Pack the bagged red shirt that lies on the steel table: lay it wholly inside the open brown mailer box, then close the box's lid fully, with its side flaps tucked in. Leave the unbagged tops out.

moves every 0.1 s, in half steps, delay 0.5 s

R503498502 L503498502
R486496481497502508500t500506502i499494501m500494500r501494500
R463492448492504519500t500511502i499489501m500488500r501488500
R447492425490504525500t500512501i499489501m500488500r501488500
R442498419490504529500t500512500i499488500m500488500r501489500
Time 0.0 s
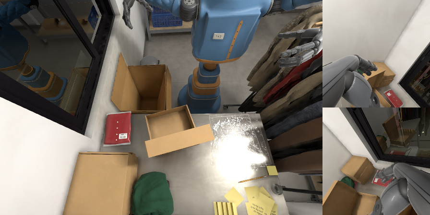C564 R465600413544552427411532468096t517487622i529606624m506607625r482607621e456622512 L598600353412541526530505595096t517513622i529394624m506393625r482393621e697587424

R442502421490504532500t500510500i499488500m500488500r501488500
R444506423492504533500t500511500i499489500m500488500r501488500
R449512423492504536500t500513500i499489500m500488500r501488500
R453518424494502537500t500506500i500498500m500499500r500495500
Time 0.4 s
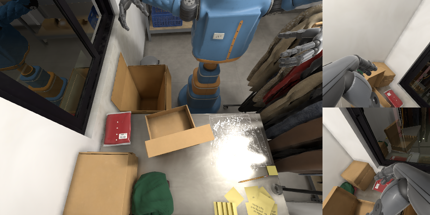C564 R459600406538554425408523469086t517495624i528597625m506598625r483598621e455622509 L599600354412541526530505595096t517513622i529394624m506393625r482393621e697588424

R457522429497500537500t501518498i499491499m500496499r500496500
R461528434497500537500t500501500i500497500m500497500r500498500
R465534437499500536500t500503500i500496500m500497500 L502496504
R470538441501498537500t499495500i500501500m500498500
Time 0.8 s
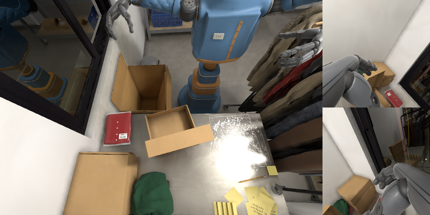C564 R445601388524557421405499470058t517509624i527583625m506584625r484583621e451622498 L598600353413541526530505595096t517513622i529394624m506393625r482393621e697587424

R475542444504496537500
R479546449505496535500m500499500
R484550453505494535500
R489554456505492535500
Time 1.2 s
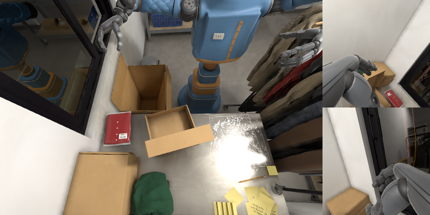C564 R435608372508559420409472470041t517520623i526576625m506578624r485578621e449624488 L598600353413541526530505595096t517513622i529394624m506393625r482393621e697587424

R493556461508492535500
R495560465509492533500
R498564467510490531500
R500568471512490532500
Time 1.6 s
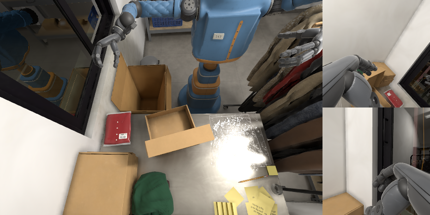C564 R429618359494563422420450466044t517517623i526576625m506577624r485578621e448628480 L598600353413541526530505595096t517513622i529394624m506393625r482393621e697587424

R504572473512488532500
R506572477513488531500
R510576482513488531500
R514576487513486531500
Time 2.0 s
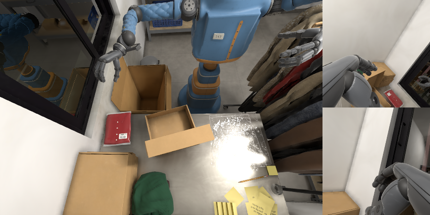C564 R426632350483565426438434457044t517516623i526577624m506577624r485578621e448633474 L598600353413541526530505595096t517513622i529394624m506393625r482393621e697587424

R513558495511490522500
R506522502
hold
hold
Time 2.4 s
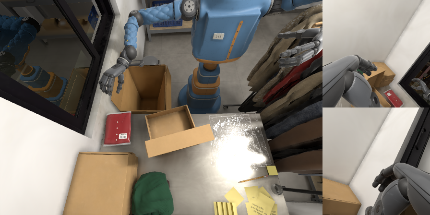C564 R426648344473566430459427446044t517516623i526577624m506577624r485578621e448637470 L598600353413541526530505595096t517513622i529394624m506393625r482393621e697587424

hold
R503496502
hold
R505492503
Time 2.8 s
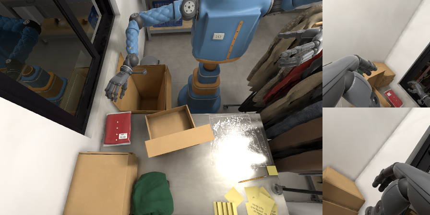C564 R427659343469567433472426439044t517516623i526577624m506577624r485578621e449640468 L598600353413541526530505595096t517513622i529394624m506393625r482393621e697587424

hold
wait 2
R502498504 L502500504
R503504502e499510497 L503508502e505526489
R503516502e501522496 L503518502e512550482
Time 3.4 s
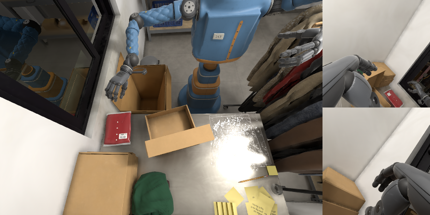C564 R428658343469567433472426439044t517516623i526577624m506577624r485578621e449640468 L598600353413541526530505595096t517513622i529394624m506393625r482393621e697587424

R503528502e499536497 L504530501e514562480
R503538502e499542497 L504536501e512568482
R503546502e501548496 L503546502e512576479
R501548503e501546496 L503550502e512576479
R502496504e500500493 L503496507
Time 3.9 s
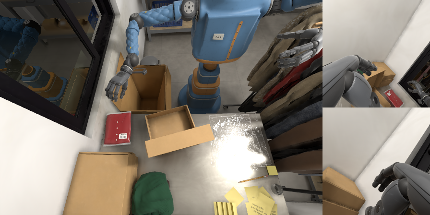C564 R428659343469567433472426439044t517516623i526577624m506577624r485578621e449641469 L598601354413541526530505595096t517513622i529394624m506393625r482393621e698589424

Re501506491
L503502499
L503498499
hold
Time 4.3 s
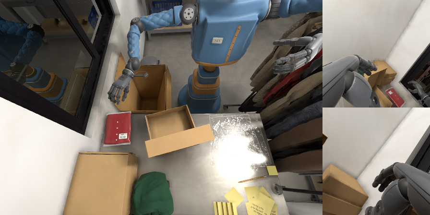C564 R428665343469567432472425440044t517516623i526577624m506577624r485578621e449647469 L598607353412541526530505595096t517513622i529394623m506393625r482393621e700601421

R502496504
hold
L503498502
L501502496501498498500
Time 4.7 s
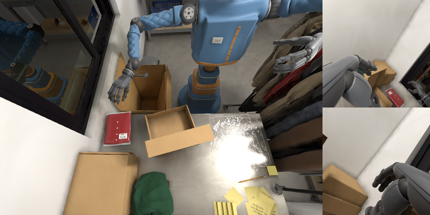C564 R428666343469567433472426439044t517516623i526577624m506577624r485578621e449647468 L598607353413541526530505595096t517513622i529394623m506393625r482393621e701601421

L498506489503496495500e488500489
L494508484506494492500e483498486
L493512475508490491500e477496484
L490516469510488490500e471494482
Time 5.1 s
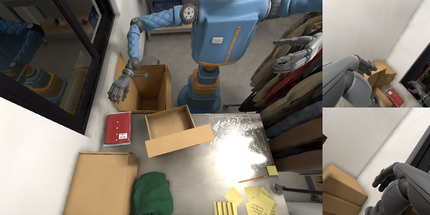C564 R428666343469567433472426439044t517516623i526577624m506577624r485578621e449647468 L598607353413541526530505595096t517513622i529394623m506393625r482393621e700601421

L490518462511484488500e465494481
L490520454509480487500e460494477
L489522449510476485500e454494475
L490520444510472485500e449494475
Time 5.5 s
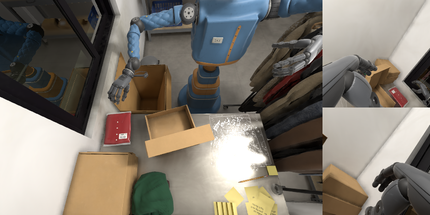C564 R428666343469567433472426439044t517516623i526577624m506577624r485578621e449647468 L597609350414544524527500596096t517513622i529394623m506393625r482393621e698600419

L489520439507468486500e445496474
L491516436506464487500e439496475
L493510432502460489500e437498476
L494506431500458490500e434500479
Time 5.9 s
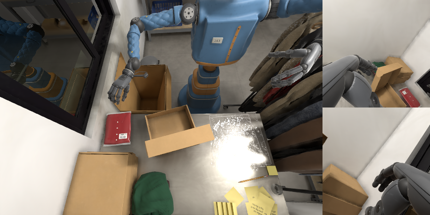C564 R428666343469567433472426439044t517516623i526577624m506577624r485578621e449647468 L594614340415550517514491599096t517513622i529394623m506393625r482393621e691599415

L495498433496456495500e433502478
L495490436492456497500e433506481
L498482440487456501500e434508483
L497476444483458503500e433508488
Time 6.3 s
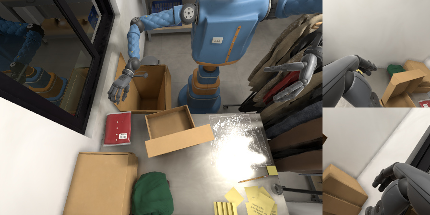C564 R428666343469567433472426439044t517516623i526577624m506577624r485578621e449647468 L592619325419559500488484598096t517513622i529394623m506393625r482393621e680597410

L496468453481460506500e435510489
L494462462477462509500e438512491
L494460469476466510500e441514494
L493460475476472510500e446514494
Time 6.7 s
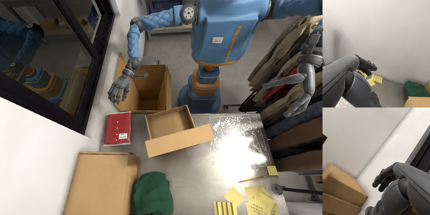C564 R428666343469567433472426439044t517516623i526577624m506577624r485578621e449647469 L590619309426561472457489590096t517513622i529394623m506393625r482393621e666598406

L493458483478476511500e449514496
L495462489478480511500e458514498
L496466495480484511500e465514498
L497472498484488509500
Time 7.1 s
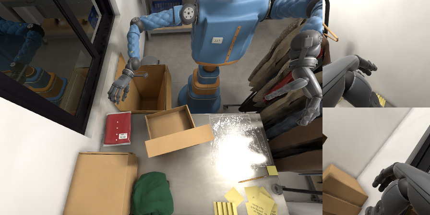C564 R428666343469567433472426439044t517516623i526577624m506577624r485578621e449647469 L589612297436552444433498575096t517513622i529394623m506393625r482393621e653599404

L497478501488492506500
L499486502493496503500
hold
hold
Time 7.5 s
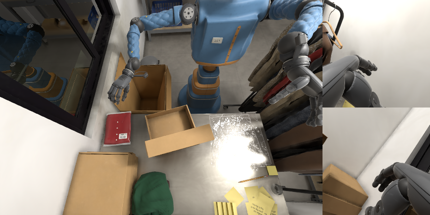C564 R428666343469567433472426439044t517516623i526577624m506577624r485578621e449647469 L587603292443536426422504562096t517513622i529394623m506393625r482393621e644601404

L505498503499500502500
hold
L504498505
R503502502 L504502505
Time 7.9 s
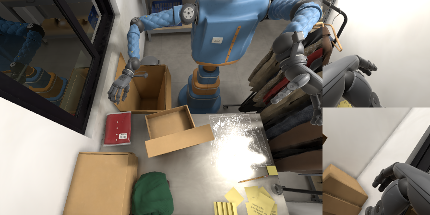C564 R428666343469567433472426439044t517516623i526577624m506577624r485578621e449647469 L586599291446529421418505558096t517513622i529394623m506393625r482393621e639602404

R503512502e501520496 L504512505e499522494
R502524501e501534496 L503526502e500538490
R502534501e501544496 L503540499e501546488
R502542501500500500500e501544496 L503542502e505544489
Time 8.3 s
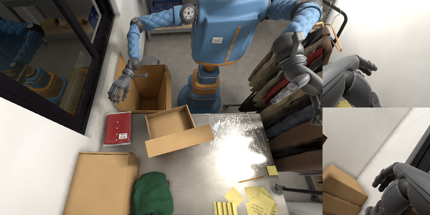C564 R428666343469567433472426439044t517516623i526577624m506577624r485578621e449647469 L586599291446528421418505558096t517513622i529394623m506393625r482393621e639602404

R502550504e501546496 L504550505e508548488
R502546504e501544496 L504546505500500500500e506548487
R502538504e501540496 L505538503e502544489
R502534504e499538494 L503536502e501542491
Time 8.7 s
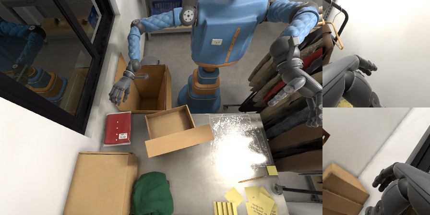C564 R428670343469567433472426439044t517516623i526577624m506577624r485578621e449650468 L586604291446528421418505558096t517513622i529394623m506393625r482393621e640606403

R502534504e499536494 L502536504e501542491
R502538504e499536494 L502540504e505544489
R503536502e499534494 L505538503e505544489
R503536502e499534494 L505536503e504544488
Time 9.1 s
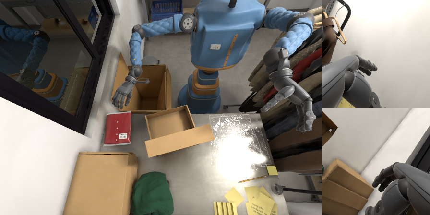C564 R428681342469567433472426439044t517516623i526577624m506577624r485578621e448659468 L586615291446528421418505557096t517513622i529394623m506393625r482393621e643615401

R502536504500500500500e499534494 L502540504e504546488
R501542506e499532494 L502542504e505548486
R502542504e500532493 L503542502e507548486
R503534502e500528493 L503534502e506544487
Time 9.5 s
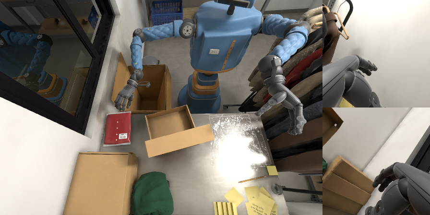C564 R428690342469567433472426439044t517516623i526577624m506577624r485578621e448666468 L586624291446529421418505558096t517513622i529394623m506393625r482393621e645623399

R502532504e499526494 L504532505e506540487
R501532506e501526496 L503532507e506540487
R504526505e501526496 L503526507e505540486
R504514505e501522498 L503516507e502538489
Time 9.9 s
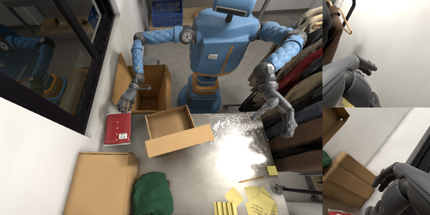C564 R428700342469567433472426439044t517516623i526577624m506577624r485578621e448671467 L586633291446528421418505558096t517513622i529394623m506393625r482393621e647632397

Le500524493
L504496505
R501494506
hold
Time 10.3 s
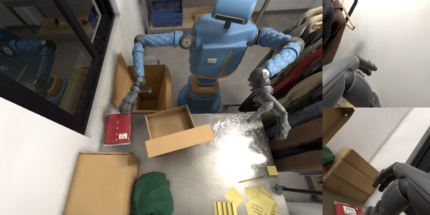C564 R428708343469567433472426439044t517516623i526577624m506577624r485578621e448676466 L586641291446528421418505557096t517513622i529394623m506393625r482393621e649641394

hold
L506538477497498501500
R499500497 L508574457496498502500
R480516472497500501500 L510590446496498502500
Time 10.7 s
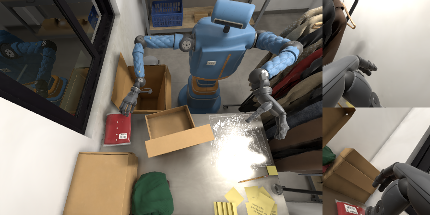C564 R428708343469567433472426439044t517516623i526577624m506577624r485578621e448677467 L586642292446528421418505558096t517513622i529394623m506393625r482393621e651645393

R460532448 L510588451496496502500
R448540438497500501500 L510590458496496502500
R448538435496500502500 L508592467495496504500
R453538434 L511596476495496504500
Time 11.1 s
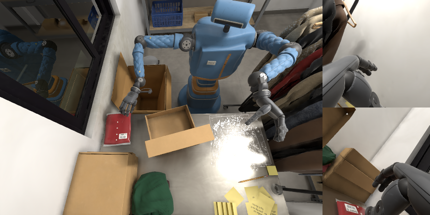C564 R428709343469567433472426439044t517516623i526577624m506577624r485578621e448678467 L587647288446527420418505557096t517513622i529394623m506393625r482393621e650647392

R455536435496500502500 L511598484495496504500
R458530442 L512588489493496503500
R462528449498500503500 L507576493493498503500
R470520460 L506560495495498504500
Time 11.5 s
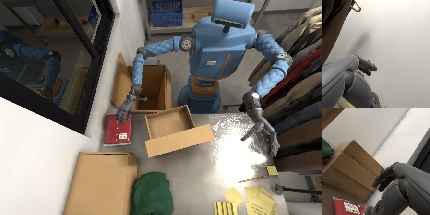C564 R419716331469566432472425440044t517516623i526577624m506577624r485578621e449694458 L588667277448524418417506555096t517513622i529394623m506393625r482393621e646659387

R486510478 L506532499
L505508503
hold
hold
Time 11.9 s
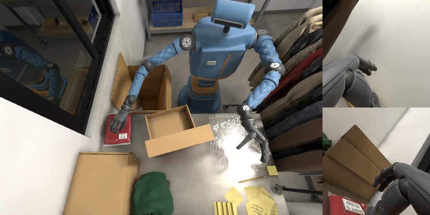C564 R408725317469565431473424441044t517516623i526577624m506577624r485578621e456708440 L590688273450519416415506552096t517513622i529394623m506393625r482393621e644672384

R503496502
hold
L504494505
L505494506
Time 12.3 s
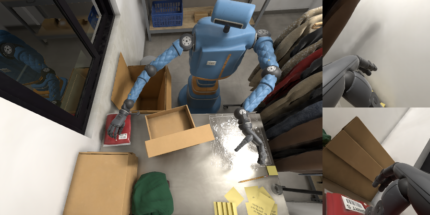C564 R405728313468564430473423441044t517516623i526577624m506577624r485578621e461709429 L591694272450517415415506552096t517513622i529394623m506393625r482393621e643678383

Rt501501501
hold
hold
hold
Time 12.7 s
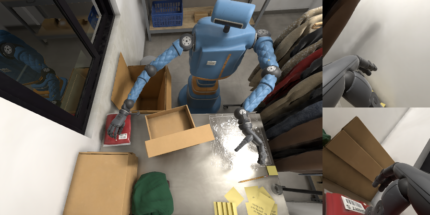C564 R405728313468564430473423441044t516516623i526577624m506577624r485578621e461709429 L591694272450517415415506552096t517513622i529394623m506393625r482393621e643678383

R503500502
R503504502
R505508503
R504508505t500500499
R503510502
R503512502
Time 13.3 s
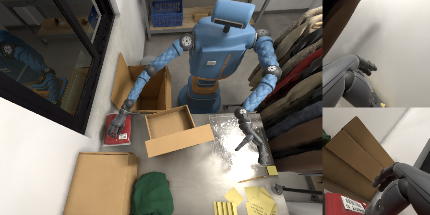C564 R405728313468564430473423442044t517517624i526577624m506577624r485578621e461709429 L591694272450517415415506552096t517513622i529394623m506393625r482393621e643677383

R503512502t499496500
R503512502
R503494502t500494501
Rt500492501
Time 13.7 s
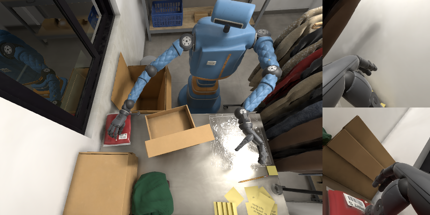C564 R405729313468564430473423442042t517519624i526577624m506577624r485578621e462710429 L591694272450517415415506552096t517513622i529394623m506393625r482393621e643677383

Rt500492501
Rt500493501
Rt500492501
hold
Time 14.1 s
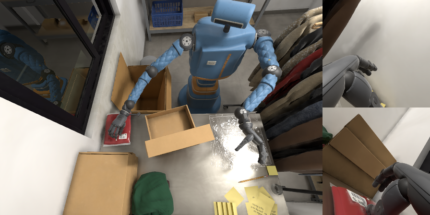C564 R405731313468564430473423442039t517521623i526577624m506577624r485578621e463712428 L591694273450517415415506552096t517513622i529394623m506393625r482393621e643677383

R505500503
R523500513499492502500t500493500
R540500527499484502500
R547498535500480500500
R548498540501478498500
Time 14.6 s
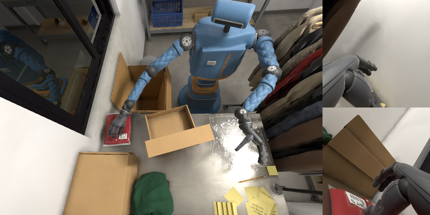C564 R405730313468564430473423442043t517518624i526577624m506577624r485578621e462711429 L591694272450517415415506552096t517513622i529394623m506393625r482393621e643677383

R551500552500476500500t501492500
R551500564500476500500t501492500
R541500564501478498500
R528500561501478498500t501492500
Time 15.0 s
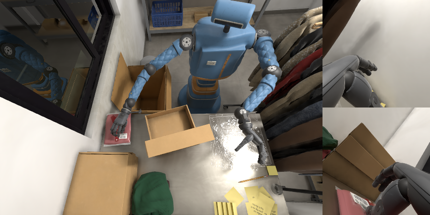C564 R410730316473564428478423440042t516518623i526577624m506577624r485578621e460712434 L591694272450517415415506552096t517513622i529394623m506393625r482393621e643677383

R518502559500478500500
R510502556500478500500t500492501
R506500538
R505500518
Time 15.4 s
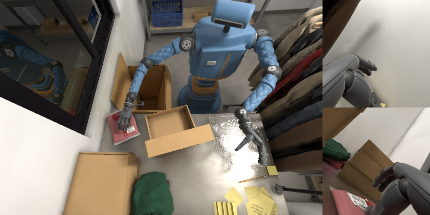C564 R421729327485564424489423437043t517517623i526577624m506577624r485578621e454711449 L591694272450517415415506552096t517513622i529394623m506393625r482393621e643677383

hold
hold
hold
Rt499492500
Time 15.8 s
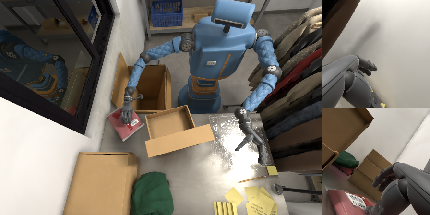C564 R424729338497564423498423436044t518517623i526577624m506577624r485578621e451707460 L591694272450517415415506552096t517513622i529394623m506393625r482393621e643677383

hold
hold
R504500512t498491500
R503500524
R503500527
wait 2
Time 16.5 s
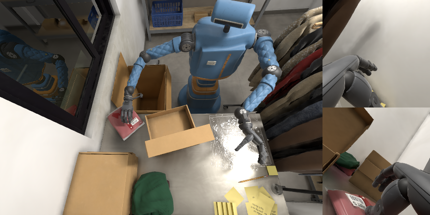C564 R424729338497564423498423436043t517517624i526577624m506577624r485578621e451706461 L591694272450518415415506552096t517513622i529394623m506393625r482393621e643677383

hold
hold
hold
hold
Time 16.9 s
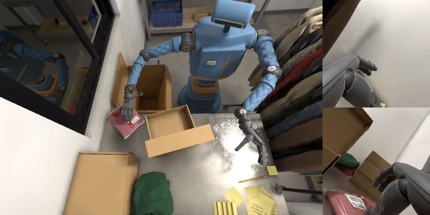C564 R424729341497564423498423436044t517517624i526577624m506577624r485578621e450706464 L591694273450517415415506552096t517513622i529394623m506393625r482393621e643677383

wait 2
Rt500493500
R502490504500500500500t500491500i500502500m500501500r500501500
R501476503
R502470508
R509472523
R517480536497504501500t499500500
R516492550493512503500t500505500
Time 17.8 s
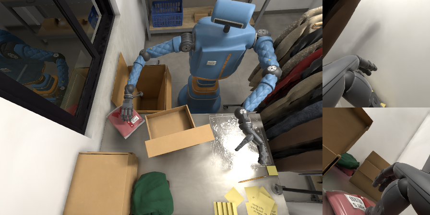C564 R424729341498564423498423436044t517516624i526577624m506577624r485578621e450706464 L591694272450517415415506552096t517513622i529394623m506393625r482393621e643677383

R510502563489522502500t500507500
R506504572486528503500
R505506574483528503500
R505510574482530505500
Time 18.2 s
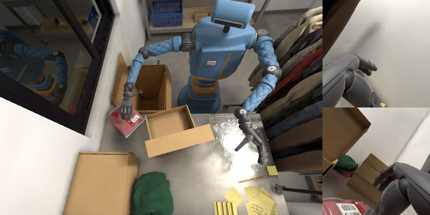C564 R425724344497564423498423436054t517508624i526578624m506578624r485578621e449702467 L591694272450517415415506552096t517513622i529394623m506393625r482393621e643677383

R506512572482530505500
R508518566484526506500
R506528555484522506500
R503546534481514506500
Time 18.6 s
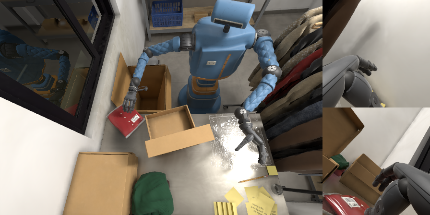C564 R426725357483557420489418444048t516514624i526578624m506578624r485578621e455715481 L591694272450517415415506552096t517513622i529394623m506393625r482393621e643677383

R501560513481506506500
R497556493485502507500
R492540480488500506500
R485518465
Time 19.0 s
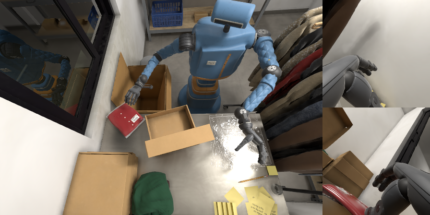C564 R426728372463545419482411458047t516515624i526578624m506578624r485578621e473738492 L591694273450517415415506552096t517513622i529394623m506393625r482393621e643677383

R477502455
R475492451
R479492456e481494446
R488494475
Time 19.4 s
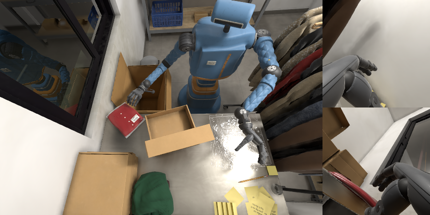C564 R425740373457533416485406470047t516515624i526578624m506578624r485578621e491754485 L591694272450518415415506552096t517513622i529394623m506393625r482393621e643677383

hold
hold
hold
Rt500503500i500497500m500497500r500496500
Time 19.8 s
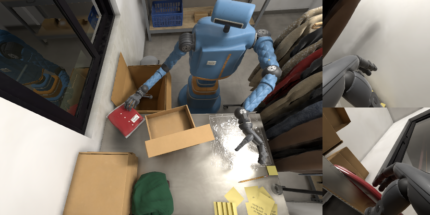C564 R420741363457531415486405472047t516515624i526578624m506578624r485578621e489755473 L591694272450518415415506552096t517513622i529394623m506393625r482393621e643677383

Rt500505500i500495500m500495500r500495500
Rr500495500
Rt500504500i500496500m500495500r500494500
Rt500504500i500496500m500495500r500495500
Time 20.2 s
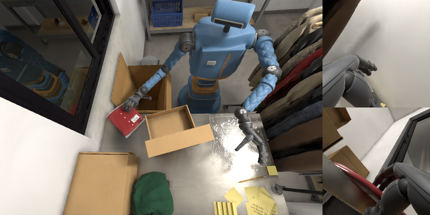C564 R419741361457531415486405472047t516515624i526578624m506578624r485578621e488755469 L591694273450517415415506552096t517513622i529394623m506393625r482393621e643677383

Rt500504500i500496500m500495500r500494500
Rt500505500i500495500m500495500r500494500
Rt500505500i500495500m500495500r501494500
Rt500505500i500495500m500495500r501494500
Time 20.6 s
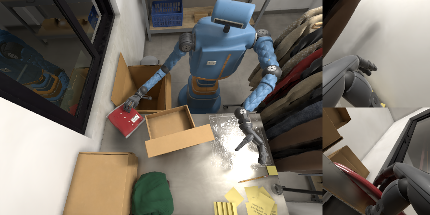C564 R419741361457531415486405472039t517519624i526574625m506573624r485573621e488755469 L591694272450517415415506552096t517513622i529394623m506393625r482393621e643677383

Rt500505500i499494500m500494500r501494500
Rt500505500i499494500m500494500r501494499
Rt500505499i499493499m500493499r501493499
Rt500506500i499492499m500493499r501493499
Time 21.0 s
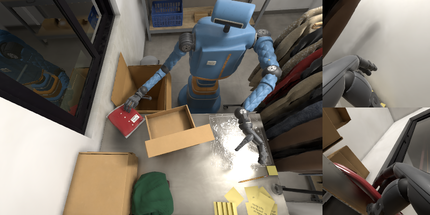C564 R419741361457531415486405472029t517524624i526571625m506568625r486566621e488755469 L591694272450517415415506552096t517513622i529394623m506393625r482393621e643677383

Ri499492499m500492499r501494499
Rt500505500i499493499m500493499r501493499
Rt500504499i500496499m500497498r500496499
Rt501514496i499491497m500494497r500496499
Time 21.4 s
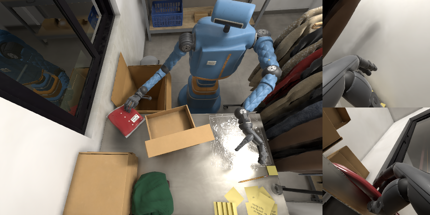C564 R419741361457531415486405472021t517529624i525567626m506564626r486561622e488755469 L591694272450517415415506552096t517513622i529394623m506393625r482393621e643677383

Rt502522492i499486495m500491496
Rt502525490i499484494m500490496
Rt502521492i499486495m500490496
Rt502518493
hold
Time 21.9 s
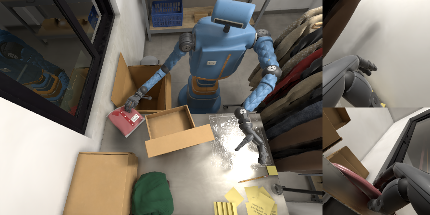C564 R419740361457531415486405472014t517531624i525563625m506560626r487555622e488755469 L591694273450517415415506552096t517513622i529394623m506393625r482393621e643677383

hold
hold
R502472501500500500500
R502442501t502517493m500491496
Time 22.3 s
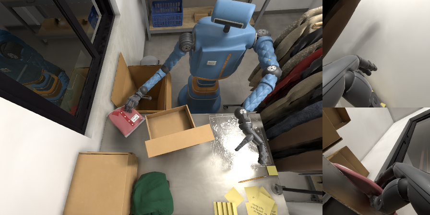C564 R419740361457531415486405472002t518540622i524558624m506559625r487555622e488755469 L591694272450517415415506552096t517513622i529394623m506393625r482393621e643677383

R501418503497500501500t502517493
R502404504493500503500r500498500
R503394502493500503500t503517493i499489496
R503390502493500503500
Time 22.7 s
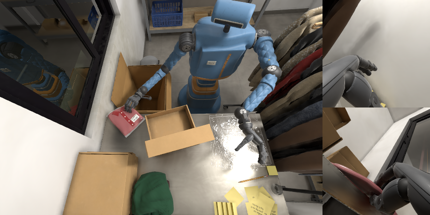C564 R419740361457531415486405472001t518540622i524557624m506559625r487555621e488755469 L591694273450517415415506552096t517513622i529394623m506393625r482393621e643677383

R502388504492500504500m500490495
R502390504492500504500
R503390502492500504500i499487495
R503398502492500504500
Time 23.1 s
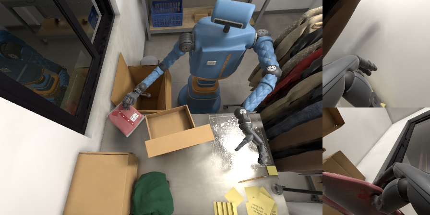C564 R419726361457529414487404474000t516541621i524556624m506559626r487553621e482751472 L591694272450517415415506552096t517513622i529394623m506393625r482393621e643677383

R502434504t505515494r500498499
R502474504m500490496
hold
hold
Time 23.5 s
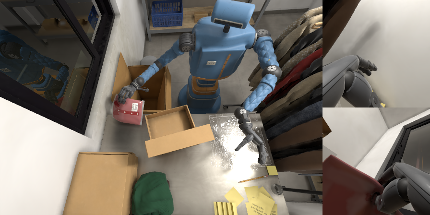C564 R419702361456524413489403478000t515543621i524557625m506559626r487553622e472743473 L591694272450517415415506552096t517513622i529394623m506393625r482393621e643677383

hold
Ri499490496m500489495r500496499
Rt507515494
hold
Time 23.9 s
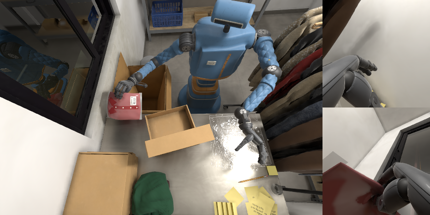C564 R419689361456521413491402481000t513544620i524556624m506558626r487554622e466736472 L591694272450517415415506552096t517513622i529394623m506393625r482393621e643677383

Rm500488494
hold
Ri499490496
hold
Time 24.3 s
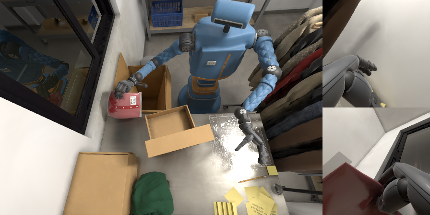C564 R419689361456521413491402482000t512544620i524554624m506559627r487554622e466737472 L591694272450518415415506552096t517513622i529394623m506393625r482393621e643677383

hold
Rt507516494r500497499
hold
hold
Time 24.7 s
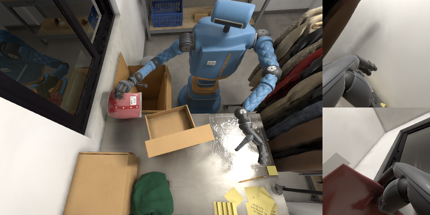C564 R419689361456521413491402482000t512544620i524554624m506559627r487553622e466737472 L591694272450517415415506552096t517513622i529394623m506393625r482393621e643677383

hold
hold
hold
hold
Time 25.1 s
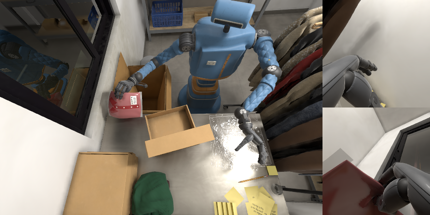C564 R419689361456521413491402482000t512544620i524554624m506559627r487552622e466737472 L591694272450517415415506552096t517513622i529394623m506393625r482393621e643677383

Rm500488494
Rr500497499
Rt509518493
hold
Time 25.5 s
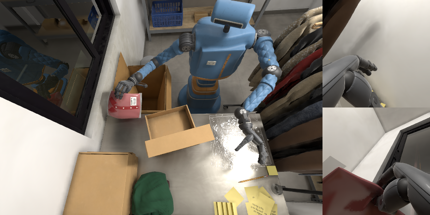C564 R419689361456521413491402482000t511543621i524553624m506559627r487552622e466737472 L591694272450517415415506552096t517513622i529394623m506393625r482393621e643677383

hold
Rm500487494
hold
hold
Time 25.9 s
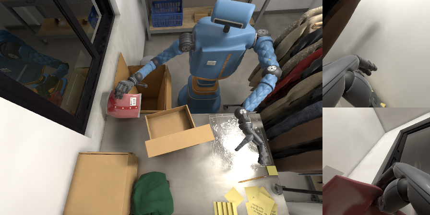C564 R419689361456521413491402482000t509542621i524551623m506559627r487552622e466737472 L591694272450518415415506552096t517513622i529394623m506393625r482393621e643677383

Ri499492497
Ri499491496
hold
Rm500486493
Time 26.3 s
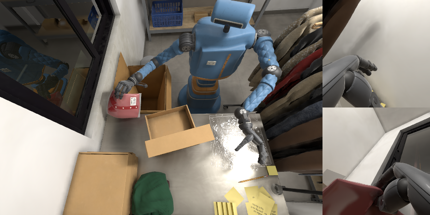C564 R419689361456521413491402482000t509543621i524551623m506560628r487551622e466737472 L591694272450518415415506552096t517513622i529394623m506393625r482393621e643677383

hold
hold
Rt508517493
Rr500498500
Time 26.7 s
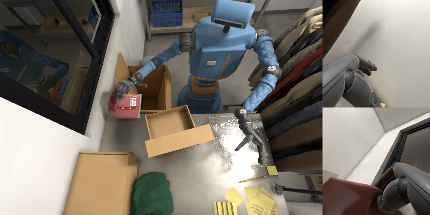C564 R419689361456521413491402482000t512544621i524552624m506559628r487551622e466737472 L591694272450517415415506552096t517513622i529394623m506393625r482393621e643677383

hold
hold
hold
hold
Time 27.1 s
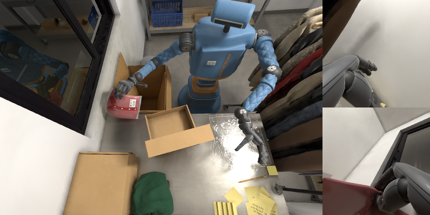C564 R419689361456521413491402482000t511543621i524551623m506558628r487550621e466737472 L591694272450518415415506552096t517513622i529394623m506393625r482393621e643677383

hold
Rr500495497
Rt506518493
hold
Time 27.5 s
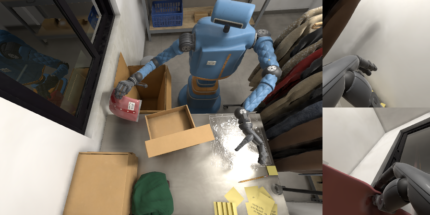C564 R419689361456521413491402482000t514543621i524556625m506557627r487550622e466737472 L591694272450518415415506552096t517513622i529394623m506393625r482393621e643677383

Rt506515494r500496498
hold
hold
hold
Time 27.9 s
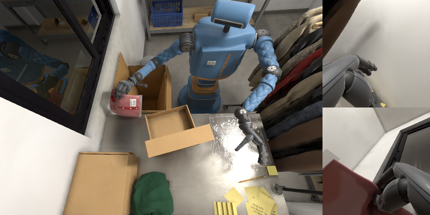C564 R419689361456521413491402481000t513545621i524554624m506560628r487551622e466737472 L591694272450517415415506552096t517513622i529394623m506393625r482393621e643677383

hold
hold
hold
hold
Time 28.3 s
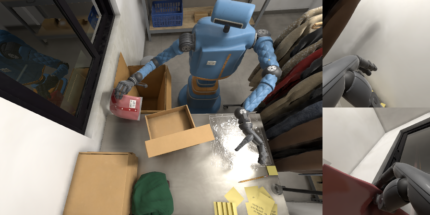C564 R419689361456521413491402481000t513545621i524554624m506560629r487550621e466737472 L591694272450518415415506552096t517513622i529394623m506393625r482393621e643677383

hold
hold
hold
hold
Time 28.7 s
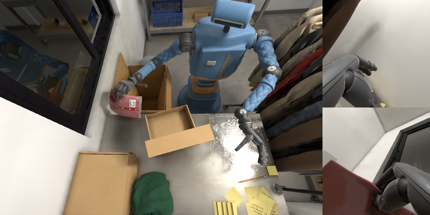C564 R419689361456521413491402482000t512546620i524555624m506559628r487552622e466737472 L591694272450518415415506552096t517513622i529394623m506393625r482393621e643677383

hold
hold
hold
hold
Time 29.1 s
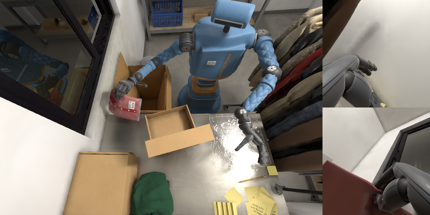C564 R419689361456521413491402482000t512547620i524556625m506559628r487552622e466737472 L591694272450518415415506552096t517513622i529394623m506393625r482393621e643677383

hold
hold
Ri499485494
hold
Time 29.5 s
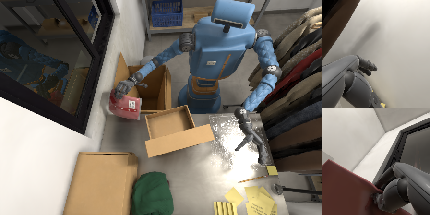C564 R419689361456521413491402481000t512547620i524556625m506559628r487551622e466737472 L591694272450518415415506552096t517513622i529394623m506393625r482393621e643677383

hold
hold
hold
hold
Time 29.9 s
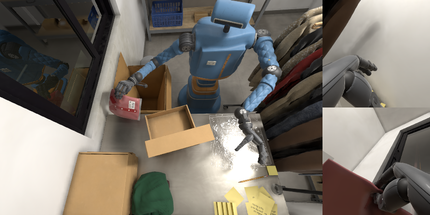C564 R419689361456521413491402481000t513548619i524557625m506559628r487551622e466737472 L591694272450518415415506552096t517513622i529394623m506393625r482393621e643677383

hold
hold
hold
hold
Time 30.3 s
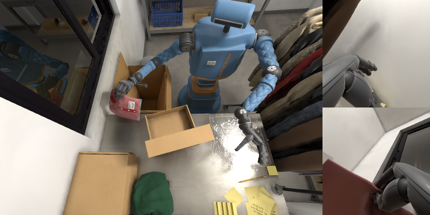C564 R419689361456521413491402481000t513547620i524557625m506559628r487551622e466737472 L591694272450518415415506552096t517513622i529394623m506393625r482393621e643677383

hold
hold
hold
hold
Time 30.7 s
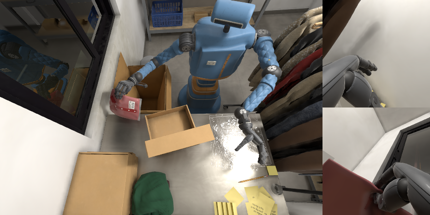C564 R419689361456521413491402481000t513547619i524557625m506559628r487551622e466737472 L591694272450518415415506552096t517513622i529394623m506393625r482393621e643677383

hold
hold
R505462489500488500500
R511432474500478500500
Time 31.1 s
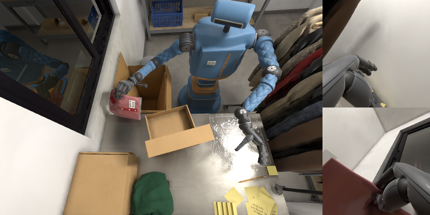C564 R419689361456521413491402481000t512547620i524554624m506561629r487551622e466737472 L591694272450518415415506552096t517513622i529394623m506393625r482393621e643677383

R521432463499472502500
R532452457498470499500
R544468450498466499500
R554478447499464502500
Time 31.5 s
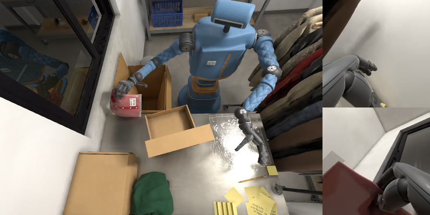C564 R419689361456521413491402481000t510547619i524552623m506561629r487551622e466737472 L591694272450517415415506552096t517513622i529394623m506393625r482393621e643677383

R559486446499464502500
R560486444500464500500
R557488445500464500500
R554488450498466499500e498470436
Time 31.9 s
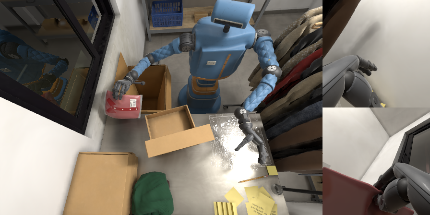C564 R424677352474521406494402480000t510546620i524552624m506560629r487554623e456722470 L591694272450517415415506552096t517513622i529394623m506393625r482393621e643677383

R553488451498468499500e508486428
R556488451500468500500e517494419
R563490454500470500500
R572492460500474500500
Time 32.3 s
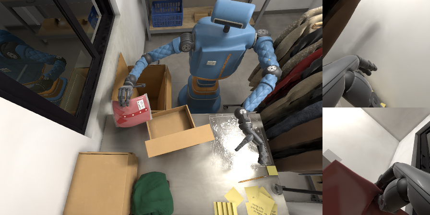C564 R437675339500521402500402479000t510547619i524553624m506561629r487554623e452712461 L591694272450518415415506552096t517513622i529394623m506393625r482393621e643677383

R579494470502480501500
R587496480502486501500
R591498488500488500500
R591500488500490500500
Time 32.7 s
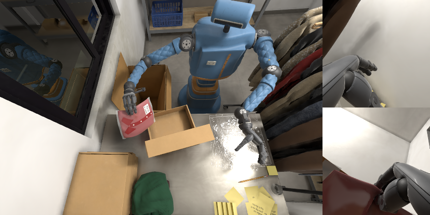C564 R448673327525521405505402480000t509547619i524552624m506561629r487554623e453708447 L591694272450518415415506552096t517513622i529394623m506393625r482393621e643677383

R590502486502490501500
R586506489502490501500
R572518491503492502500
R552536492503496502500
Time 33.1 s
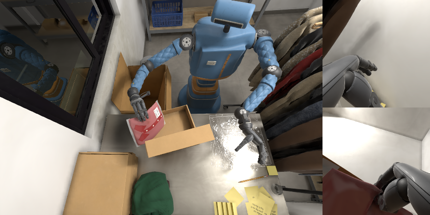C564 R465673319539522411509402480000t509547619i524552624m506561629r487554623e457708438 L591694272450518415415506552096t517513622i529394623m506393625r482393621e643677383

R533550494503498502500
R521562495503498502500
R515566496505498503500
R514566497505500503500
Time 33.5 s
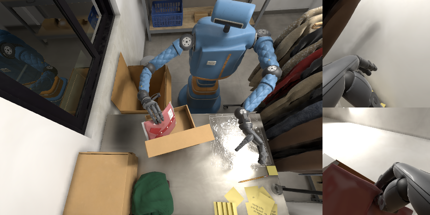C564 R485675316546523414511403479000t509547619i524552624m506561629r487555623e459710434 L591694272450517415415506552096t517513622i529394623m506393625r482393621e643677383

R511562502508500506500
R505556511514500507500
R500546522521500512500
R496538531527500517500
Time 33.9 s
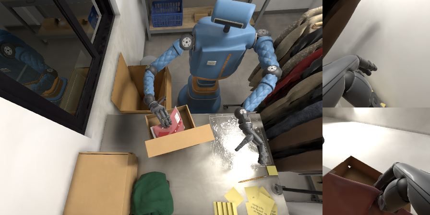C564 R493686314547527416513404477000t509547619i524551624m506561629r487555623e462715432 L591694272450518415415506552096t517513622i529394623m506393625r482393621e643677383

R493532532531500519500
R493534532532500517500
R495534528532500517500
R496534527534498518500
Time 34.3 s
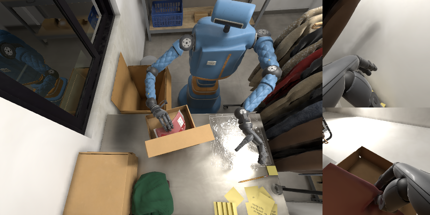C564 R494701314546535418517406470000t511547620i524552624m506560629r487550621e463719434 L591694272450518415415506552096t517513622i529394623m506393625r482393621e643677383

R496534524534498518500
R495538521534500518500
R498538518532500517500
R498536518532500517500
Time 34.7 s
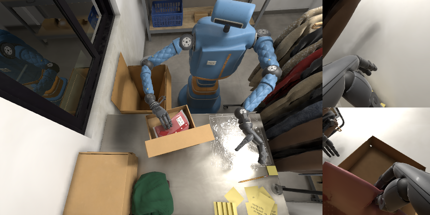C564 R493710320540557428528418451000t510547619i524552624m506556627r487549621e455705441 L591694272450517415415506552096t517513622i529394623m506393625r482393621e643677383

R498528513524500514500
R501510506512502508500
hold
hold
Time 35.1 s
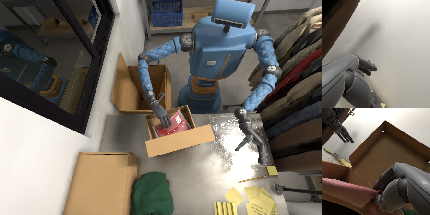C564 R491720326531578445538437433000t511546620i524555625m506555626r487549621e452692442 L591694272450517415415506552096t517513622i529394623m506393625r482393621e643677383

R503496502
hold
hold
hold
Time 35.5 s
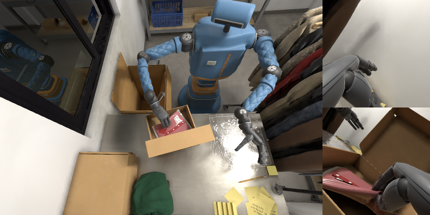C564 R489726328523588459543453423000t510546620i524555625m506555626r487550621e452688441 L591694272450518415415506552096t517513622i529394623m506393625r482393621e643677383

hold
hold
hold
Rt506518492
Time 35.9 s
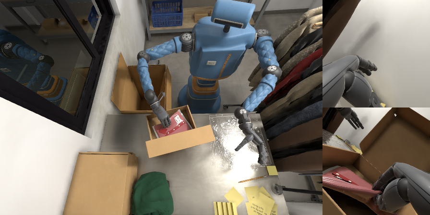C564 R490726328523588459543453423000t511546620i524556625m506558627r487550622e452688441 L591694272450517415415506552096t517513622i529394623m506393625r482393621e643677383

hold
hold
hold
hold
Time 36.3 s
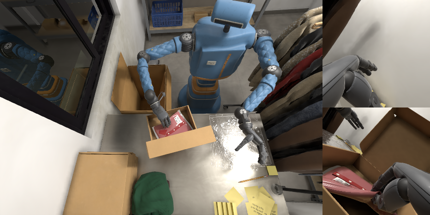C564 R490726328523588459543453423000t513543622i524554624m506557627r487549621e452688441 L591694272450517415415506552096t517513622i529394623m506393625r482393621e643677383

hold
hold
hold
hold
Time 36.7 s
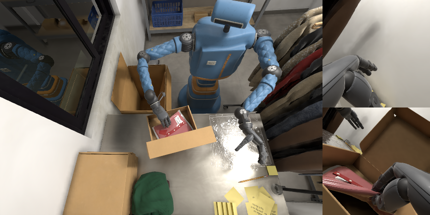C564 R490726328523588459543453423000t513542622i524554624m506556626r487548620e452688441 L591694272450517415415506552096t517513622i529394623m506393625r482393621e643677383

hold
hold
hold
hold
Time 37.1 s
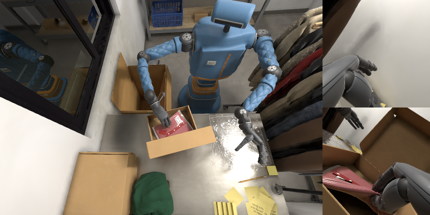C564 R490726328523588459543453423000t514541622i524555625m506556626r487547620e452688441 L591694272450517415415506552096t517513622i529394623m506393625r482393621e643677383

hold
hold
hold
hold
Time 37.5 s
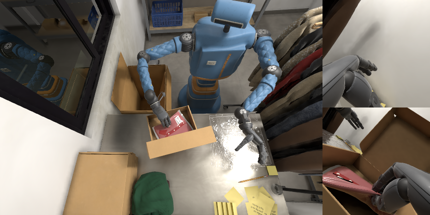C564 R490726328523588459543453423000t513541622i524554624m506556626r487547620e452688441 L591694272450517415415506552096t517513622i529394623m506393625r482393621e643677383

Rt508522491
hold
hold
hold
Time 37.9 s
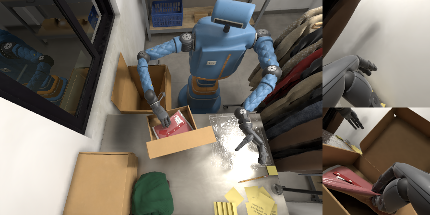C564 R490726328523588459543453423000t512540622i524552623m506556626r487547620e452688441 L591694272450517415415506552096t517513622i529394623m506393625r482393621e643677383

hold
hold
hold
hold
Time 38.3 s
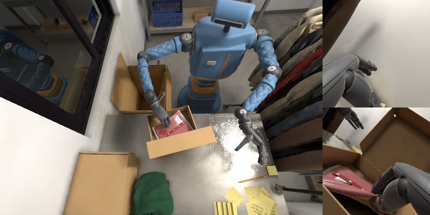C564 R490726328523588459543453423000t511540622i524551623m506555626r487548620e452688441 L591694272450517415415506552096t517513622i529394623m506393625r482393621e643677383

Rt507520492
hold
hold
hold
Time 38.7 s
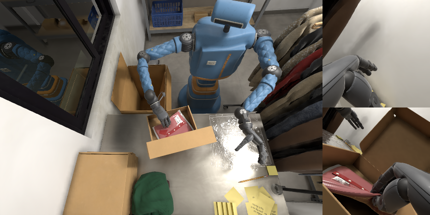C564 R490726328523588459543453423000t511541622i524552624m506555626r487548620e452688441 L591694272450517415415506552096t517513622i529394623m506393625r482393621e643677383

hold
hold
hold
Rt508523491e503518492
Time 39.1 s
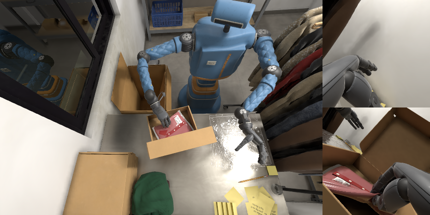C564 R490726328523588459543453423000t512541622i524551623m506555626r487549621e452688441 L591694272450517415415506552096t517513622i529394623m506393625r482393621e643677383

hold
Re503524495
Re505530493
hold
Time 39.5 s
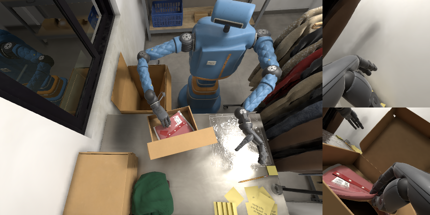C564 R490726328523588459543453423000t511539623i524553624m506556626r487546620e452688441 L591694272450517415415506552096t517513622i529394623m506393625r482393621e643677383

Re506526492
Re506532495
Re507532493
Re507530493
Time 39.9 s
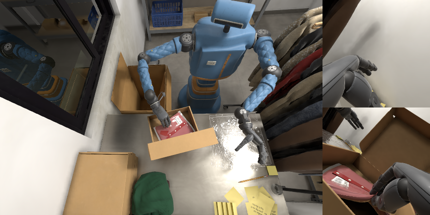C564 R490726328523588459543453423000t512539623i524553624m506556626r487546620e452691441 L591694272450517415415506552096t517513622i529394623m506393625r482393621e643677383

Re510532490
Re511536491
R503496502e513538492
Re514540490
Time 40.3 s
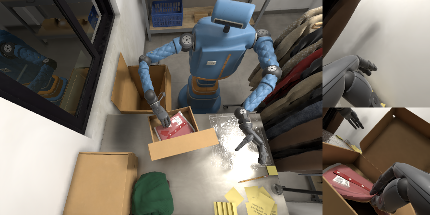C564 R490726328523588459543453423000t513540623i524553624m506555626r487546620e453697441 L591694272450518415415506552096t517513622i529394623m506393625r482393621e643677383

Re518542488
Re521544488
Re523546484
Re527548482
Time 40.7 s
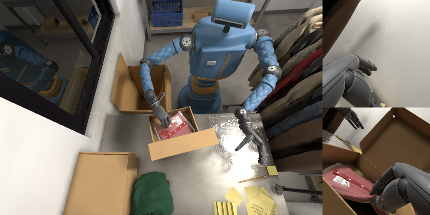C564 R490726328523588459543453423000t512540623i524553624m506555626r487546620e454703441 L591694272450517415415506552096t517513622i529394623m506393625r482393621e643677383

Re531548480
Re534548479
R503496502e539548476
Re541546472
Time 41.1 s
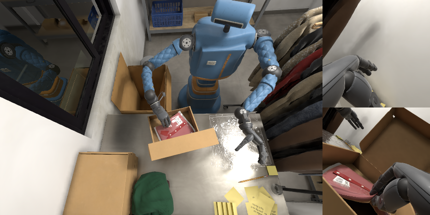C564 R490726328523588459543453423000t512540623i524553624m506555626r487546620e457711440 L591694272450517415415506552096t517513622i529394623m506393625r482393621e643677383

Re544542472
Re548540470
Re552536468
Re553532466
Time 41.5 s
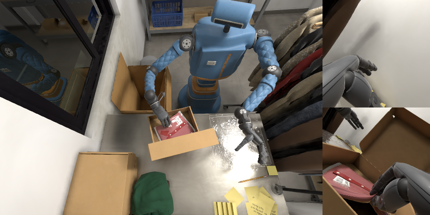C564 R490726328523588459543453423000t512540623i524553624m506555626r487546620e463722437 L591694272450518415415506552096t517513622i529394623m506393625r482393621e643677383

Re555526463
Re556522461
R502494501e556516461
Re556512461
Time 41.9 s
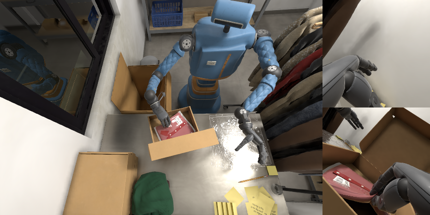C564 R490726328523588459543453423000t512540623i524553624m506555626r488546620e472731432 L591694272450517415415506552096t517513622i529394623m506393625r482393621e643677383

Re559506460
R507496505502506501500e549510475
R509494508502518501500e532516496
R509494511503526502500
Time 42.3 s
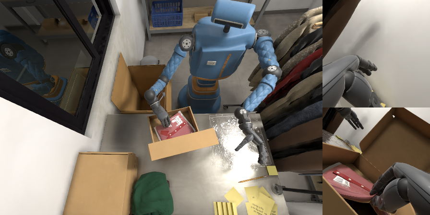C564 R490726328523588459543453423000t512540623i524553624m506555626r488546620e484738425 L591694272450518415415506552096t517513622i529394623m506393625r482393621e643677383

R511492512503528502500
R514496512503528502500
R512494511503528502500
R512494511504528501500
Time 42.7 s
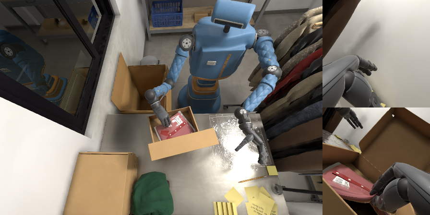C564 R490726329522588459540453421000t512540623i524553624m506555626r488546620e495741419 L591694272450518415415506552096t517513622i529394623m506393625r482393621e643677383

R512494511503526499500e533512498
R509496508502520501500e533508494
hold
R502496504
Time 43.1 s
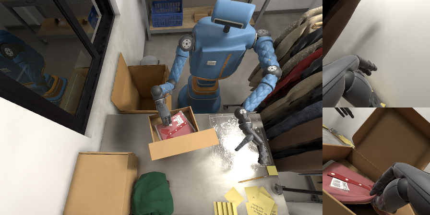C564 R492726331512590457523456413000t511540623i524552624m506556626r487547620e500745421 L591694272450517415415506552096t517513622i529394623m506393625r482393621e643677383

hold
hold
Rm500489495
hold
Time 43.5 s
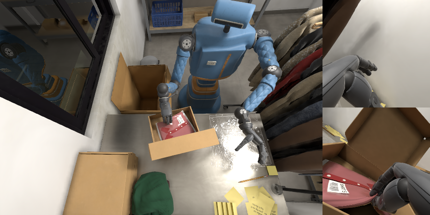C564 R493726332504590457508457410000t511539623i524551623m506556626r487547620e506748422 L591694272450517415415506552096t517513622i529394623m506393625r482393621e643677383

hold
hold
hold
hold
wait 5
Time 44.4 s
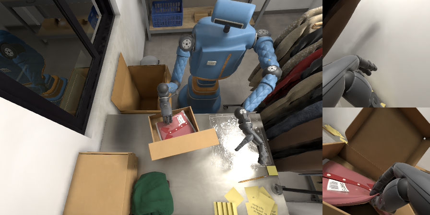C564 R493726332504590458509457410000t513539623i524551623m506556626r487546620e506748422 L591694272450517415415506552096t517513622i529394623m506393625r482393621e643677383

hold
hold
hold
hold
Ri499490496
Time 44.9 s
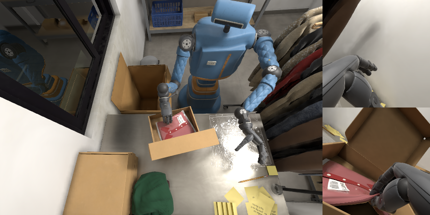C564 R493726332504590458509457410000t512538623i524551623m506556626r487546620e506748422 L591694272450517415415506552096t517513622i529394623m506393625r482393621e643677383

hold
hold
Rt507525490m500489495
hold
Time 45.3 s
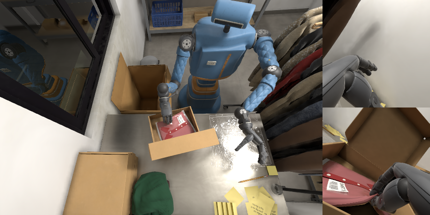C564 R493726332504590458509457410000t512538623i524551623m506555626r487546620e506748422 L591694272450517415415506552096t517513622i529394623m506393625r482393621e643677383

hold
hold
hold
hold
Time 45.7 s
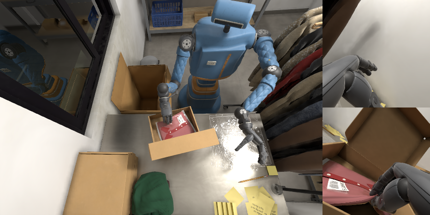C564 R493726332504590458509457410000t512538623i524551624m506556626r487546620e506748422 L591694272450517415415506552096t517513622i529394623m506393625r482393621e643677383

hold
hold
hold
Ri499489495
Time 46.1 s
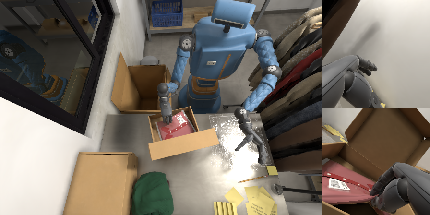C564 R493726332504590458509457410000t511537624i524551624m506556626r487547620e506748422 L591694272450517415415506552096t517513622i529394623m506393625r482393621e643677383

Rm500488495
hold
hold
hold
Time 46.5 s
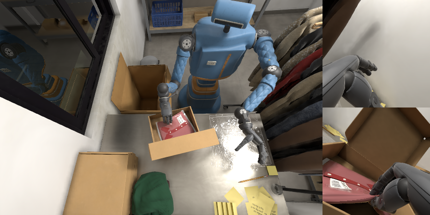C564 R493726332504590458508457410000t512537624i524551624m506556626r487547620e506748422 L591694272450517415415506552096t517513622i529394623m506393625r482393621e643677383

Rt508527489
hold
hold
hold
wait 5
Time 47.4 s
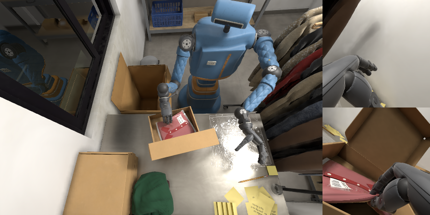C564 R493726332504590458508457410000t512537624i524552624m506554626r487546620e506748422 L591694272450517415415506552096t517513622i529394623m506393625r482393621e643677383

hold
hold
hold
R502494501
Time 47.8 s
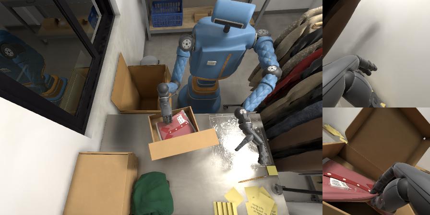C564 R493726332504590458508457410000t512538623i524552624m506554626r487546620e506748422 L591694272450517415415506552096t517513622i529394623m506393625r482393621e643677383

R502492501t504518493i499489496m500499498r500505501
R502490504t502499498i500504499m500512500r498518502
R503490507t502483500i502517500m500521500r497530503
R502484511t502478500i502517499r498522501
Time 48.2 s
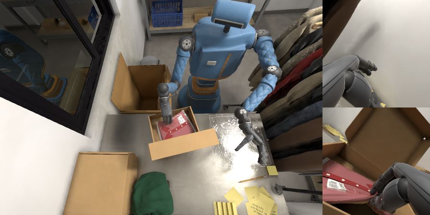C564 R493726332504590458508457410000t514538624i524557625m506551625r488546620e506748422 L591694272450517415415506552096t517513622i529394623m506393625r482393621e643677383

R501476516t501479500i502516499m500518500r499511499
R499468519t501486499i501506499m500509500r499505499
R500464522m500504500
R500458522t500501500
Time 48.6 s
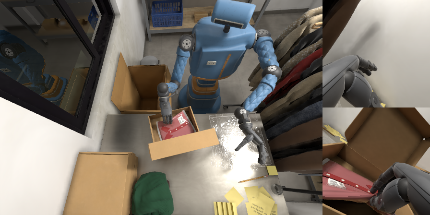C564 R493725332504590458509457410006t515537623i525561626m506557624r487557621e506748421 L591694272450517415415506552096t517513622i529394623m506393625r482393621e643677383

R500450524t500505501
R499440526
R500436524t500503500
R501458516
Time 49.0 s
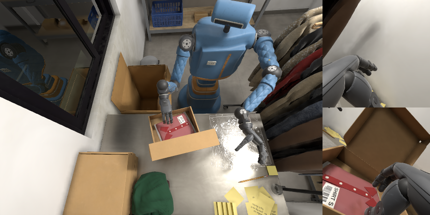C564 R492720336504590458508457410049t517512623i526577625m506577625r485575621e505747420 L591694272450517415415506552096t517513622i529394623m506393625r482393621e643677383

R502484508
R502496504
hold
R498494496497500501500t500502500i500497500m500497500r500497500
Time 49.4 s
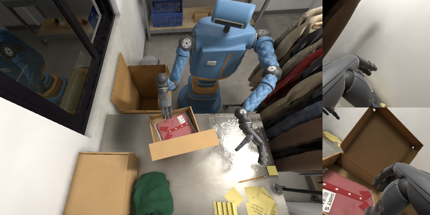C564 R492709340504590457508457410045t517516624i526577625m506577625r485576621e502743417 L591694272450517415415506552096t517513622i529394623m506393625r482393621e643677383

R476484471485502504500t500505500i500495500m500495500r500496500
R453472445474502509500t500501500i500499500m500499500
R442468433469502510500t500507499i500497499m500498499
R438468431466504511500t500501500i500498500m500499500
R438468431464504509500t500504500m500498500
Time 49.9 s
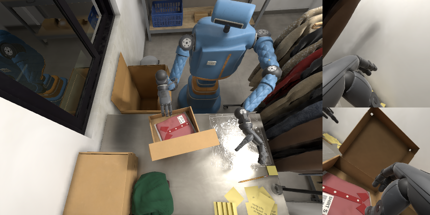C564 R492706342504591458508458410044t517517623i526577625m506577625r485577621e500740414 L591694272450518415415506552096t517513622i529394623m506393625r482393621e643677383

R441468430464504509500t501511498i500494499m500496499
R441468430466504511500t500501500i500499500m500499500
R440468429466504511500t499497500i500501500m500501500
R438468431466504511500t499493501i500503501
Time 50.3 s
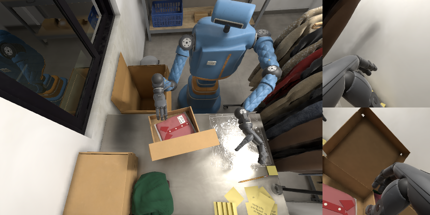C564 R483701331499583444510444417037t517520623i526574624m506574625r485573621e499738413 L591694272450518415415506552096t517513622i529394623m506393625r482393621e643677383

R444470430466504511500
R455476428470502508500
R470484428477502509500
R493494432487502505500
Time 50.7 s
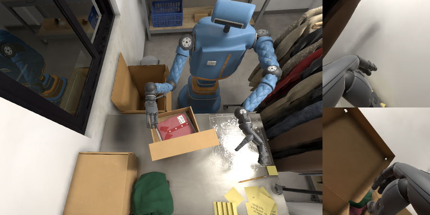C564 R469694314492566425513427433025t518528622i526569624m506570624r485573621e497734410 L591694272450518415415506552096t517513622i529394623m506393625r482393621e643677383

R514502437493502503500
R530504453
R535502473
R536500493
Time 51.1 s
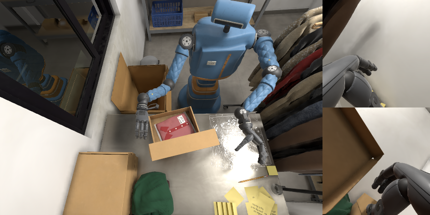C564 R457688298487546412517414452034t517521623i526572625m506572624r485573621e494724405 L591694272450518415415506552096t517513622i529394623m506393625r482393621e643677383

R534498504
R533498508
R529494510
R524494511
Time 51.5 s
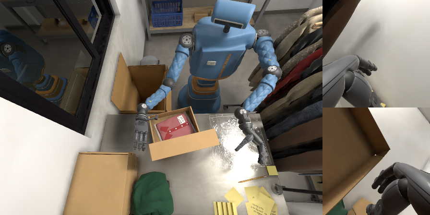C564 R457689284485540410519412457035t517521623i526572625m506572624r485573621e495714399 L591694272450518415415506552096t517513622i529394623m506393625r482393621e643677383

R517492514
R503486527
R492476540
R480468554
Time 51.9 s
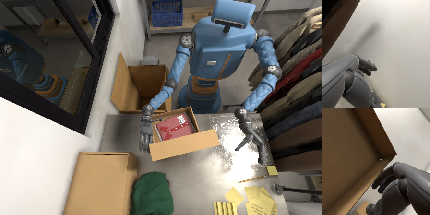C564 R464689283485540410519412457034t517521623i526572625m506572624r485573621e499717399 L591694272450517415415506552096t517513622i529394623m506393625r482393621e643677383

R477466557
R486476539
R497488515
hold
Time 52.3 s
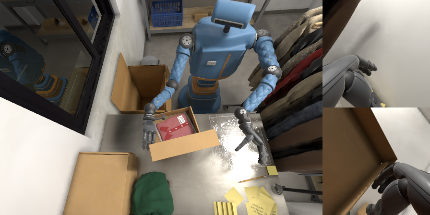C564 R467688286485540410519412457034t517521623i526572625m506572624r485573621e500721400 L591694272450517415415506552096t517513622i529394623m506393625r482393621e643677383

hold
R529490510485500497500
R556484517469498496500
R567482519465498495500
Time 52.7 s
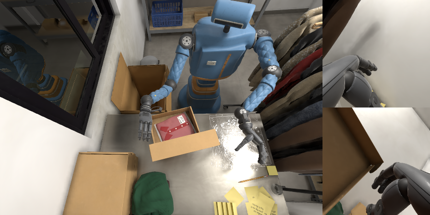C564 R462683296485540410519412457034t517521623i526572625m506572624r485573621e497725404 L591694273450517415415506552096t517513622i529394623m506393625r482393621e643677383

R562480519465498495500
R564480517465498495500e522534520
R565482518465498495500e517530521
R565486518467498494500e538524509
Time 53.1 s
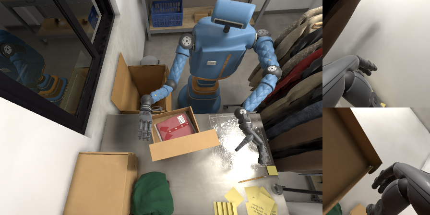C564 R464682297485537408518410461035t517521623i526572625m506572624r485573621e499726404 L591694272450518415415506552096t517513622i529394623m506393625r482393621e643677383

R568484518471498492500e566518497
R576484521485498490500e545522509
R578484525498500489500e485524529
R565488523504500491500e412508539
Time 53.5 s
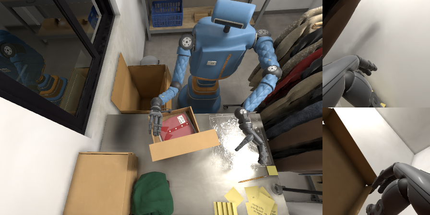C564 R478678300488511401515402487035t517521623i526572625m506572624r485573621e507736408 L591694272450517415415506552096t517513622i529394623m506393625r482393621e643677383

R551494518508500491500e382484533
R542496517510500492500e404470519
R547500513515498493500e438470508
R551500514516498491500
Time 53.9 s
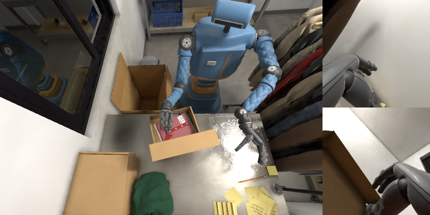C564 R493675303489494401509401505035t517521623i526572625m506572624r485573621e516742410 L591694272450518415415506552096t517513622i529394623m506393625r482393621e643677383

R571498520521500488500
R591500524526498484500
R596506523527492485500e512482472
R593510520526484487500e515484474
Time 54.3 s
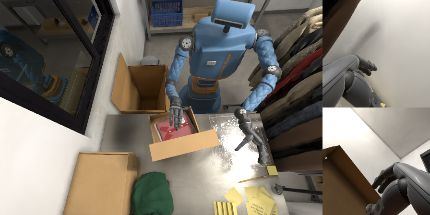C564 R505674306488500401502400500035t517521623i526572625m506572624r485573621e495740418 L591694272450517415415506552096t517513622i529394623m506393625r482393621e643677383

R585512517524478487500e516488480
R584514516521474488500e515490481
R582516515518474488500e514492483
R583516514518472488500
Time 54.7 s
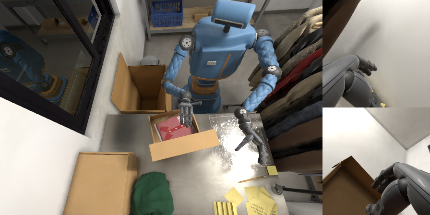C564 R519676310490516402493401485035t517521623i526572625m506572624r485573621e491735416 L591694272450517415415506552096t517513622i529394623m506393625r482393621e643677383

R583516514520472489500
R571514513516476491500
R542506507508486496500
R512500504
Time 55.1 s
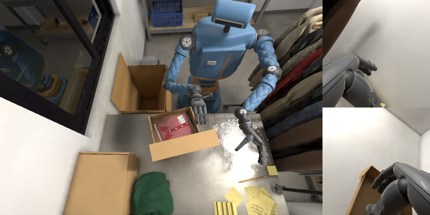C564 R539680314507534406487407466035t517521623i526572625m506572624r485573621e494733412 L591694272450517415415506552096t517513622i529394623m506393625r482393621e643677383

R501498503
hold
hold
hold
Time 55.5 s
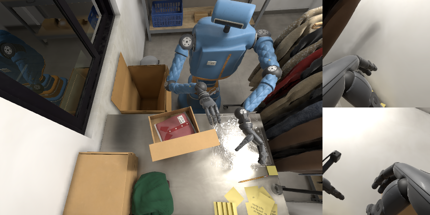C564 R557684316527544415488413451035t517521623i526572625m506572624r485573621e497731408 L591694272450517415415506552096t517513622i529394623m506393625r482393621e643677383

R499498502
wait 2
R504504469
R507510437
R501512435e519482479
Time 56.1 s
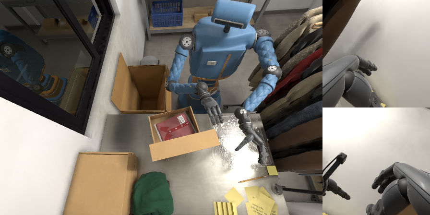C564 R559685316529545416489414450035t517521623i526572625m506572624r485573621e498731408 L591694272450517415415506552096t517513622i529394623m506393625r482393621e643677383

R491508450
R479500471
R475498487
R473496493
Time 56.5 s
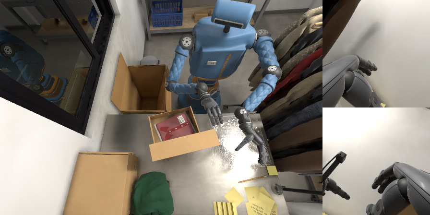C564 R558686314529545416489414450035t517521623i526572625m506572624r485573621e499731407 L591694273450517415415506552096t517513622i529394623m506393625r482393621e643677383

R473498496
R477496501
R483492507
R490484525
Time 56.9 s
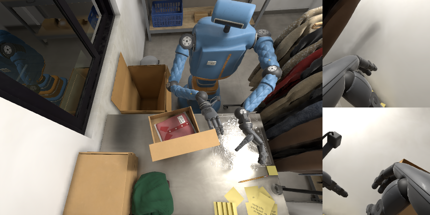C564 R557688302529545416489414450035t517521623i526572625m506572624r485573621e501728405 L591694272450518415415506552096t517513622i529394623m506393625r482393621e643677383

R498476542
R499462550499502497500
R497448547498504492500
R493432524494508484500e512490486
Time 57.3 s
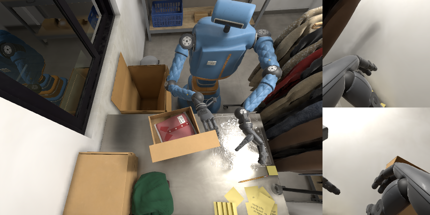C564 R551688301529545416489414450035t517521623i526572625m506572624r485573621e497727406 L591694272450517415415506552096t517513622i529394623m506393625r482393621e643677383

R487420501490514479500e531486473
R483412486488516475500e548484465
R481408478488518472500e558480462
R484412470488518475500
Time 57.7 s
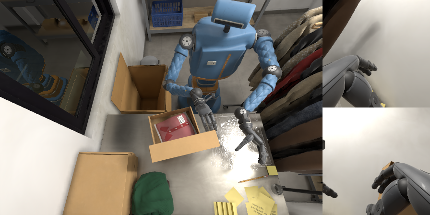C564 R549683308529545415488414450035t517521623i526572625m506572624r485572621e493727408 L591694272450517415415506552096t517513622i529394623m506393625r482393621e643677383

R492424463488514479500
R500452451492510487500
R508478440497506493500e531462476
R514500434498502496500e509456480
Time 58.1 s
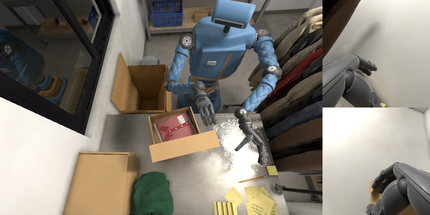C564 R546667309527535410471414457035t517521623i526572625m506572624r485572621e499725403 L591694272450518415415506552096t517513622i529394623m506393625r482393621e643677383

R515512440498500499500e501460484
R508510464e501476491
R504502491e502490497
hold
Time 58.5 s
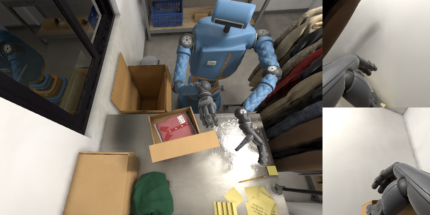C564 R543652300522524406454418468035t517521623i526572625m506572624r485572621e511718395 L591694272450517415415506552096t517513622i529394623m506393625r482393621e643677383

hold
R493500495501502496500
R488502492502504489500
R492508497502504494500
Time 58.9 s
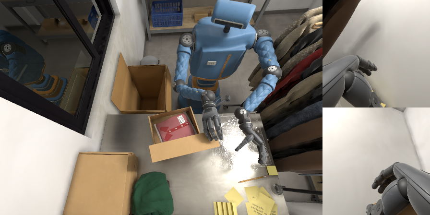C564 R546653287522524405452418468035t517521623i526572625m506572624r485572621e512710392 L591694272450518415415506552096t517513622i529394623m506393625r482393621e643677383

R495512504499502502500
R498512506497498515500
R498510506495494525500
R498510506494492530500
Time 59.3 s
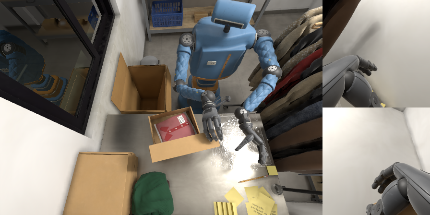C564 R545653286522523405451419469035t517521623i526572625m506572624r485572621e512710392 L591694272450517415415506552096t517513622i529394623m506393625r482393621e643677383

R499508504494492530500r500499499
R499506504493494527500r500498499
R498506503494494523500
R499504504498496518500
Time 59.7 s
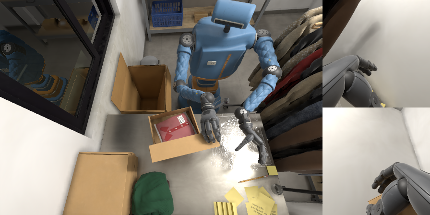C564 R544656286521523405452418469035t517521623i526572625m506572624r485573621e512712392 L591694272450517415415506552096t517513622i529394623m506393625r482393621e643677383

R499500504499498512500r500498500
R501498503t499500501r500497500
R501498503499500497500
R502494501503502485500
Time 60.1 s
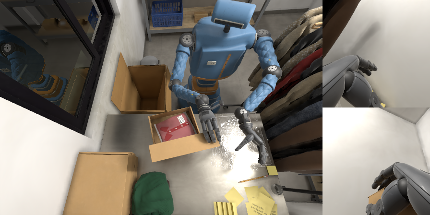C564 R544658286520523405473408471034t517521623i526572625m506572624r485573621e504711394 L591694272450517415415506552096t517513622i529394623m506393625r482393621e643677383

R503488499505506475500e531502490
R503484499507508468500t499500499r500496499
R503482499506508467500
R504480501505506472500
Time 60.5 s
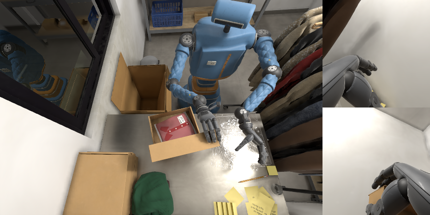C564 R544659287520524405482406472034t517521623i526572625m506572624r485573621e501710395 L591694272450517415415506552096t517513622i529394623m506393625r482393621e643677383

R509480501504504481500
R511480502502504489500
R509484504r500501500
R507488505r500502501
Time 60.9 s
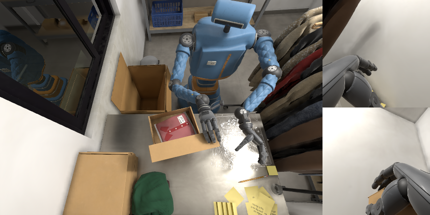C564 R544657286521524405466411470035t517521624i526572625m506572624r485573621e506711394 L591694272450517415415506552096t517513622i529394623m506393625r482393621e643677383

hold
Rr500502500
Rr500501500
R501498503
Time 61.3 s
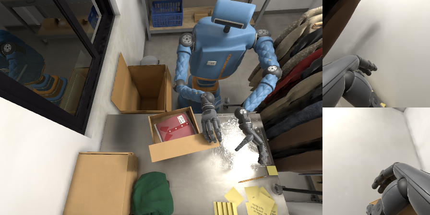C564 R545654286521524405452418469035t516521623i526572625m506572624r485570620e513710392 L591694272450517415415506552096t517513622i529394623m506393625r482393621e643677383

R492500502501500496500
R484504501501500491500
R488508504500500493500
R495512507500500500500
R500510507497498515500
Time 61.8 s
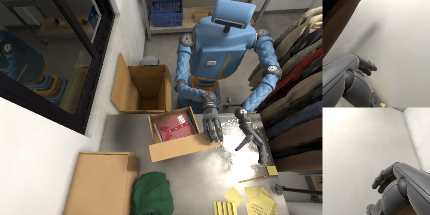C564 R546653286521524405452418469035t516521623i526572625m506572624r485572621e514710391 L591694272450517415415506552096t517513622i529394623m506393625r482393621e643677383

R501510506493494527500
R499510504493492532500e460496509
R499510504494492530500e460492509
R498508503494494530500t501500500r500498500
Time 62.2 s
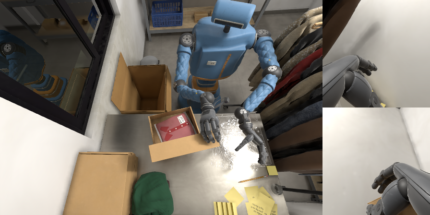C564 R543655286522523405448421468035t516521623i526572625m506572624r485573621e513711392 L591694272450517415415506552096t517513622i529394623m506393625r482393621e643677383

R499508504494494530500
R499504504495496521500r500497499
R499500504498496511500t499500500
R501498503499498504500r500496499
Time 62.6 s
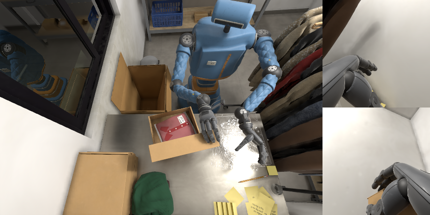C564 R543658286521523405466411470035t517521623i526572625m506572624r485574621e507712394 L591694272450517415415506552096t517513622i529394623m506393625r482393621e643677383

Rt498500501
R501496503501500496500
R502496501501502491500
R503492502504504483500
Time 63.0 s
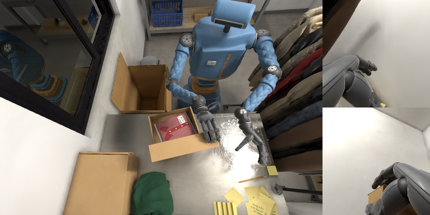C564 R543659287520524405484405473035t518521623i526572625m506572624r485574621e500710396 L591694272450517415415506552096t517513622i529394623m506393625r482393621e643677383

R503488502507506473500r500496499
R503486499507508466500t499501499
R503482499507508466500
R504482501507506473500t500501499e535492488
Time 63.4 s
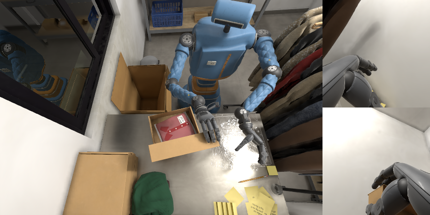C564 R543659287521524405483405473035t517521624i526572625m506572624r485573621e500710396 L591694272450517415415506552096t517513622i529394623m506393625r482393621e643677383

R507480500504504481500r500497500e527488489
R511480502t501500500
R511482502499502497500r500501501
R507488505r500502501
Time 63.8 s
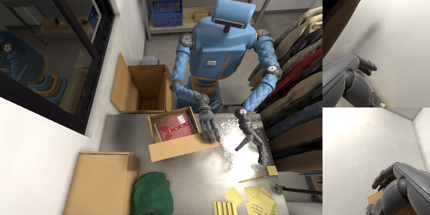C564 R543657286521523405463412470035t516521624i526572625m506572624r485572621e506712394 L591694272450517415415506552096t517513622i529394623m506393625r482393621e643677383

Rr500503500
hold
Rr500501500
R499494509t500501500i500499500m500498500r500499500
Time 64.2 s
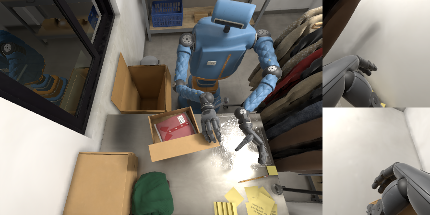C564 R545654286522523405452418469034t516522623i526572625m506572624r485570620e512710392 L591694272450517415415506552096t517513622i529394623m506393625r482393621e643677383

R493486539t500504500i500497500m500499500
R487476569t500501500i500499500m500499500
R478474577501500503500t500504500i500497500m500499500r500499500e454510517
R471478567498498506500t500499500i500501500e446504519
R454488539494496515500
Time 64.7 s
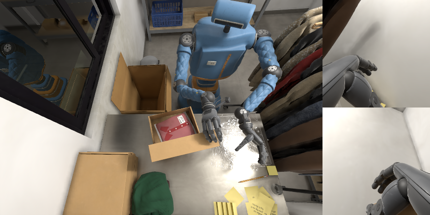C564 R545653286521523405452418469034t517522623i526572625m506572624r485573621e513710392 L591694272450517415415506552096t517513622i529394623m506393625r482393621e643677383

R440498510493496524500i500501500
R426506491491494530500
R422512480489492534500
R417514476488492535500
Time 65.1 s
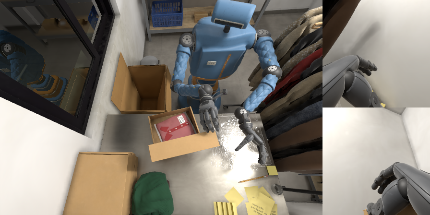C564 R542650297521523405452418469030t517524623i526570625m506571624r485571621e506712394 L591694272450517415415506552096t517513622i529394623m506393625r482393621e643677383

R418512478489494536500
R419512476491494535500
R425510478490494532500
R455506488494496520500
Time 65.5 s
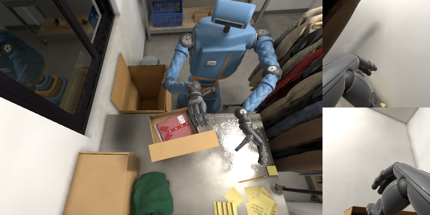C564 R530649301521522405468410472031t517523623i526571625m506570624r485571621e491712400 L591694272450517415415506552096t517513622i529394623m506393625r482393621e643677383

R488500499497498508500
R505496503
hold
hold
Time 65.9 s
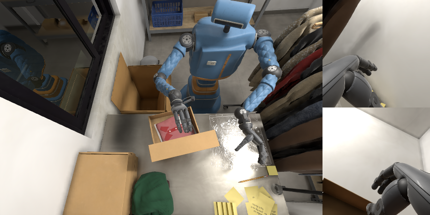C564 R511653295520520404494402479031t517523623i526570625m506570624r485571621e478706408 L591694272450517415415506552096t517513622i529394623m506393625r482393621e643677383

hold
R505496503
R508496503
hold
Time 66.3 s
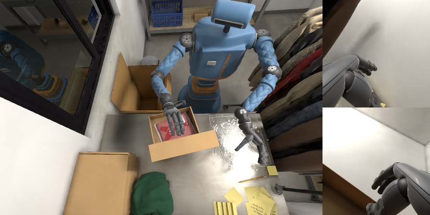C564 R505654293520519404504402482031t517523623i526570625m506570624r485571621e475704410 L591694272450517415415506552096t517513622i529394623m506393625r482393621e643677383

hold
hold
R505500482
R510504461
R514506451
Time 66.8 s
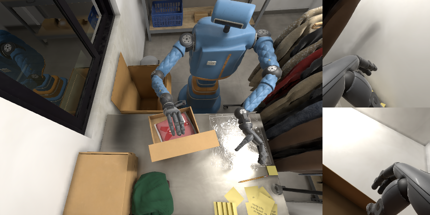C564 R505654293520519404504402482031t517523623i526570625m506570624r485571621e475704409 L591694272450517415415506552096t517513622i529394623m506393625r482393621e643677383

R513504456
R509500477
R505498496
hold
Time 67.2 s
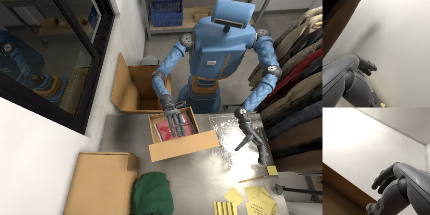C564 R506655290520519404504402482031t517523623i526570625m506570624r485571621e476703408 L591694273450517415415506552096t517513622i529394623m506393625r482393621e643677383

R502496504
hold
hold
hold
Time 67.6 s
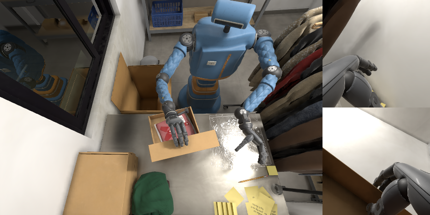C564 R508656282520519404504402482031t517523623i526570625m506570624r485571621e484702402 L591694272450518415415506552096t517513622i529394623m506393625r482393621e643677383

R499496504
hold
R502496504
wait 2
Rt500505500i500495500m500496500r500495500
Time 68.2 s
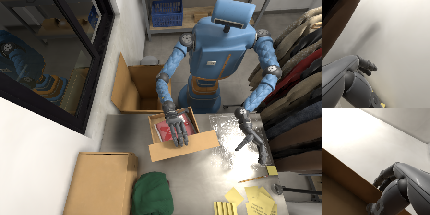C564 R508656282520519404504402482031t517523623i526570625m506570624r485571621e484702402 L591694272450517415415506552096t517513622i529394623m506393625r482393621e643677383

hold
Ri499495500m500496500r500495500
Rt500504500i499495500m500496500r500495500
Ri499495500m500496500r500495500
Rt500503500i499494500m500496500r500495500
Rt500504500i499494500m500495500r500495500
Rt500504500i499494500m500495500r500495500
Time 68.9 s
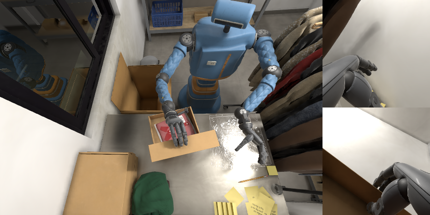C564 R507656282520519404504402482024t517526623i525567625m506568624r486567621e484702402 L591694272450517415415506552096t517513622i529394623m506393625r482393621e643677383

Rt500504500i499494500m500495500r500495500
Rt500504500i499494499m500495500r500495500
Rt500504500i500498499m500495500r500495500
Rt500504500m500495500
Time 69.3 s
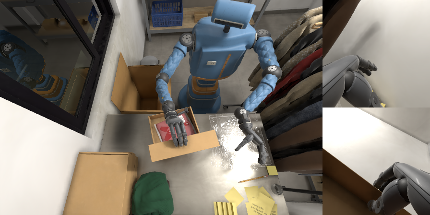C564 R507656282520519404504402482015t517530623i525561625m506563624r486561621e484702402 L591694272450517415415506552096t517513622i529394623m506393625r482393621e643677383

Rt500504500m500496500r500500499
Rt500505500m500500499r500500499
Rt500503499i500498499m500499499r500499499
Rt501507497i500495498m500497498
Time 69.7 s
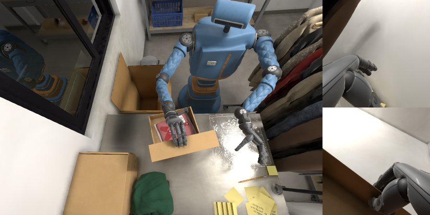C564 R507656282520519404504402482005t517535623i524555625m506557624r487556621e484702402 L591694272450517415415506552096t517513622i529394623m506393625r482393621e643677383

Rt501510496i499492498m500494498
R501496513t501511496i499492498r500498499
R497494529
R491492555
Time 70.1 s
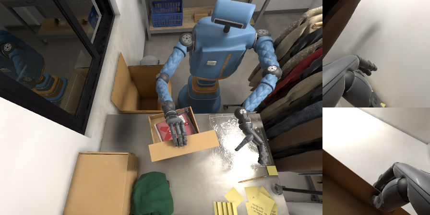C564 R507656282520519404504402482000t517539624i524555625m506555625r487555621e484702402 L591694272450517415415506552096t517513622i529394623m506393625r482393621e643677383

R486492580498500499500
R483494595r500499500
R483500598e443520568
R483508595e448520571
R483516595497500501500e456528574
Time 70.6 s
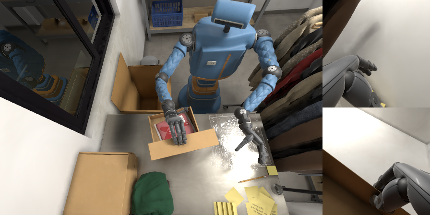C564 R507656285520519404504402482000t517539623i524553625m506554625r487554621e482702404 L591694272450518415415506552096t517513622i529394623m506393625r482393621e643677383

R484524594e465534575
R484532591
R485538589498498499500
R485546585
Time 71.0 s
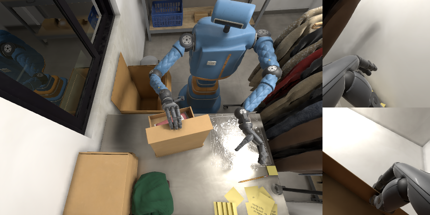C564 R503656303520518404503402482000t517539623i524553625m506553625r487554621e469708417 L591694272450517415415506552096t517513622i529394623m506393625r482393621e643677383

R486554580
R487560576
R487566571498500499500
R488570567
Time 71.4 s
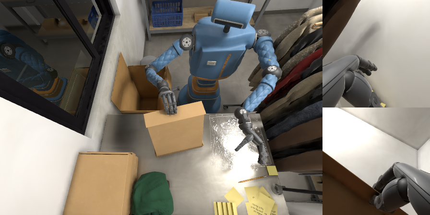C564 R499661323519517403503401483000t517539623i524553625m506553625r487554621e460715435 L591694272450517415415506552096t517513622i529394623m506393625r482393621e643677383

R488576560
R490582554499500502500
R490588546497500501500
R492590540
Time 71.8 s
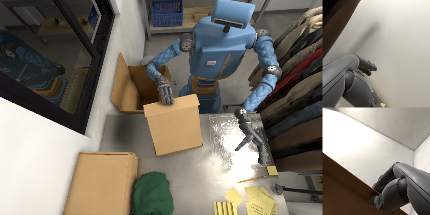C564 R496673341520516403503401484000t517539623i524553625m506553625r487553621e460726454 L591694272450517415415506552096t517513622i529394623m506393625r482393621e643677383

R492594533
R493596527t502512496
R496586519500500500500e567540522
R499570512e555532509
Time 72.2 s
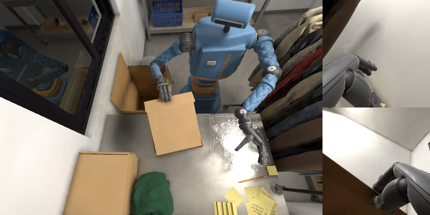C564 R493690354520515403503401485000t517539623i524553625m506553625r487553621e469740471 L591694272450517415415506552096t517513622i529394623m506393625r482393621e643677383

R501548506500500500500e535518502
R502532504e517508500
R501520503
R502512501
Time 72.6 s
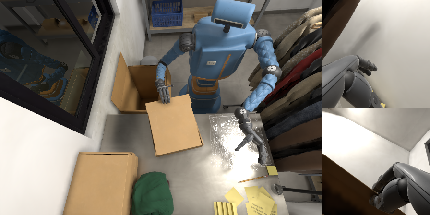C564 R491710361520514403503401486000t517538623i524553625m506553625r487553621e484751482 L591694273450517415415506552096t517513622i529394623m506393625r482393621e643677383

R502506501
hold
hold
hold
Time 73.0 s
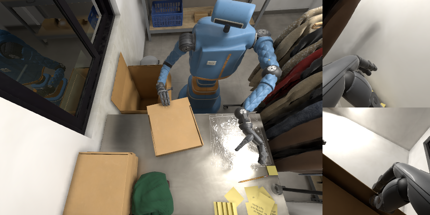C564 R491722362520513403503401487000t517538623i524553625m506553625r487553621e494756484 L591694272450517415415506552096t517513622i529394623m506393625r482393621e643677383

hold
hold
R500498500
hold
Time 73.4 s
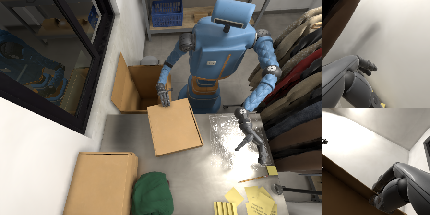C564 R491724362520513403503401487000t517538623i524553625m506553625r487553621e495757484 L591694273450517415415506552096t517513622i529394623m506393625r482393621e643677383

hold
hold
R502498501
Rt502511496m500496498
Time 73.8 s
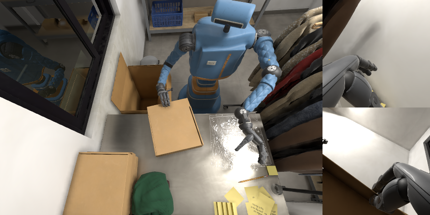C564 R491724362520514403503401487000t517538623i524553625m506553625r487553621e495757484 L591694272450517415415506552096t517513622i529394623m506393625r482393621e643677383

Rt501505498i500497499m500498499
Rt500499500i500501500m500501500
Rt500499500r500501500
Rt500499500i500502500m500502500r500503500
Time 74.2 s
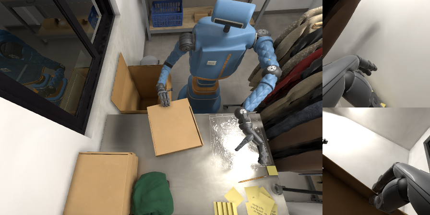C564 R491724362520514403503401487000t517538623i524553625m506553625r487553621e494757484 L591694273450517415415506552096t517513622i529394623m506393625r482393621e643677383

Rt500498500i500502500m500503500r500504500
Rt500496500i500504500m500504500r500505500
Rt500491500i501511500m500510500r499509500
Rt500487500i501515500m500514500r499513500
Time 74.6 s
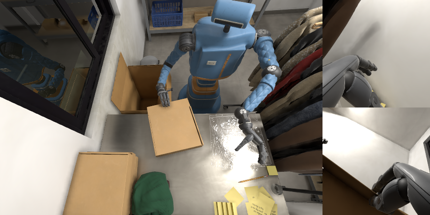C564 R491725362520514403503401487000t517537624i524554625m506554625r487553621e494757484 L591694272450518415415506552096t517513622i529394623m506393625r482393621e643678383

Rt500489500i501513500m500513500r499513500
hold
hold
Ri500501500
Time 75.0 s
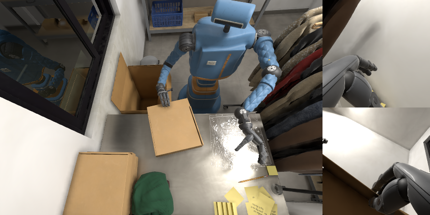C564 R491725362520514403503401486007t517534624i524557625m506558625r486558620e494757484 L591694272450518415415506552096t517513622i529394623m506393625r482393621e643677383

hold
hold
hold
hold
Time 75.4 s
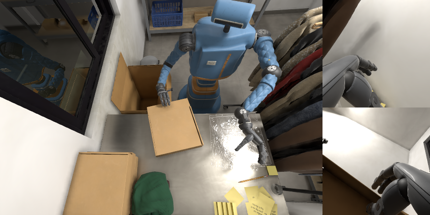C564 R491725362520514403503401486033t517522624i526571625m506572625r485572620e494757484 L591694272450517415415506552096t517513622i529394623m506393625r482393621e643677383

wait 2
R502496508
R499494519
R494492533
R491490545
R485490546501502503500
R474492538502502508500
R454492517504504515500
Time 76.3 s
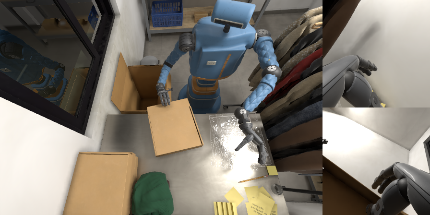C564 R491724363520514403503401486034t517521624i526572625m506572625r485572620e494757484 L591694272450518415415506552096t517513622i529394623m506393625r482393621e643677383

R435494496509508523500
R425494482511508527500
R422496475511510530500
R420496472512510532500
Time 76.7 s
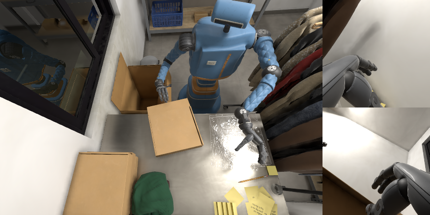C564 R488723372519515403504401486034t517521624i526572625m506572625r485572620e495754492 L591694273450517415415506552096t517513622i529394623m506393625r482393621e643677383

R420494472512510532500
R429494468511510530500
R446496463509508523500
R470496452506506516500
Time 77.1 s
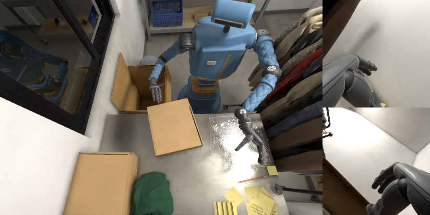C564 R473723370511524404520404479034t517521624i526572625m506572625r485572620e484747493 L591694272450518415415506552096t517513622i529394623m506393625r482393621e643678383

R493496444504504508500
R507496437
R515496435
R513494456499500502500
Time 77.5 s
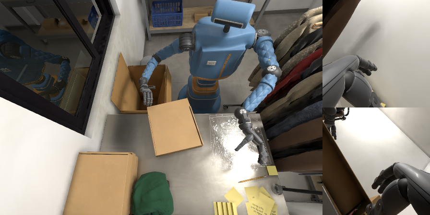C564 R456723363498533406539413469034t517521624i526572625m506572625r485572620e470738487 L591694273450518415415506552096t517513622i529394623m506393625r482393621e643677383

R507494483
hold
hold
hold
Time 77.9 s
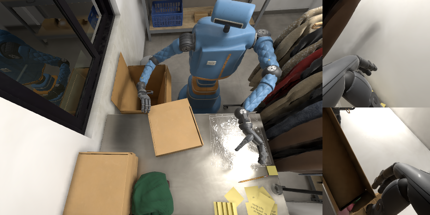C564 R454723350494535406543416466034t517521624i526572625m506572625r485572620e465734477 L591694272450518415415506552096t517513622i529394623m506393625r482393621e643677383

hold
hold
R505496503
hold
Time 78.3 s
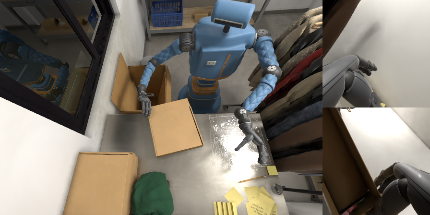C564 R454723345494535406544416466035t517521624i526572625m506572625r485572620e464734471 L591694273450517415415506552096t517513622i529394623m506393625r482393621e643677383

hold
R507502500497502505500
R512508496493502510500
R512514496e523528484
R508516498499500497500e516520487
R504510501507498486500t500501500
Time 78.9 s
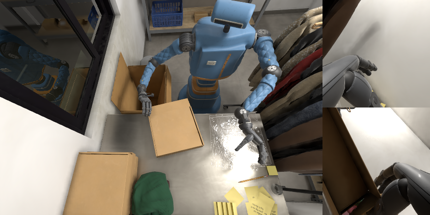C564 R455723346494535406544416467035t517521624i526572625m506572625r485572620e464734471 L591694272450517415415506552096t517513622i529394623m506393625r482393621e643677383

R503504502515494474500
R502502501518494471500
R502502501518494471500
R502502501516496470500i500497500
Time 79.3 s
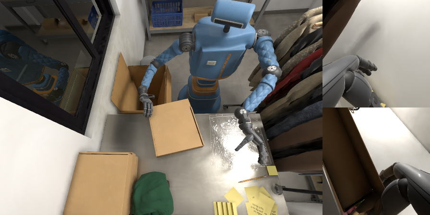C564 R456725345492532405547417469035t517521624i526572625m506572625r485572620e467738470 L591694272450518415415506552096t517513622i529394623m506393625r482393621e643677383

R503502502513496470500i500496500
R503502502511498476500t501500500i500495499
R502502501508498481500
R502502501507498483500t502500500i500494499
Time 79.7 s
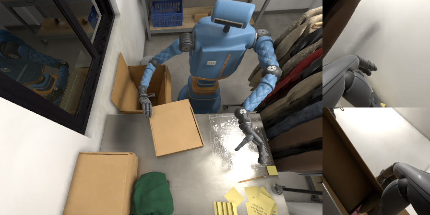C564 R456727345502541409532413462036t516521624i526575625m506572625r485572620e464734470 L591694273450517415415506552096t517513622i529394623m506393625r482393621e643677383

R502502501509500484500
R502502504507500490500
R502502504502500497500i499494499
R502500501498502506500i499493499
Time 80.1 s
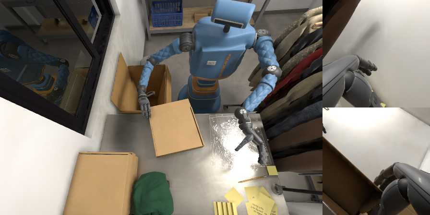C564 R457727345514547413517412455035t516522624i526574625m506572625r485572620e461729471 L591694272450517415415506552096t517513622i529394623m506393625r482393621e643677383

R502500501495502514500
R503500502496502517500i499493499
R502502501495504518500i499493499
R501502503491504523500
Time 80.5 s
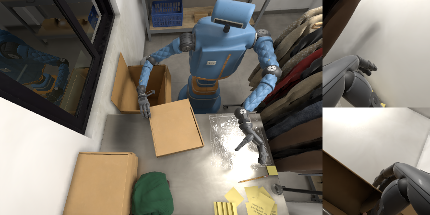C564 R457727345519548415509412453036t517521624i526574625m506572625r485572620e459727471 L591694272450517415415506552096t517513622i529394623m506393625r482393621e643677383

R502500504490506529500i499492499
R503498502487506533500
R502496501486506531500
R499492502486506527500t499500500
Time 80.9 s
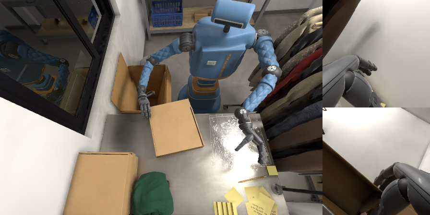C564 R457727345514547413517412456035t517521624i526573625m506572625r485572620e460728471 L591694272450517415415506552096t517513622i529394623m506393625r482393621e643677383

R495486504489504519500
R493482503495502511500
R493484503
R498488503i500502500
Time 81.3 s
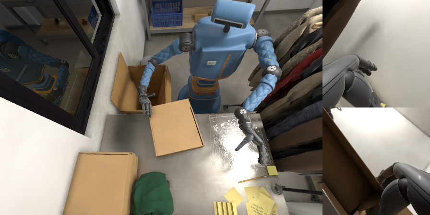C564 R457726345501540408534414463034t518521624i526572625m506572625r485572620e463733471 L591694272450517415415506552096t517513622i529394623m506393625r482393621e643677383

Ri500506501
hold
hold
R496496527t500495500i501506500m500505500r500505500 L472494520498510489500t500495501i499505501m500506500r501506500
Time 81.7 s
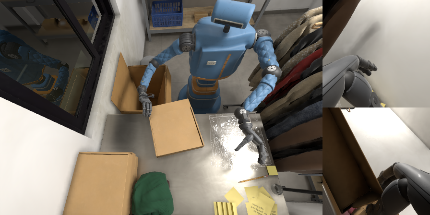C564 R455724345495534406543416467031t517521624i525566624m506572625r485572620e465735470 L591694272450518415415506552096t517513622i529394623m506393625r482393621e643677383

R493496553t500491500i501510500m500509500r499509500 L439492536497520476500t500489502i499511501m500511500r501511500
R490498564 L423490544498524472500i499512501m500512500r501512500e488490504
R494498559499502497500 L423490544498526472500t500488500i499512500m500512500r501512500e490500500
R501500544501504488500 L426492541498526472500t500489500i499512500m500512500r501512500e484496501
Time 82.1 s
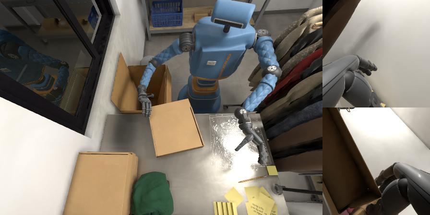C564 R455723345495534406543416467034t517521624i526571625m506572625r485572620e465735470 L591694272450517415415506552096t517513622i529394623m506393625r482393621e643677383

R507500532502506480500 L427494539498524472500t500490500i499511500m500512500r501512500e478494504
R512502521503508475500 L424492543498524472500t500488500i499511500m500512500r501512500e478498504
R517504514503508471500 L426494544498524472500t500496500i500501500m500501500r500505500e478500504
R519502511503508468500 L429500550497524473500t501484498i499507499m500503499r500504500e482500505
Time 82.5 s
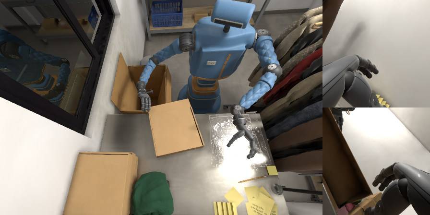C564 R453723355495534406543416467051t517513624i527580625m506581625r484581621e465735478 L578693280442525423425520563081t517502624i528406625m506405625r483405621e642675383

R522502508504510466500 L429506558495524475500t500499500i500503500m500504500r500502500e482500505
R522502500505508472500 L431514564497522476500t499498500m500505500e482502505
R520502489502506480500 L433520573498522474500t500492499i500506500m500503500e482508502
R517500475501504488500 L434522574498522474500t501478496i499512498m500505499r500501500e482512502
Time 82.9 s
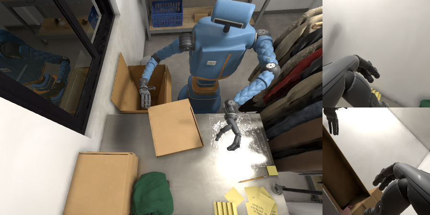C564 R454724361495537407527411464052t517513624i527581625m506581625r484581620e469736486 L560693288436538433444536575053t517489624i527420625m506419625r484420621e640673384

R518496464502502494500 L434522571497520476500t500501500i500499500m500501500e473518503
R516494460 L433524573499520477500m500499500e473530503
R512496462 L433524573499522477500m500498501e471536504
R511496466 L434522571499522477500e468536507
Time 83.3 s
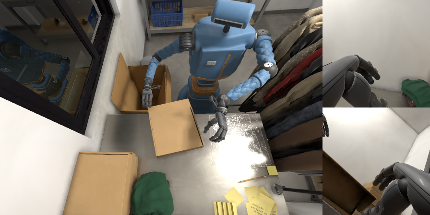C564 R458726361499540408504409460052t517513624i527581625m506581625r484581620e471738489 L544696302434549444466547581044t517484624i526423625m506423624r485422621e636673385

R510496471 L437522571496520478500e462530510
R507496483 L450530558498516482500e466532511
L464534541499512487500
L482536522499506494500
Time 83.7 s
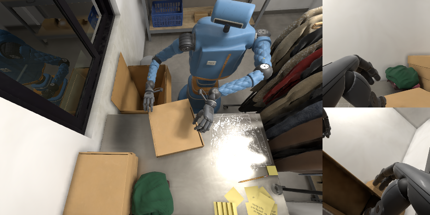C564 R461726353499541409499409459052t517513624i527581625m506581625r484581620e470739483 L529702317436561453488552584039t517480623i526425625m506424624r485423621e632676386

L495536511e484500506
L503532502500500500500e489490505
L504518501e491492503
L503510502e493498503
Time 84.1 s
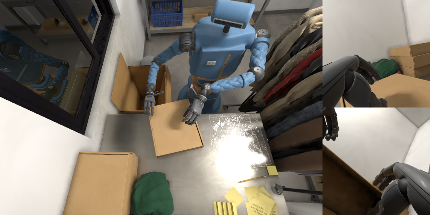C564 R463726348499541409500409459052t517513624i527581625m506581625r484581620e470740477 L517709331440570461508554584043t517483623i526424625m506423625r485423621e625683387

Lt498503501
Lt498505501
Lt497506501
Lt497507501
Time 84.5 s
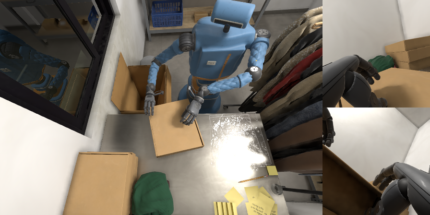C564 R463726348499541409500409459052t517513624i527581625m506581625r484581620e470740477 L515716333441570461510554583041t518481623i526424625m506423625r485423621e622684389

Lt497508501
Lt496508501
R499498502 Lt496509500
Lt496510500
Lt495510500
Lt495511500
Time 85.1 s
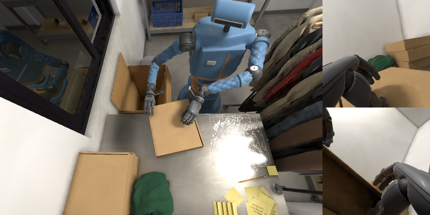C564 R463726348499541409500409459052t517513624i527581625m506581625r484581620e470740477 L515716333440571462510554584040t519479624i526424625m506423625r485423621e622683389

Lt495511500
R497496501 Lt495512500
R488496499
R484496499 Lt494512500
R487498498 Lt494513500
R491498499
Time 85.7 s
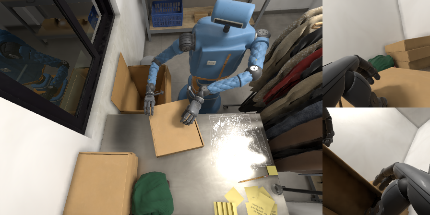C564 R462726348499541409500409459052t517513624i527581625m506581625r484581620e470740477 L515716333440571462510554584041t518481623i526424625m506423625r485423621e622683389

R493498500 Lt494514500
hold
Lt493514500
Lt493515500
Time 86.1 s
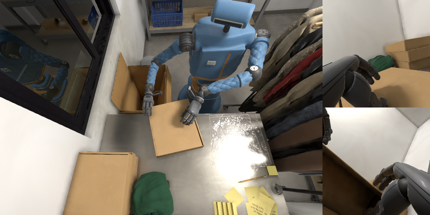C564 R460726348499541409500409459052t517512624i527581625m506581625r484581620e469739476 L515716333440570462510554584041t518481623i526424625m506423625r485423621e622683389

Rt499500500
Lt493515500
Lt493515500
R500498500 Lt493516500
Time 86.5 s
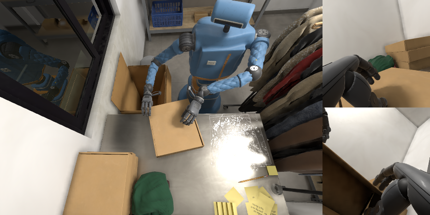C564 R458726347499541409500409459052t517513624i527581625m506581625r484581620e469739476 L515716333440570461510554584042t518481623i526424625m506423625r485423621e621683389

hold
R499496502
R505496503t499499500 Lt493517499
R517496504
R523498509 Lt492517499
R524496514
R517496514 Lt492517499
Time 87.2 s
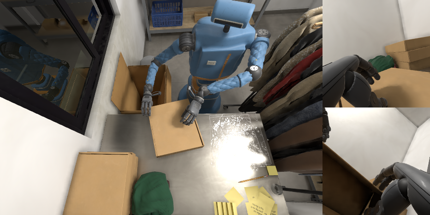C564 R458726347499541409500409459052t517513624i527581625m506581625r484581620e469739475 L515716332440570461510554584042t517482624i526424625m506423625r485423621e621683389

R509496508 Lt492518499
hold
hold
R490496493
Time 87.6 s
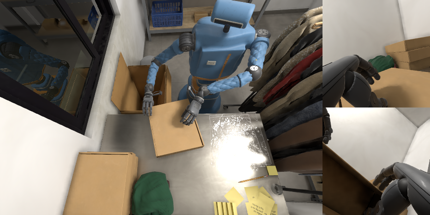C564 R461726348499541409500409459053t516512624i527581625m506581625r484581620e469740476 L515716332440570461510554584042t517482624i526424625m506423625r485423621e621683389

R479496485
R479498488 Lt492519499
R486498495
R493496500
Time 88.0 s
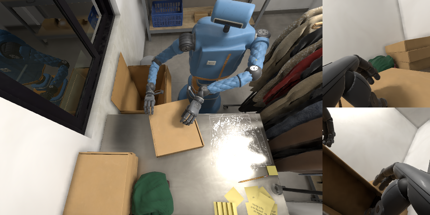C564 R462726350499541409500409459053t516512624i527581625m506581625r484581620e470740478 L515716332440570461510554584042t517482624i526424625m506423625r485423621e621683389

Rt500501500
R499498502 Lt492519498
R502498501t500501500
R512496504
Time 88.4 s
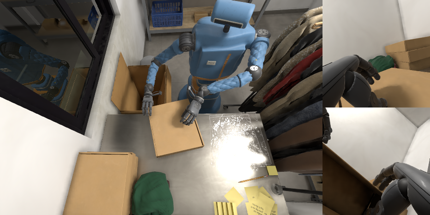C564 R459726347499541409500409459053t516512624i527581625m506581625r484581620e469739476 L515716332440570461510554584042t517482624i526424625m506423625r485423621e621683389

R523496509
R523496523 Lt493517499
R519496540 Lt493516499
R516498550 Lt493515499
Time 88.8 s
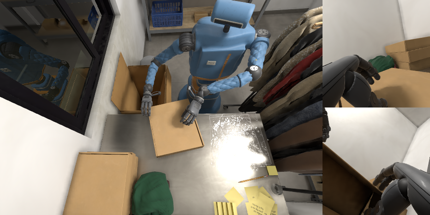C564 R458726347499541409500409459052t517512624i527581625m506581625r484581620e468739475 L515716332440570461509554584043t517483624i526424625m506423625r485423621e621683389

R517498556 Lt493514499
R521498561
R520498560 Lt494513499
R513496538 Lt494512499
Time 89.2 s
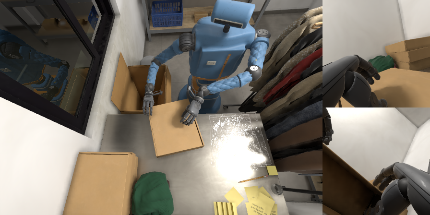C564 R461726349499541409500409459052t517513624i527581625m506581625r484581620e469740478 L515716332440570461510554584044t517483623i526424625m506423625r485423621e621683389

hold
Lt494511499
Lt494510500
R503498502 Lt494509500
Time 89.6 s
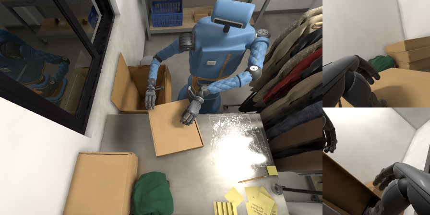C564 R465726361499541409500409459052t517513624i527581625m506581625r484581620e473740490 L515716332440570461510554584043t517483623i526424625m506423625r485423621e621683389

Lt495508500
Lt495508500
L506496499t495507500
L509474497500498500500e507504497
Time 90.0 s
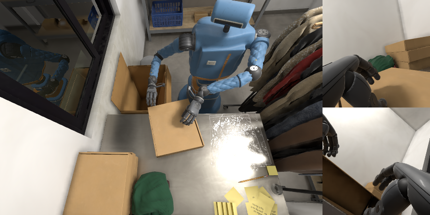C564 R466726366499541409500409459052t517513624i527581625m506581625r484581620e475740494 L515716333440570461510554584043t517483621i526424625m506423625r485423621e621683389

R502496501 L521456488499496504500t497505500e517504493
L538452473499490512500t502499501e528494490
R509486501504500501500 L557460457502484518500t504496502e534478489
R524470500518496502500 L569466446503482524500t504496502e536460491
R540456498529492503500 L576468439502480526500t502497501e533454494
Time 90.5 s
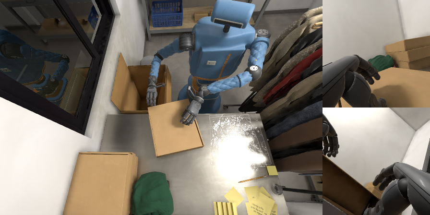C564 R466726366499541409500409459052t517513624i527581625m506581625r484581620e475740494 L515716333440571462510554584043t516483621i526424625m506423625r485423621e621683389

R546450497532490503500 L579468438502478526500e527460497
R546454493532492503500 L578470437502478526500e527470499
R547458489531492504500 L576470439503478524500e526482498
R549466482529492503500e461394447 L575472440503478524500e521490498
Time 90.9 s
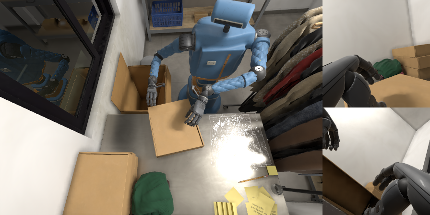C564 R467726365499542409500409458052t517513624i527581625m506581625r484581620e474738494 L522708326438566458500554584047t515487622i526424625m506423625r485423621e627681387

R551474475530492502500e475432434 L576470439502478526500e519496496
R552482468532490503500e481458421 L576470439502478526500e518504495
R553486461532490503500e486470410 L578470437502478526500
R554488460532490503500e492472402 L576472439502478526500
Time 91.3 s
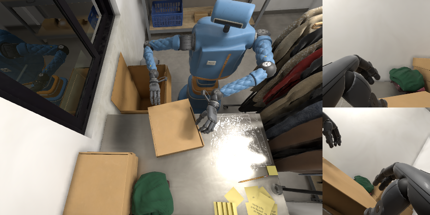C564 R475717365503561421505421439052t517513624i527581625m506581625r484581620e455707493 L538701312434554449476550583044t517484623i526424625m506423625r485423621e635671386

R553490459532492503500e499464400 L576470439503478524500e504508498
R545492466527494504500e501464413 L564474449502482521500
R526494484513496502500e502478451 L537482475499490512500
Re500494486
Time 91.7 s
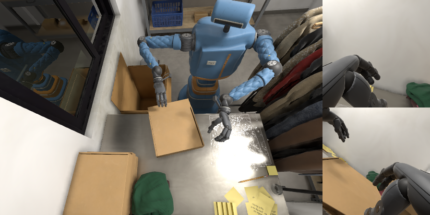C564 R486712359506578438511438422052t517513624i527581625m506581625r484581620e449690479 L554694298434543439454542579044t517484623i526424625m506423625r485423621e640670385

L501496506500498500500
R501496503
hold
R503502502
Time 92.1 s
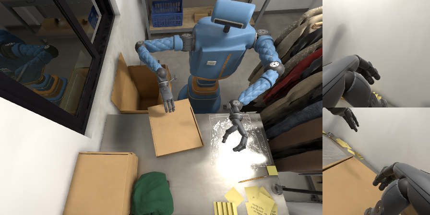C564 R497711351508591458518458411052t517513624i527581625m506581625r484581620e448683459 L570688284437533430436530571044t517484623i526424625m506423625r485423621e643671384

R502516504
R502528504
R501528503498500499500
R503522502496500499500
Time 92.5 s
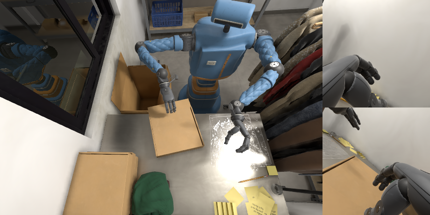C564 R497711351508591460518459411052t517513624i527581625m506581625r484581620e448683458 L571688283438532428435529570044t517484623i526424625m506423625r485423621e643671384

R503516502
R503512502500500500500t500499500
hold
hold
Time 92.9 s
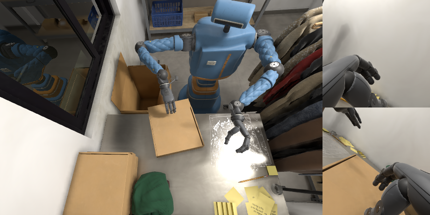C564 R497715351508591460518459411052t517513624i527581625m506581625r484581620e448683459 L571688283438532428435529570044t517484623i526424625m506423625r485423621e643671384

hold
R502508501497500501500
R502520501496500499500
R501522503491500499500t500499500
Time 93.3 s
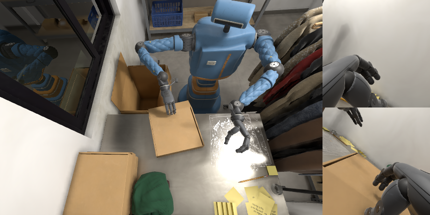C564 R498719351508590458518457411051t517513624i527581625m506581625r484581620e448684459 L571688283438532428435529570044t517484623i526424625m506423625r485423621e643671384

R501516503487500498500
R501514503481500496500
R501512503476502496500t500499500
R500512500475502495500
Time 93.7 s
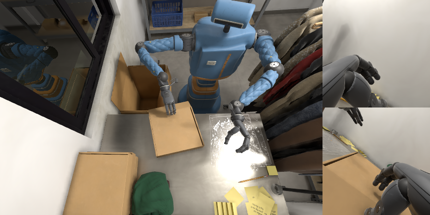C564 R498720351508590458518457411052t517513624i527581625m506581625r484581620e448684459 L571688283438532428435529570044t517484623i526424625m506423625r485423621e643671384

R501510498477500494500m500499500
R501510498477500494500
R503510499476500496500
R503510499475500495500i500499500m500498500
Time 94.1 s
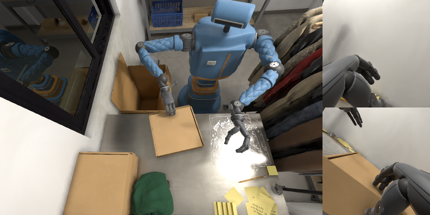C564 R497724350510585449517448416052t517513624i527581625m506581624r484581620e448686461 L571688283438532428435529570044t517484623i526424625m506423625r485423621e643671384

R501508498476500496500
R502506497479500495500
R504506498483500496500
R504504498485500497500
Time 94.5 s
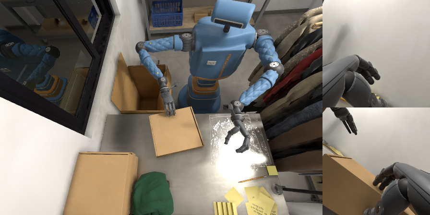C564 R497726350513574434514433427053t517512624i527581625m506582624r484581620e448687463 L571688283438532428435529570044t517484623i526424625m506423625r485423621e643672384

R504502498487498498500m500498500e500488471
R503502499491498499500
R503500499496500499500t501500500i500498500
R503500499t501501500
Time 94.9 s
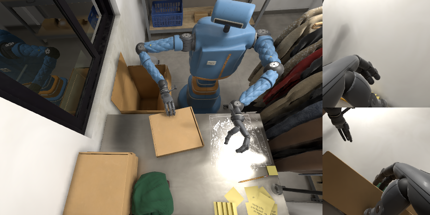C564 R498728349515561422512421440053t517512624i527581625m506582624r484581620e448688460 L571688283438532428435529570044t517484623i526424625m506423625r485423621e643672384

hold
hold
R498482513t501497500i500501500m500501500r500503501
R497462529502502501500t501490500i501508500m500508500r499509501
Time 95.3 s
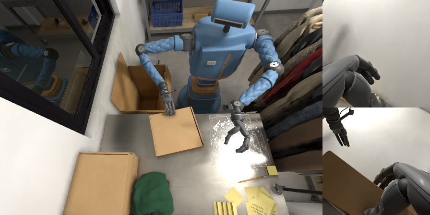C564 R498728349517553417511415449053t517512624i527582625m506581625r484581620e448687457 L571688283438532428435529570044t517484623i526424625m506423625r485423621e643671384

R499440536506502502500t500485500i501514500m500514500r499514500e500532580
R505428535509500501500i501513500m500513500r499512500e503546580
R509424533509498501500e505530559
R508426530511498502500
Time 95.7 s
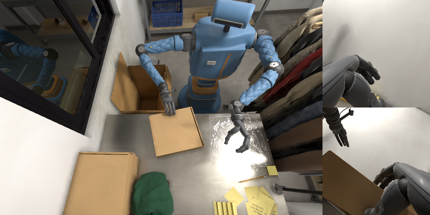C564 R498728349517552416510415449053t517512623i527582625m506582625r484581621e448687456 L571688283438532428435529570044t517484623i526424625m506423625r485423621e643671384

R507430529511500502500
R507430529511500502500 L503498502
R505432528511500502500
R506432526511500502500
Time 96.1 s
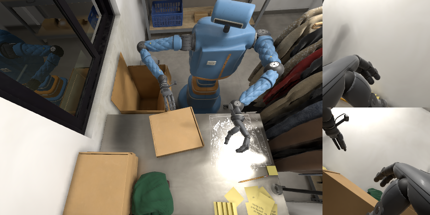C564 R498716356516557419510418444081t517498624i528595625m506595625r483596621e448694472 L571688283438532428435529570044t517484623i526424625m506423625r485423621e643671384

R505448521
R505474511502500501500
hold
R502496501
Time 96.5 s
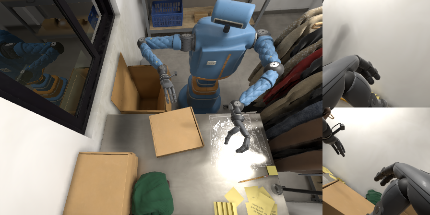C564 R499701362515563424512423438083t517497623i528596625m506596625r483597621e449692480 L571688283438532428435529570044t517484623i526424625m506423625r485423621e643672384

hold
L502496504
hold
hold
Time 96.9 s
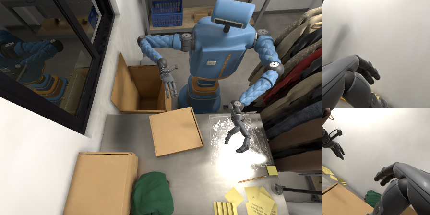C564 R500693365514566427513425435083t517497623i528596625m506596625r483597621e449689482 L571688283438532428435529570044t517484623i526424625m506423625r485423621e643672384

hold
hold
hold
hold
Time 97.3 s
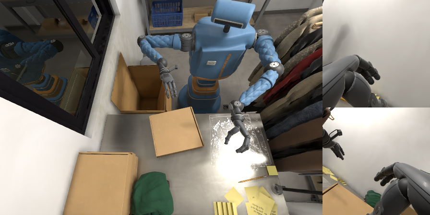C564 R500693365514566427513425435083t517497623i528596625m506596625r483597621e449689482 L571688283438532428435529570044t517484623i526424625m506423625r485423621e643672384

hold
hold
hold
hold
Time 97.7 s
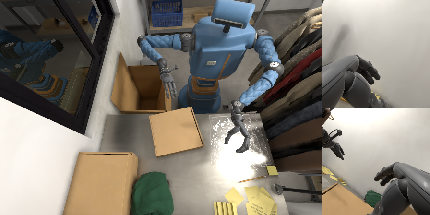C564 R500693365514566427513425435083t517497623i528596625m506596625r483597621e449689482 L571688283438532428435529570044t517484623i526424625m506423625r485423621e643671384

done
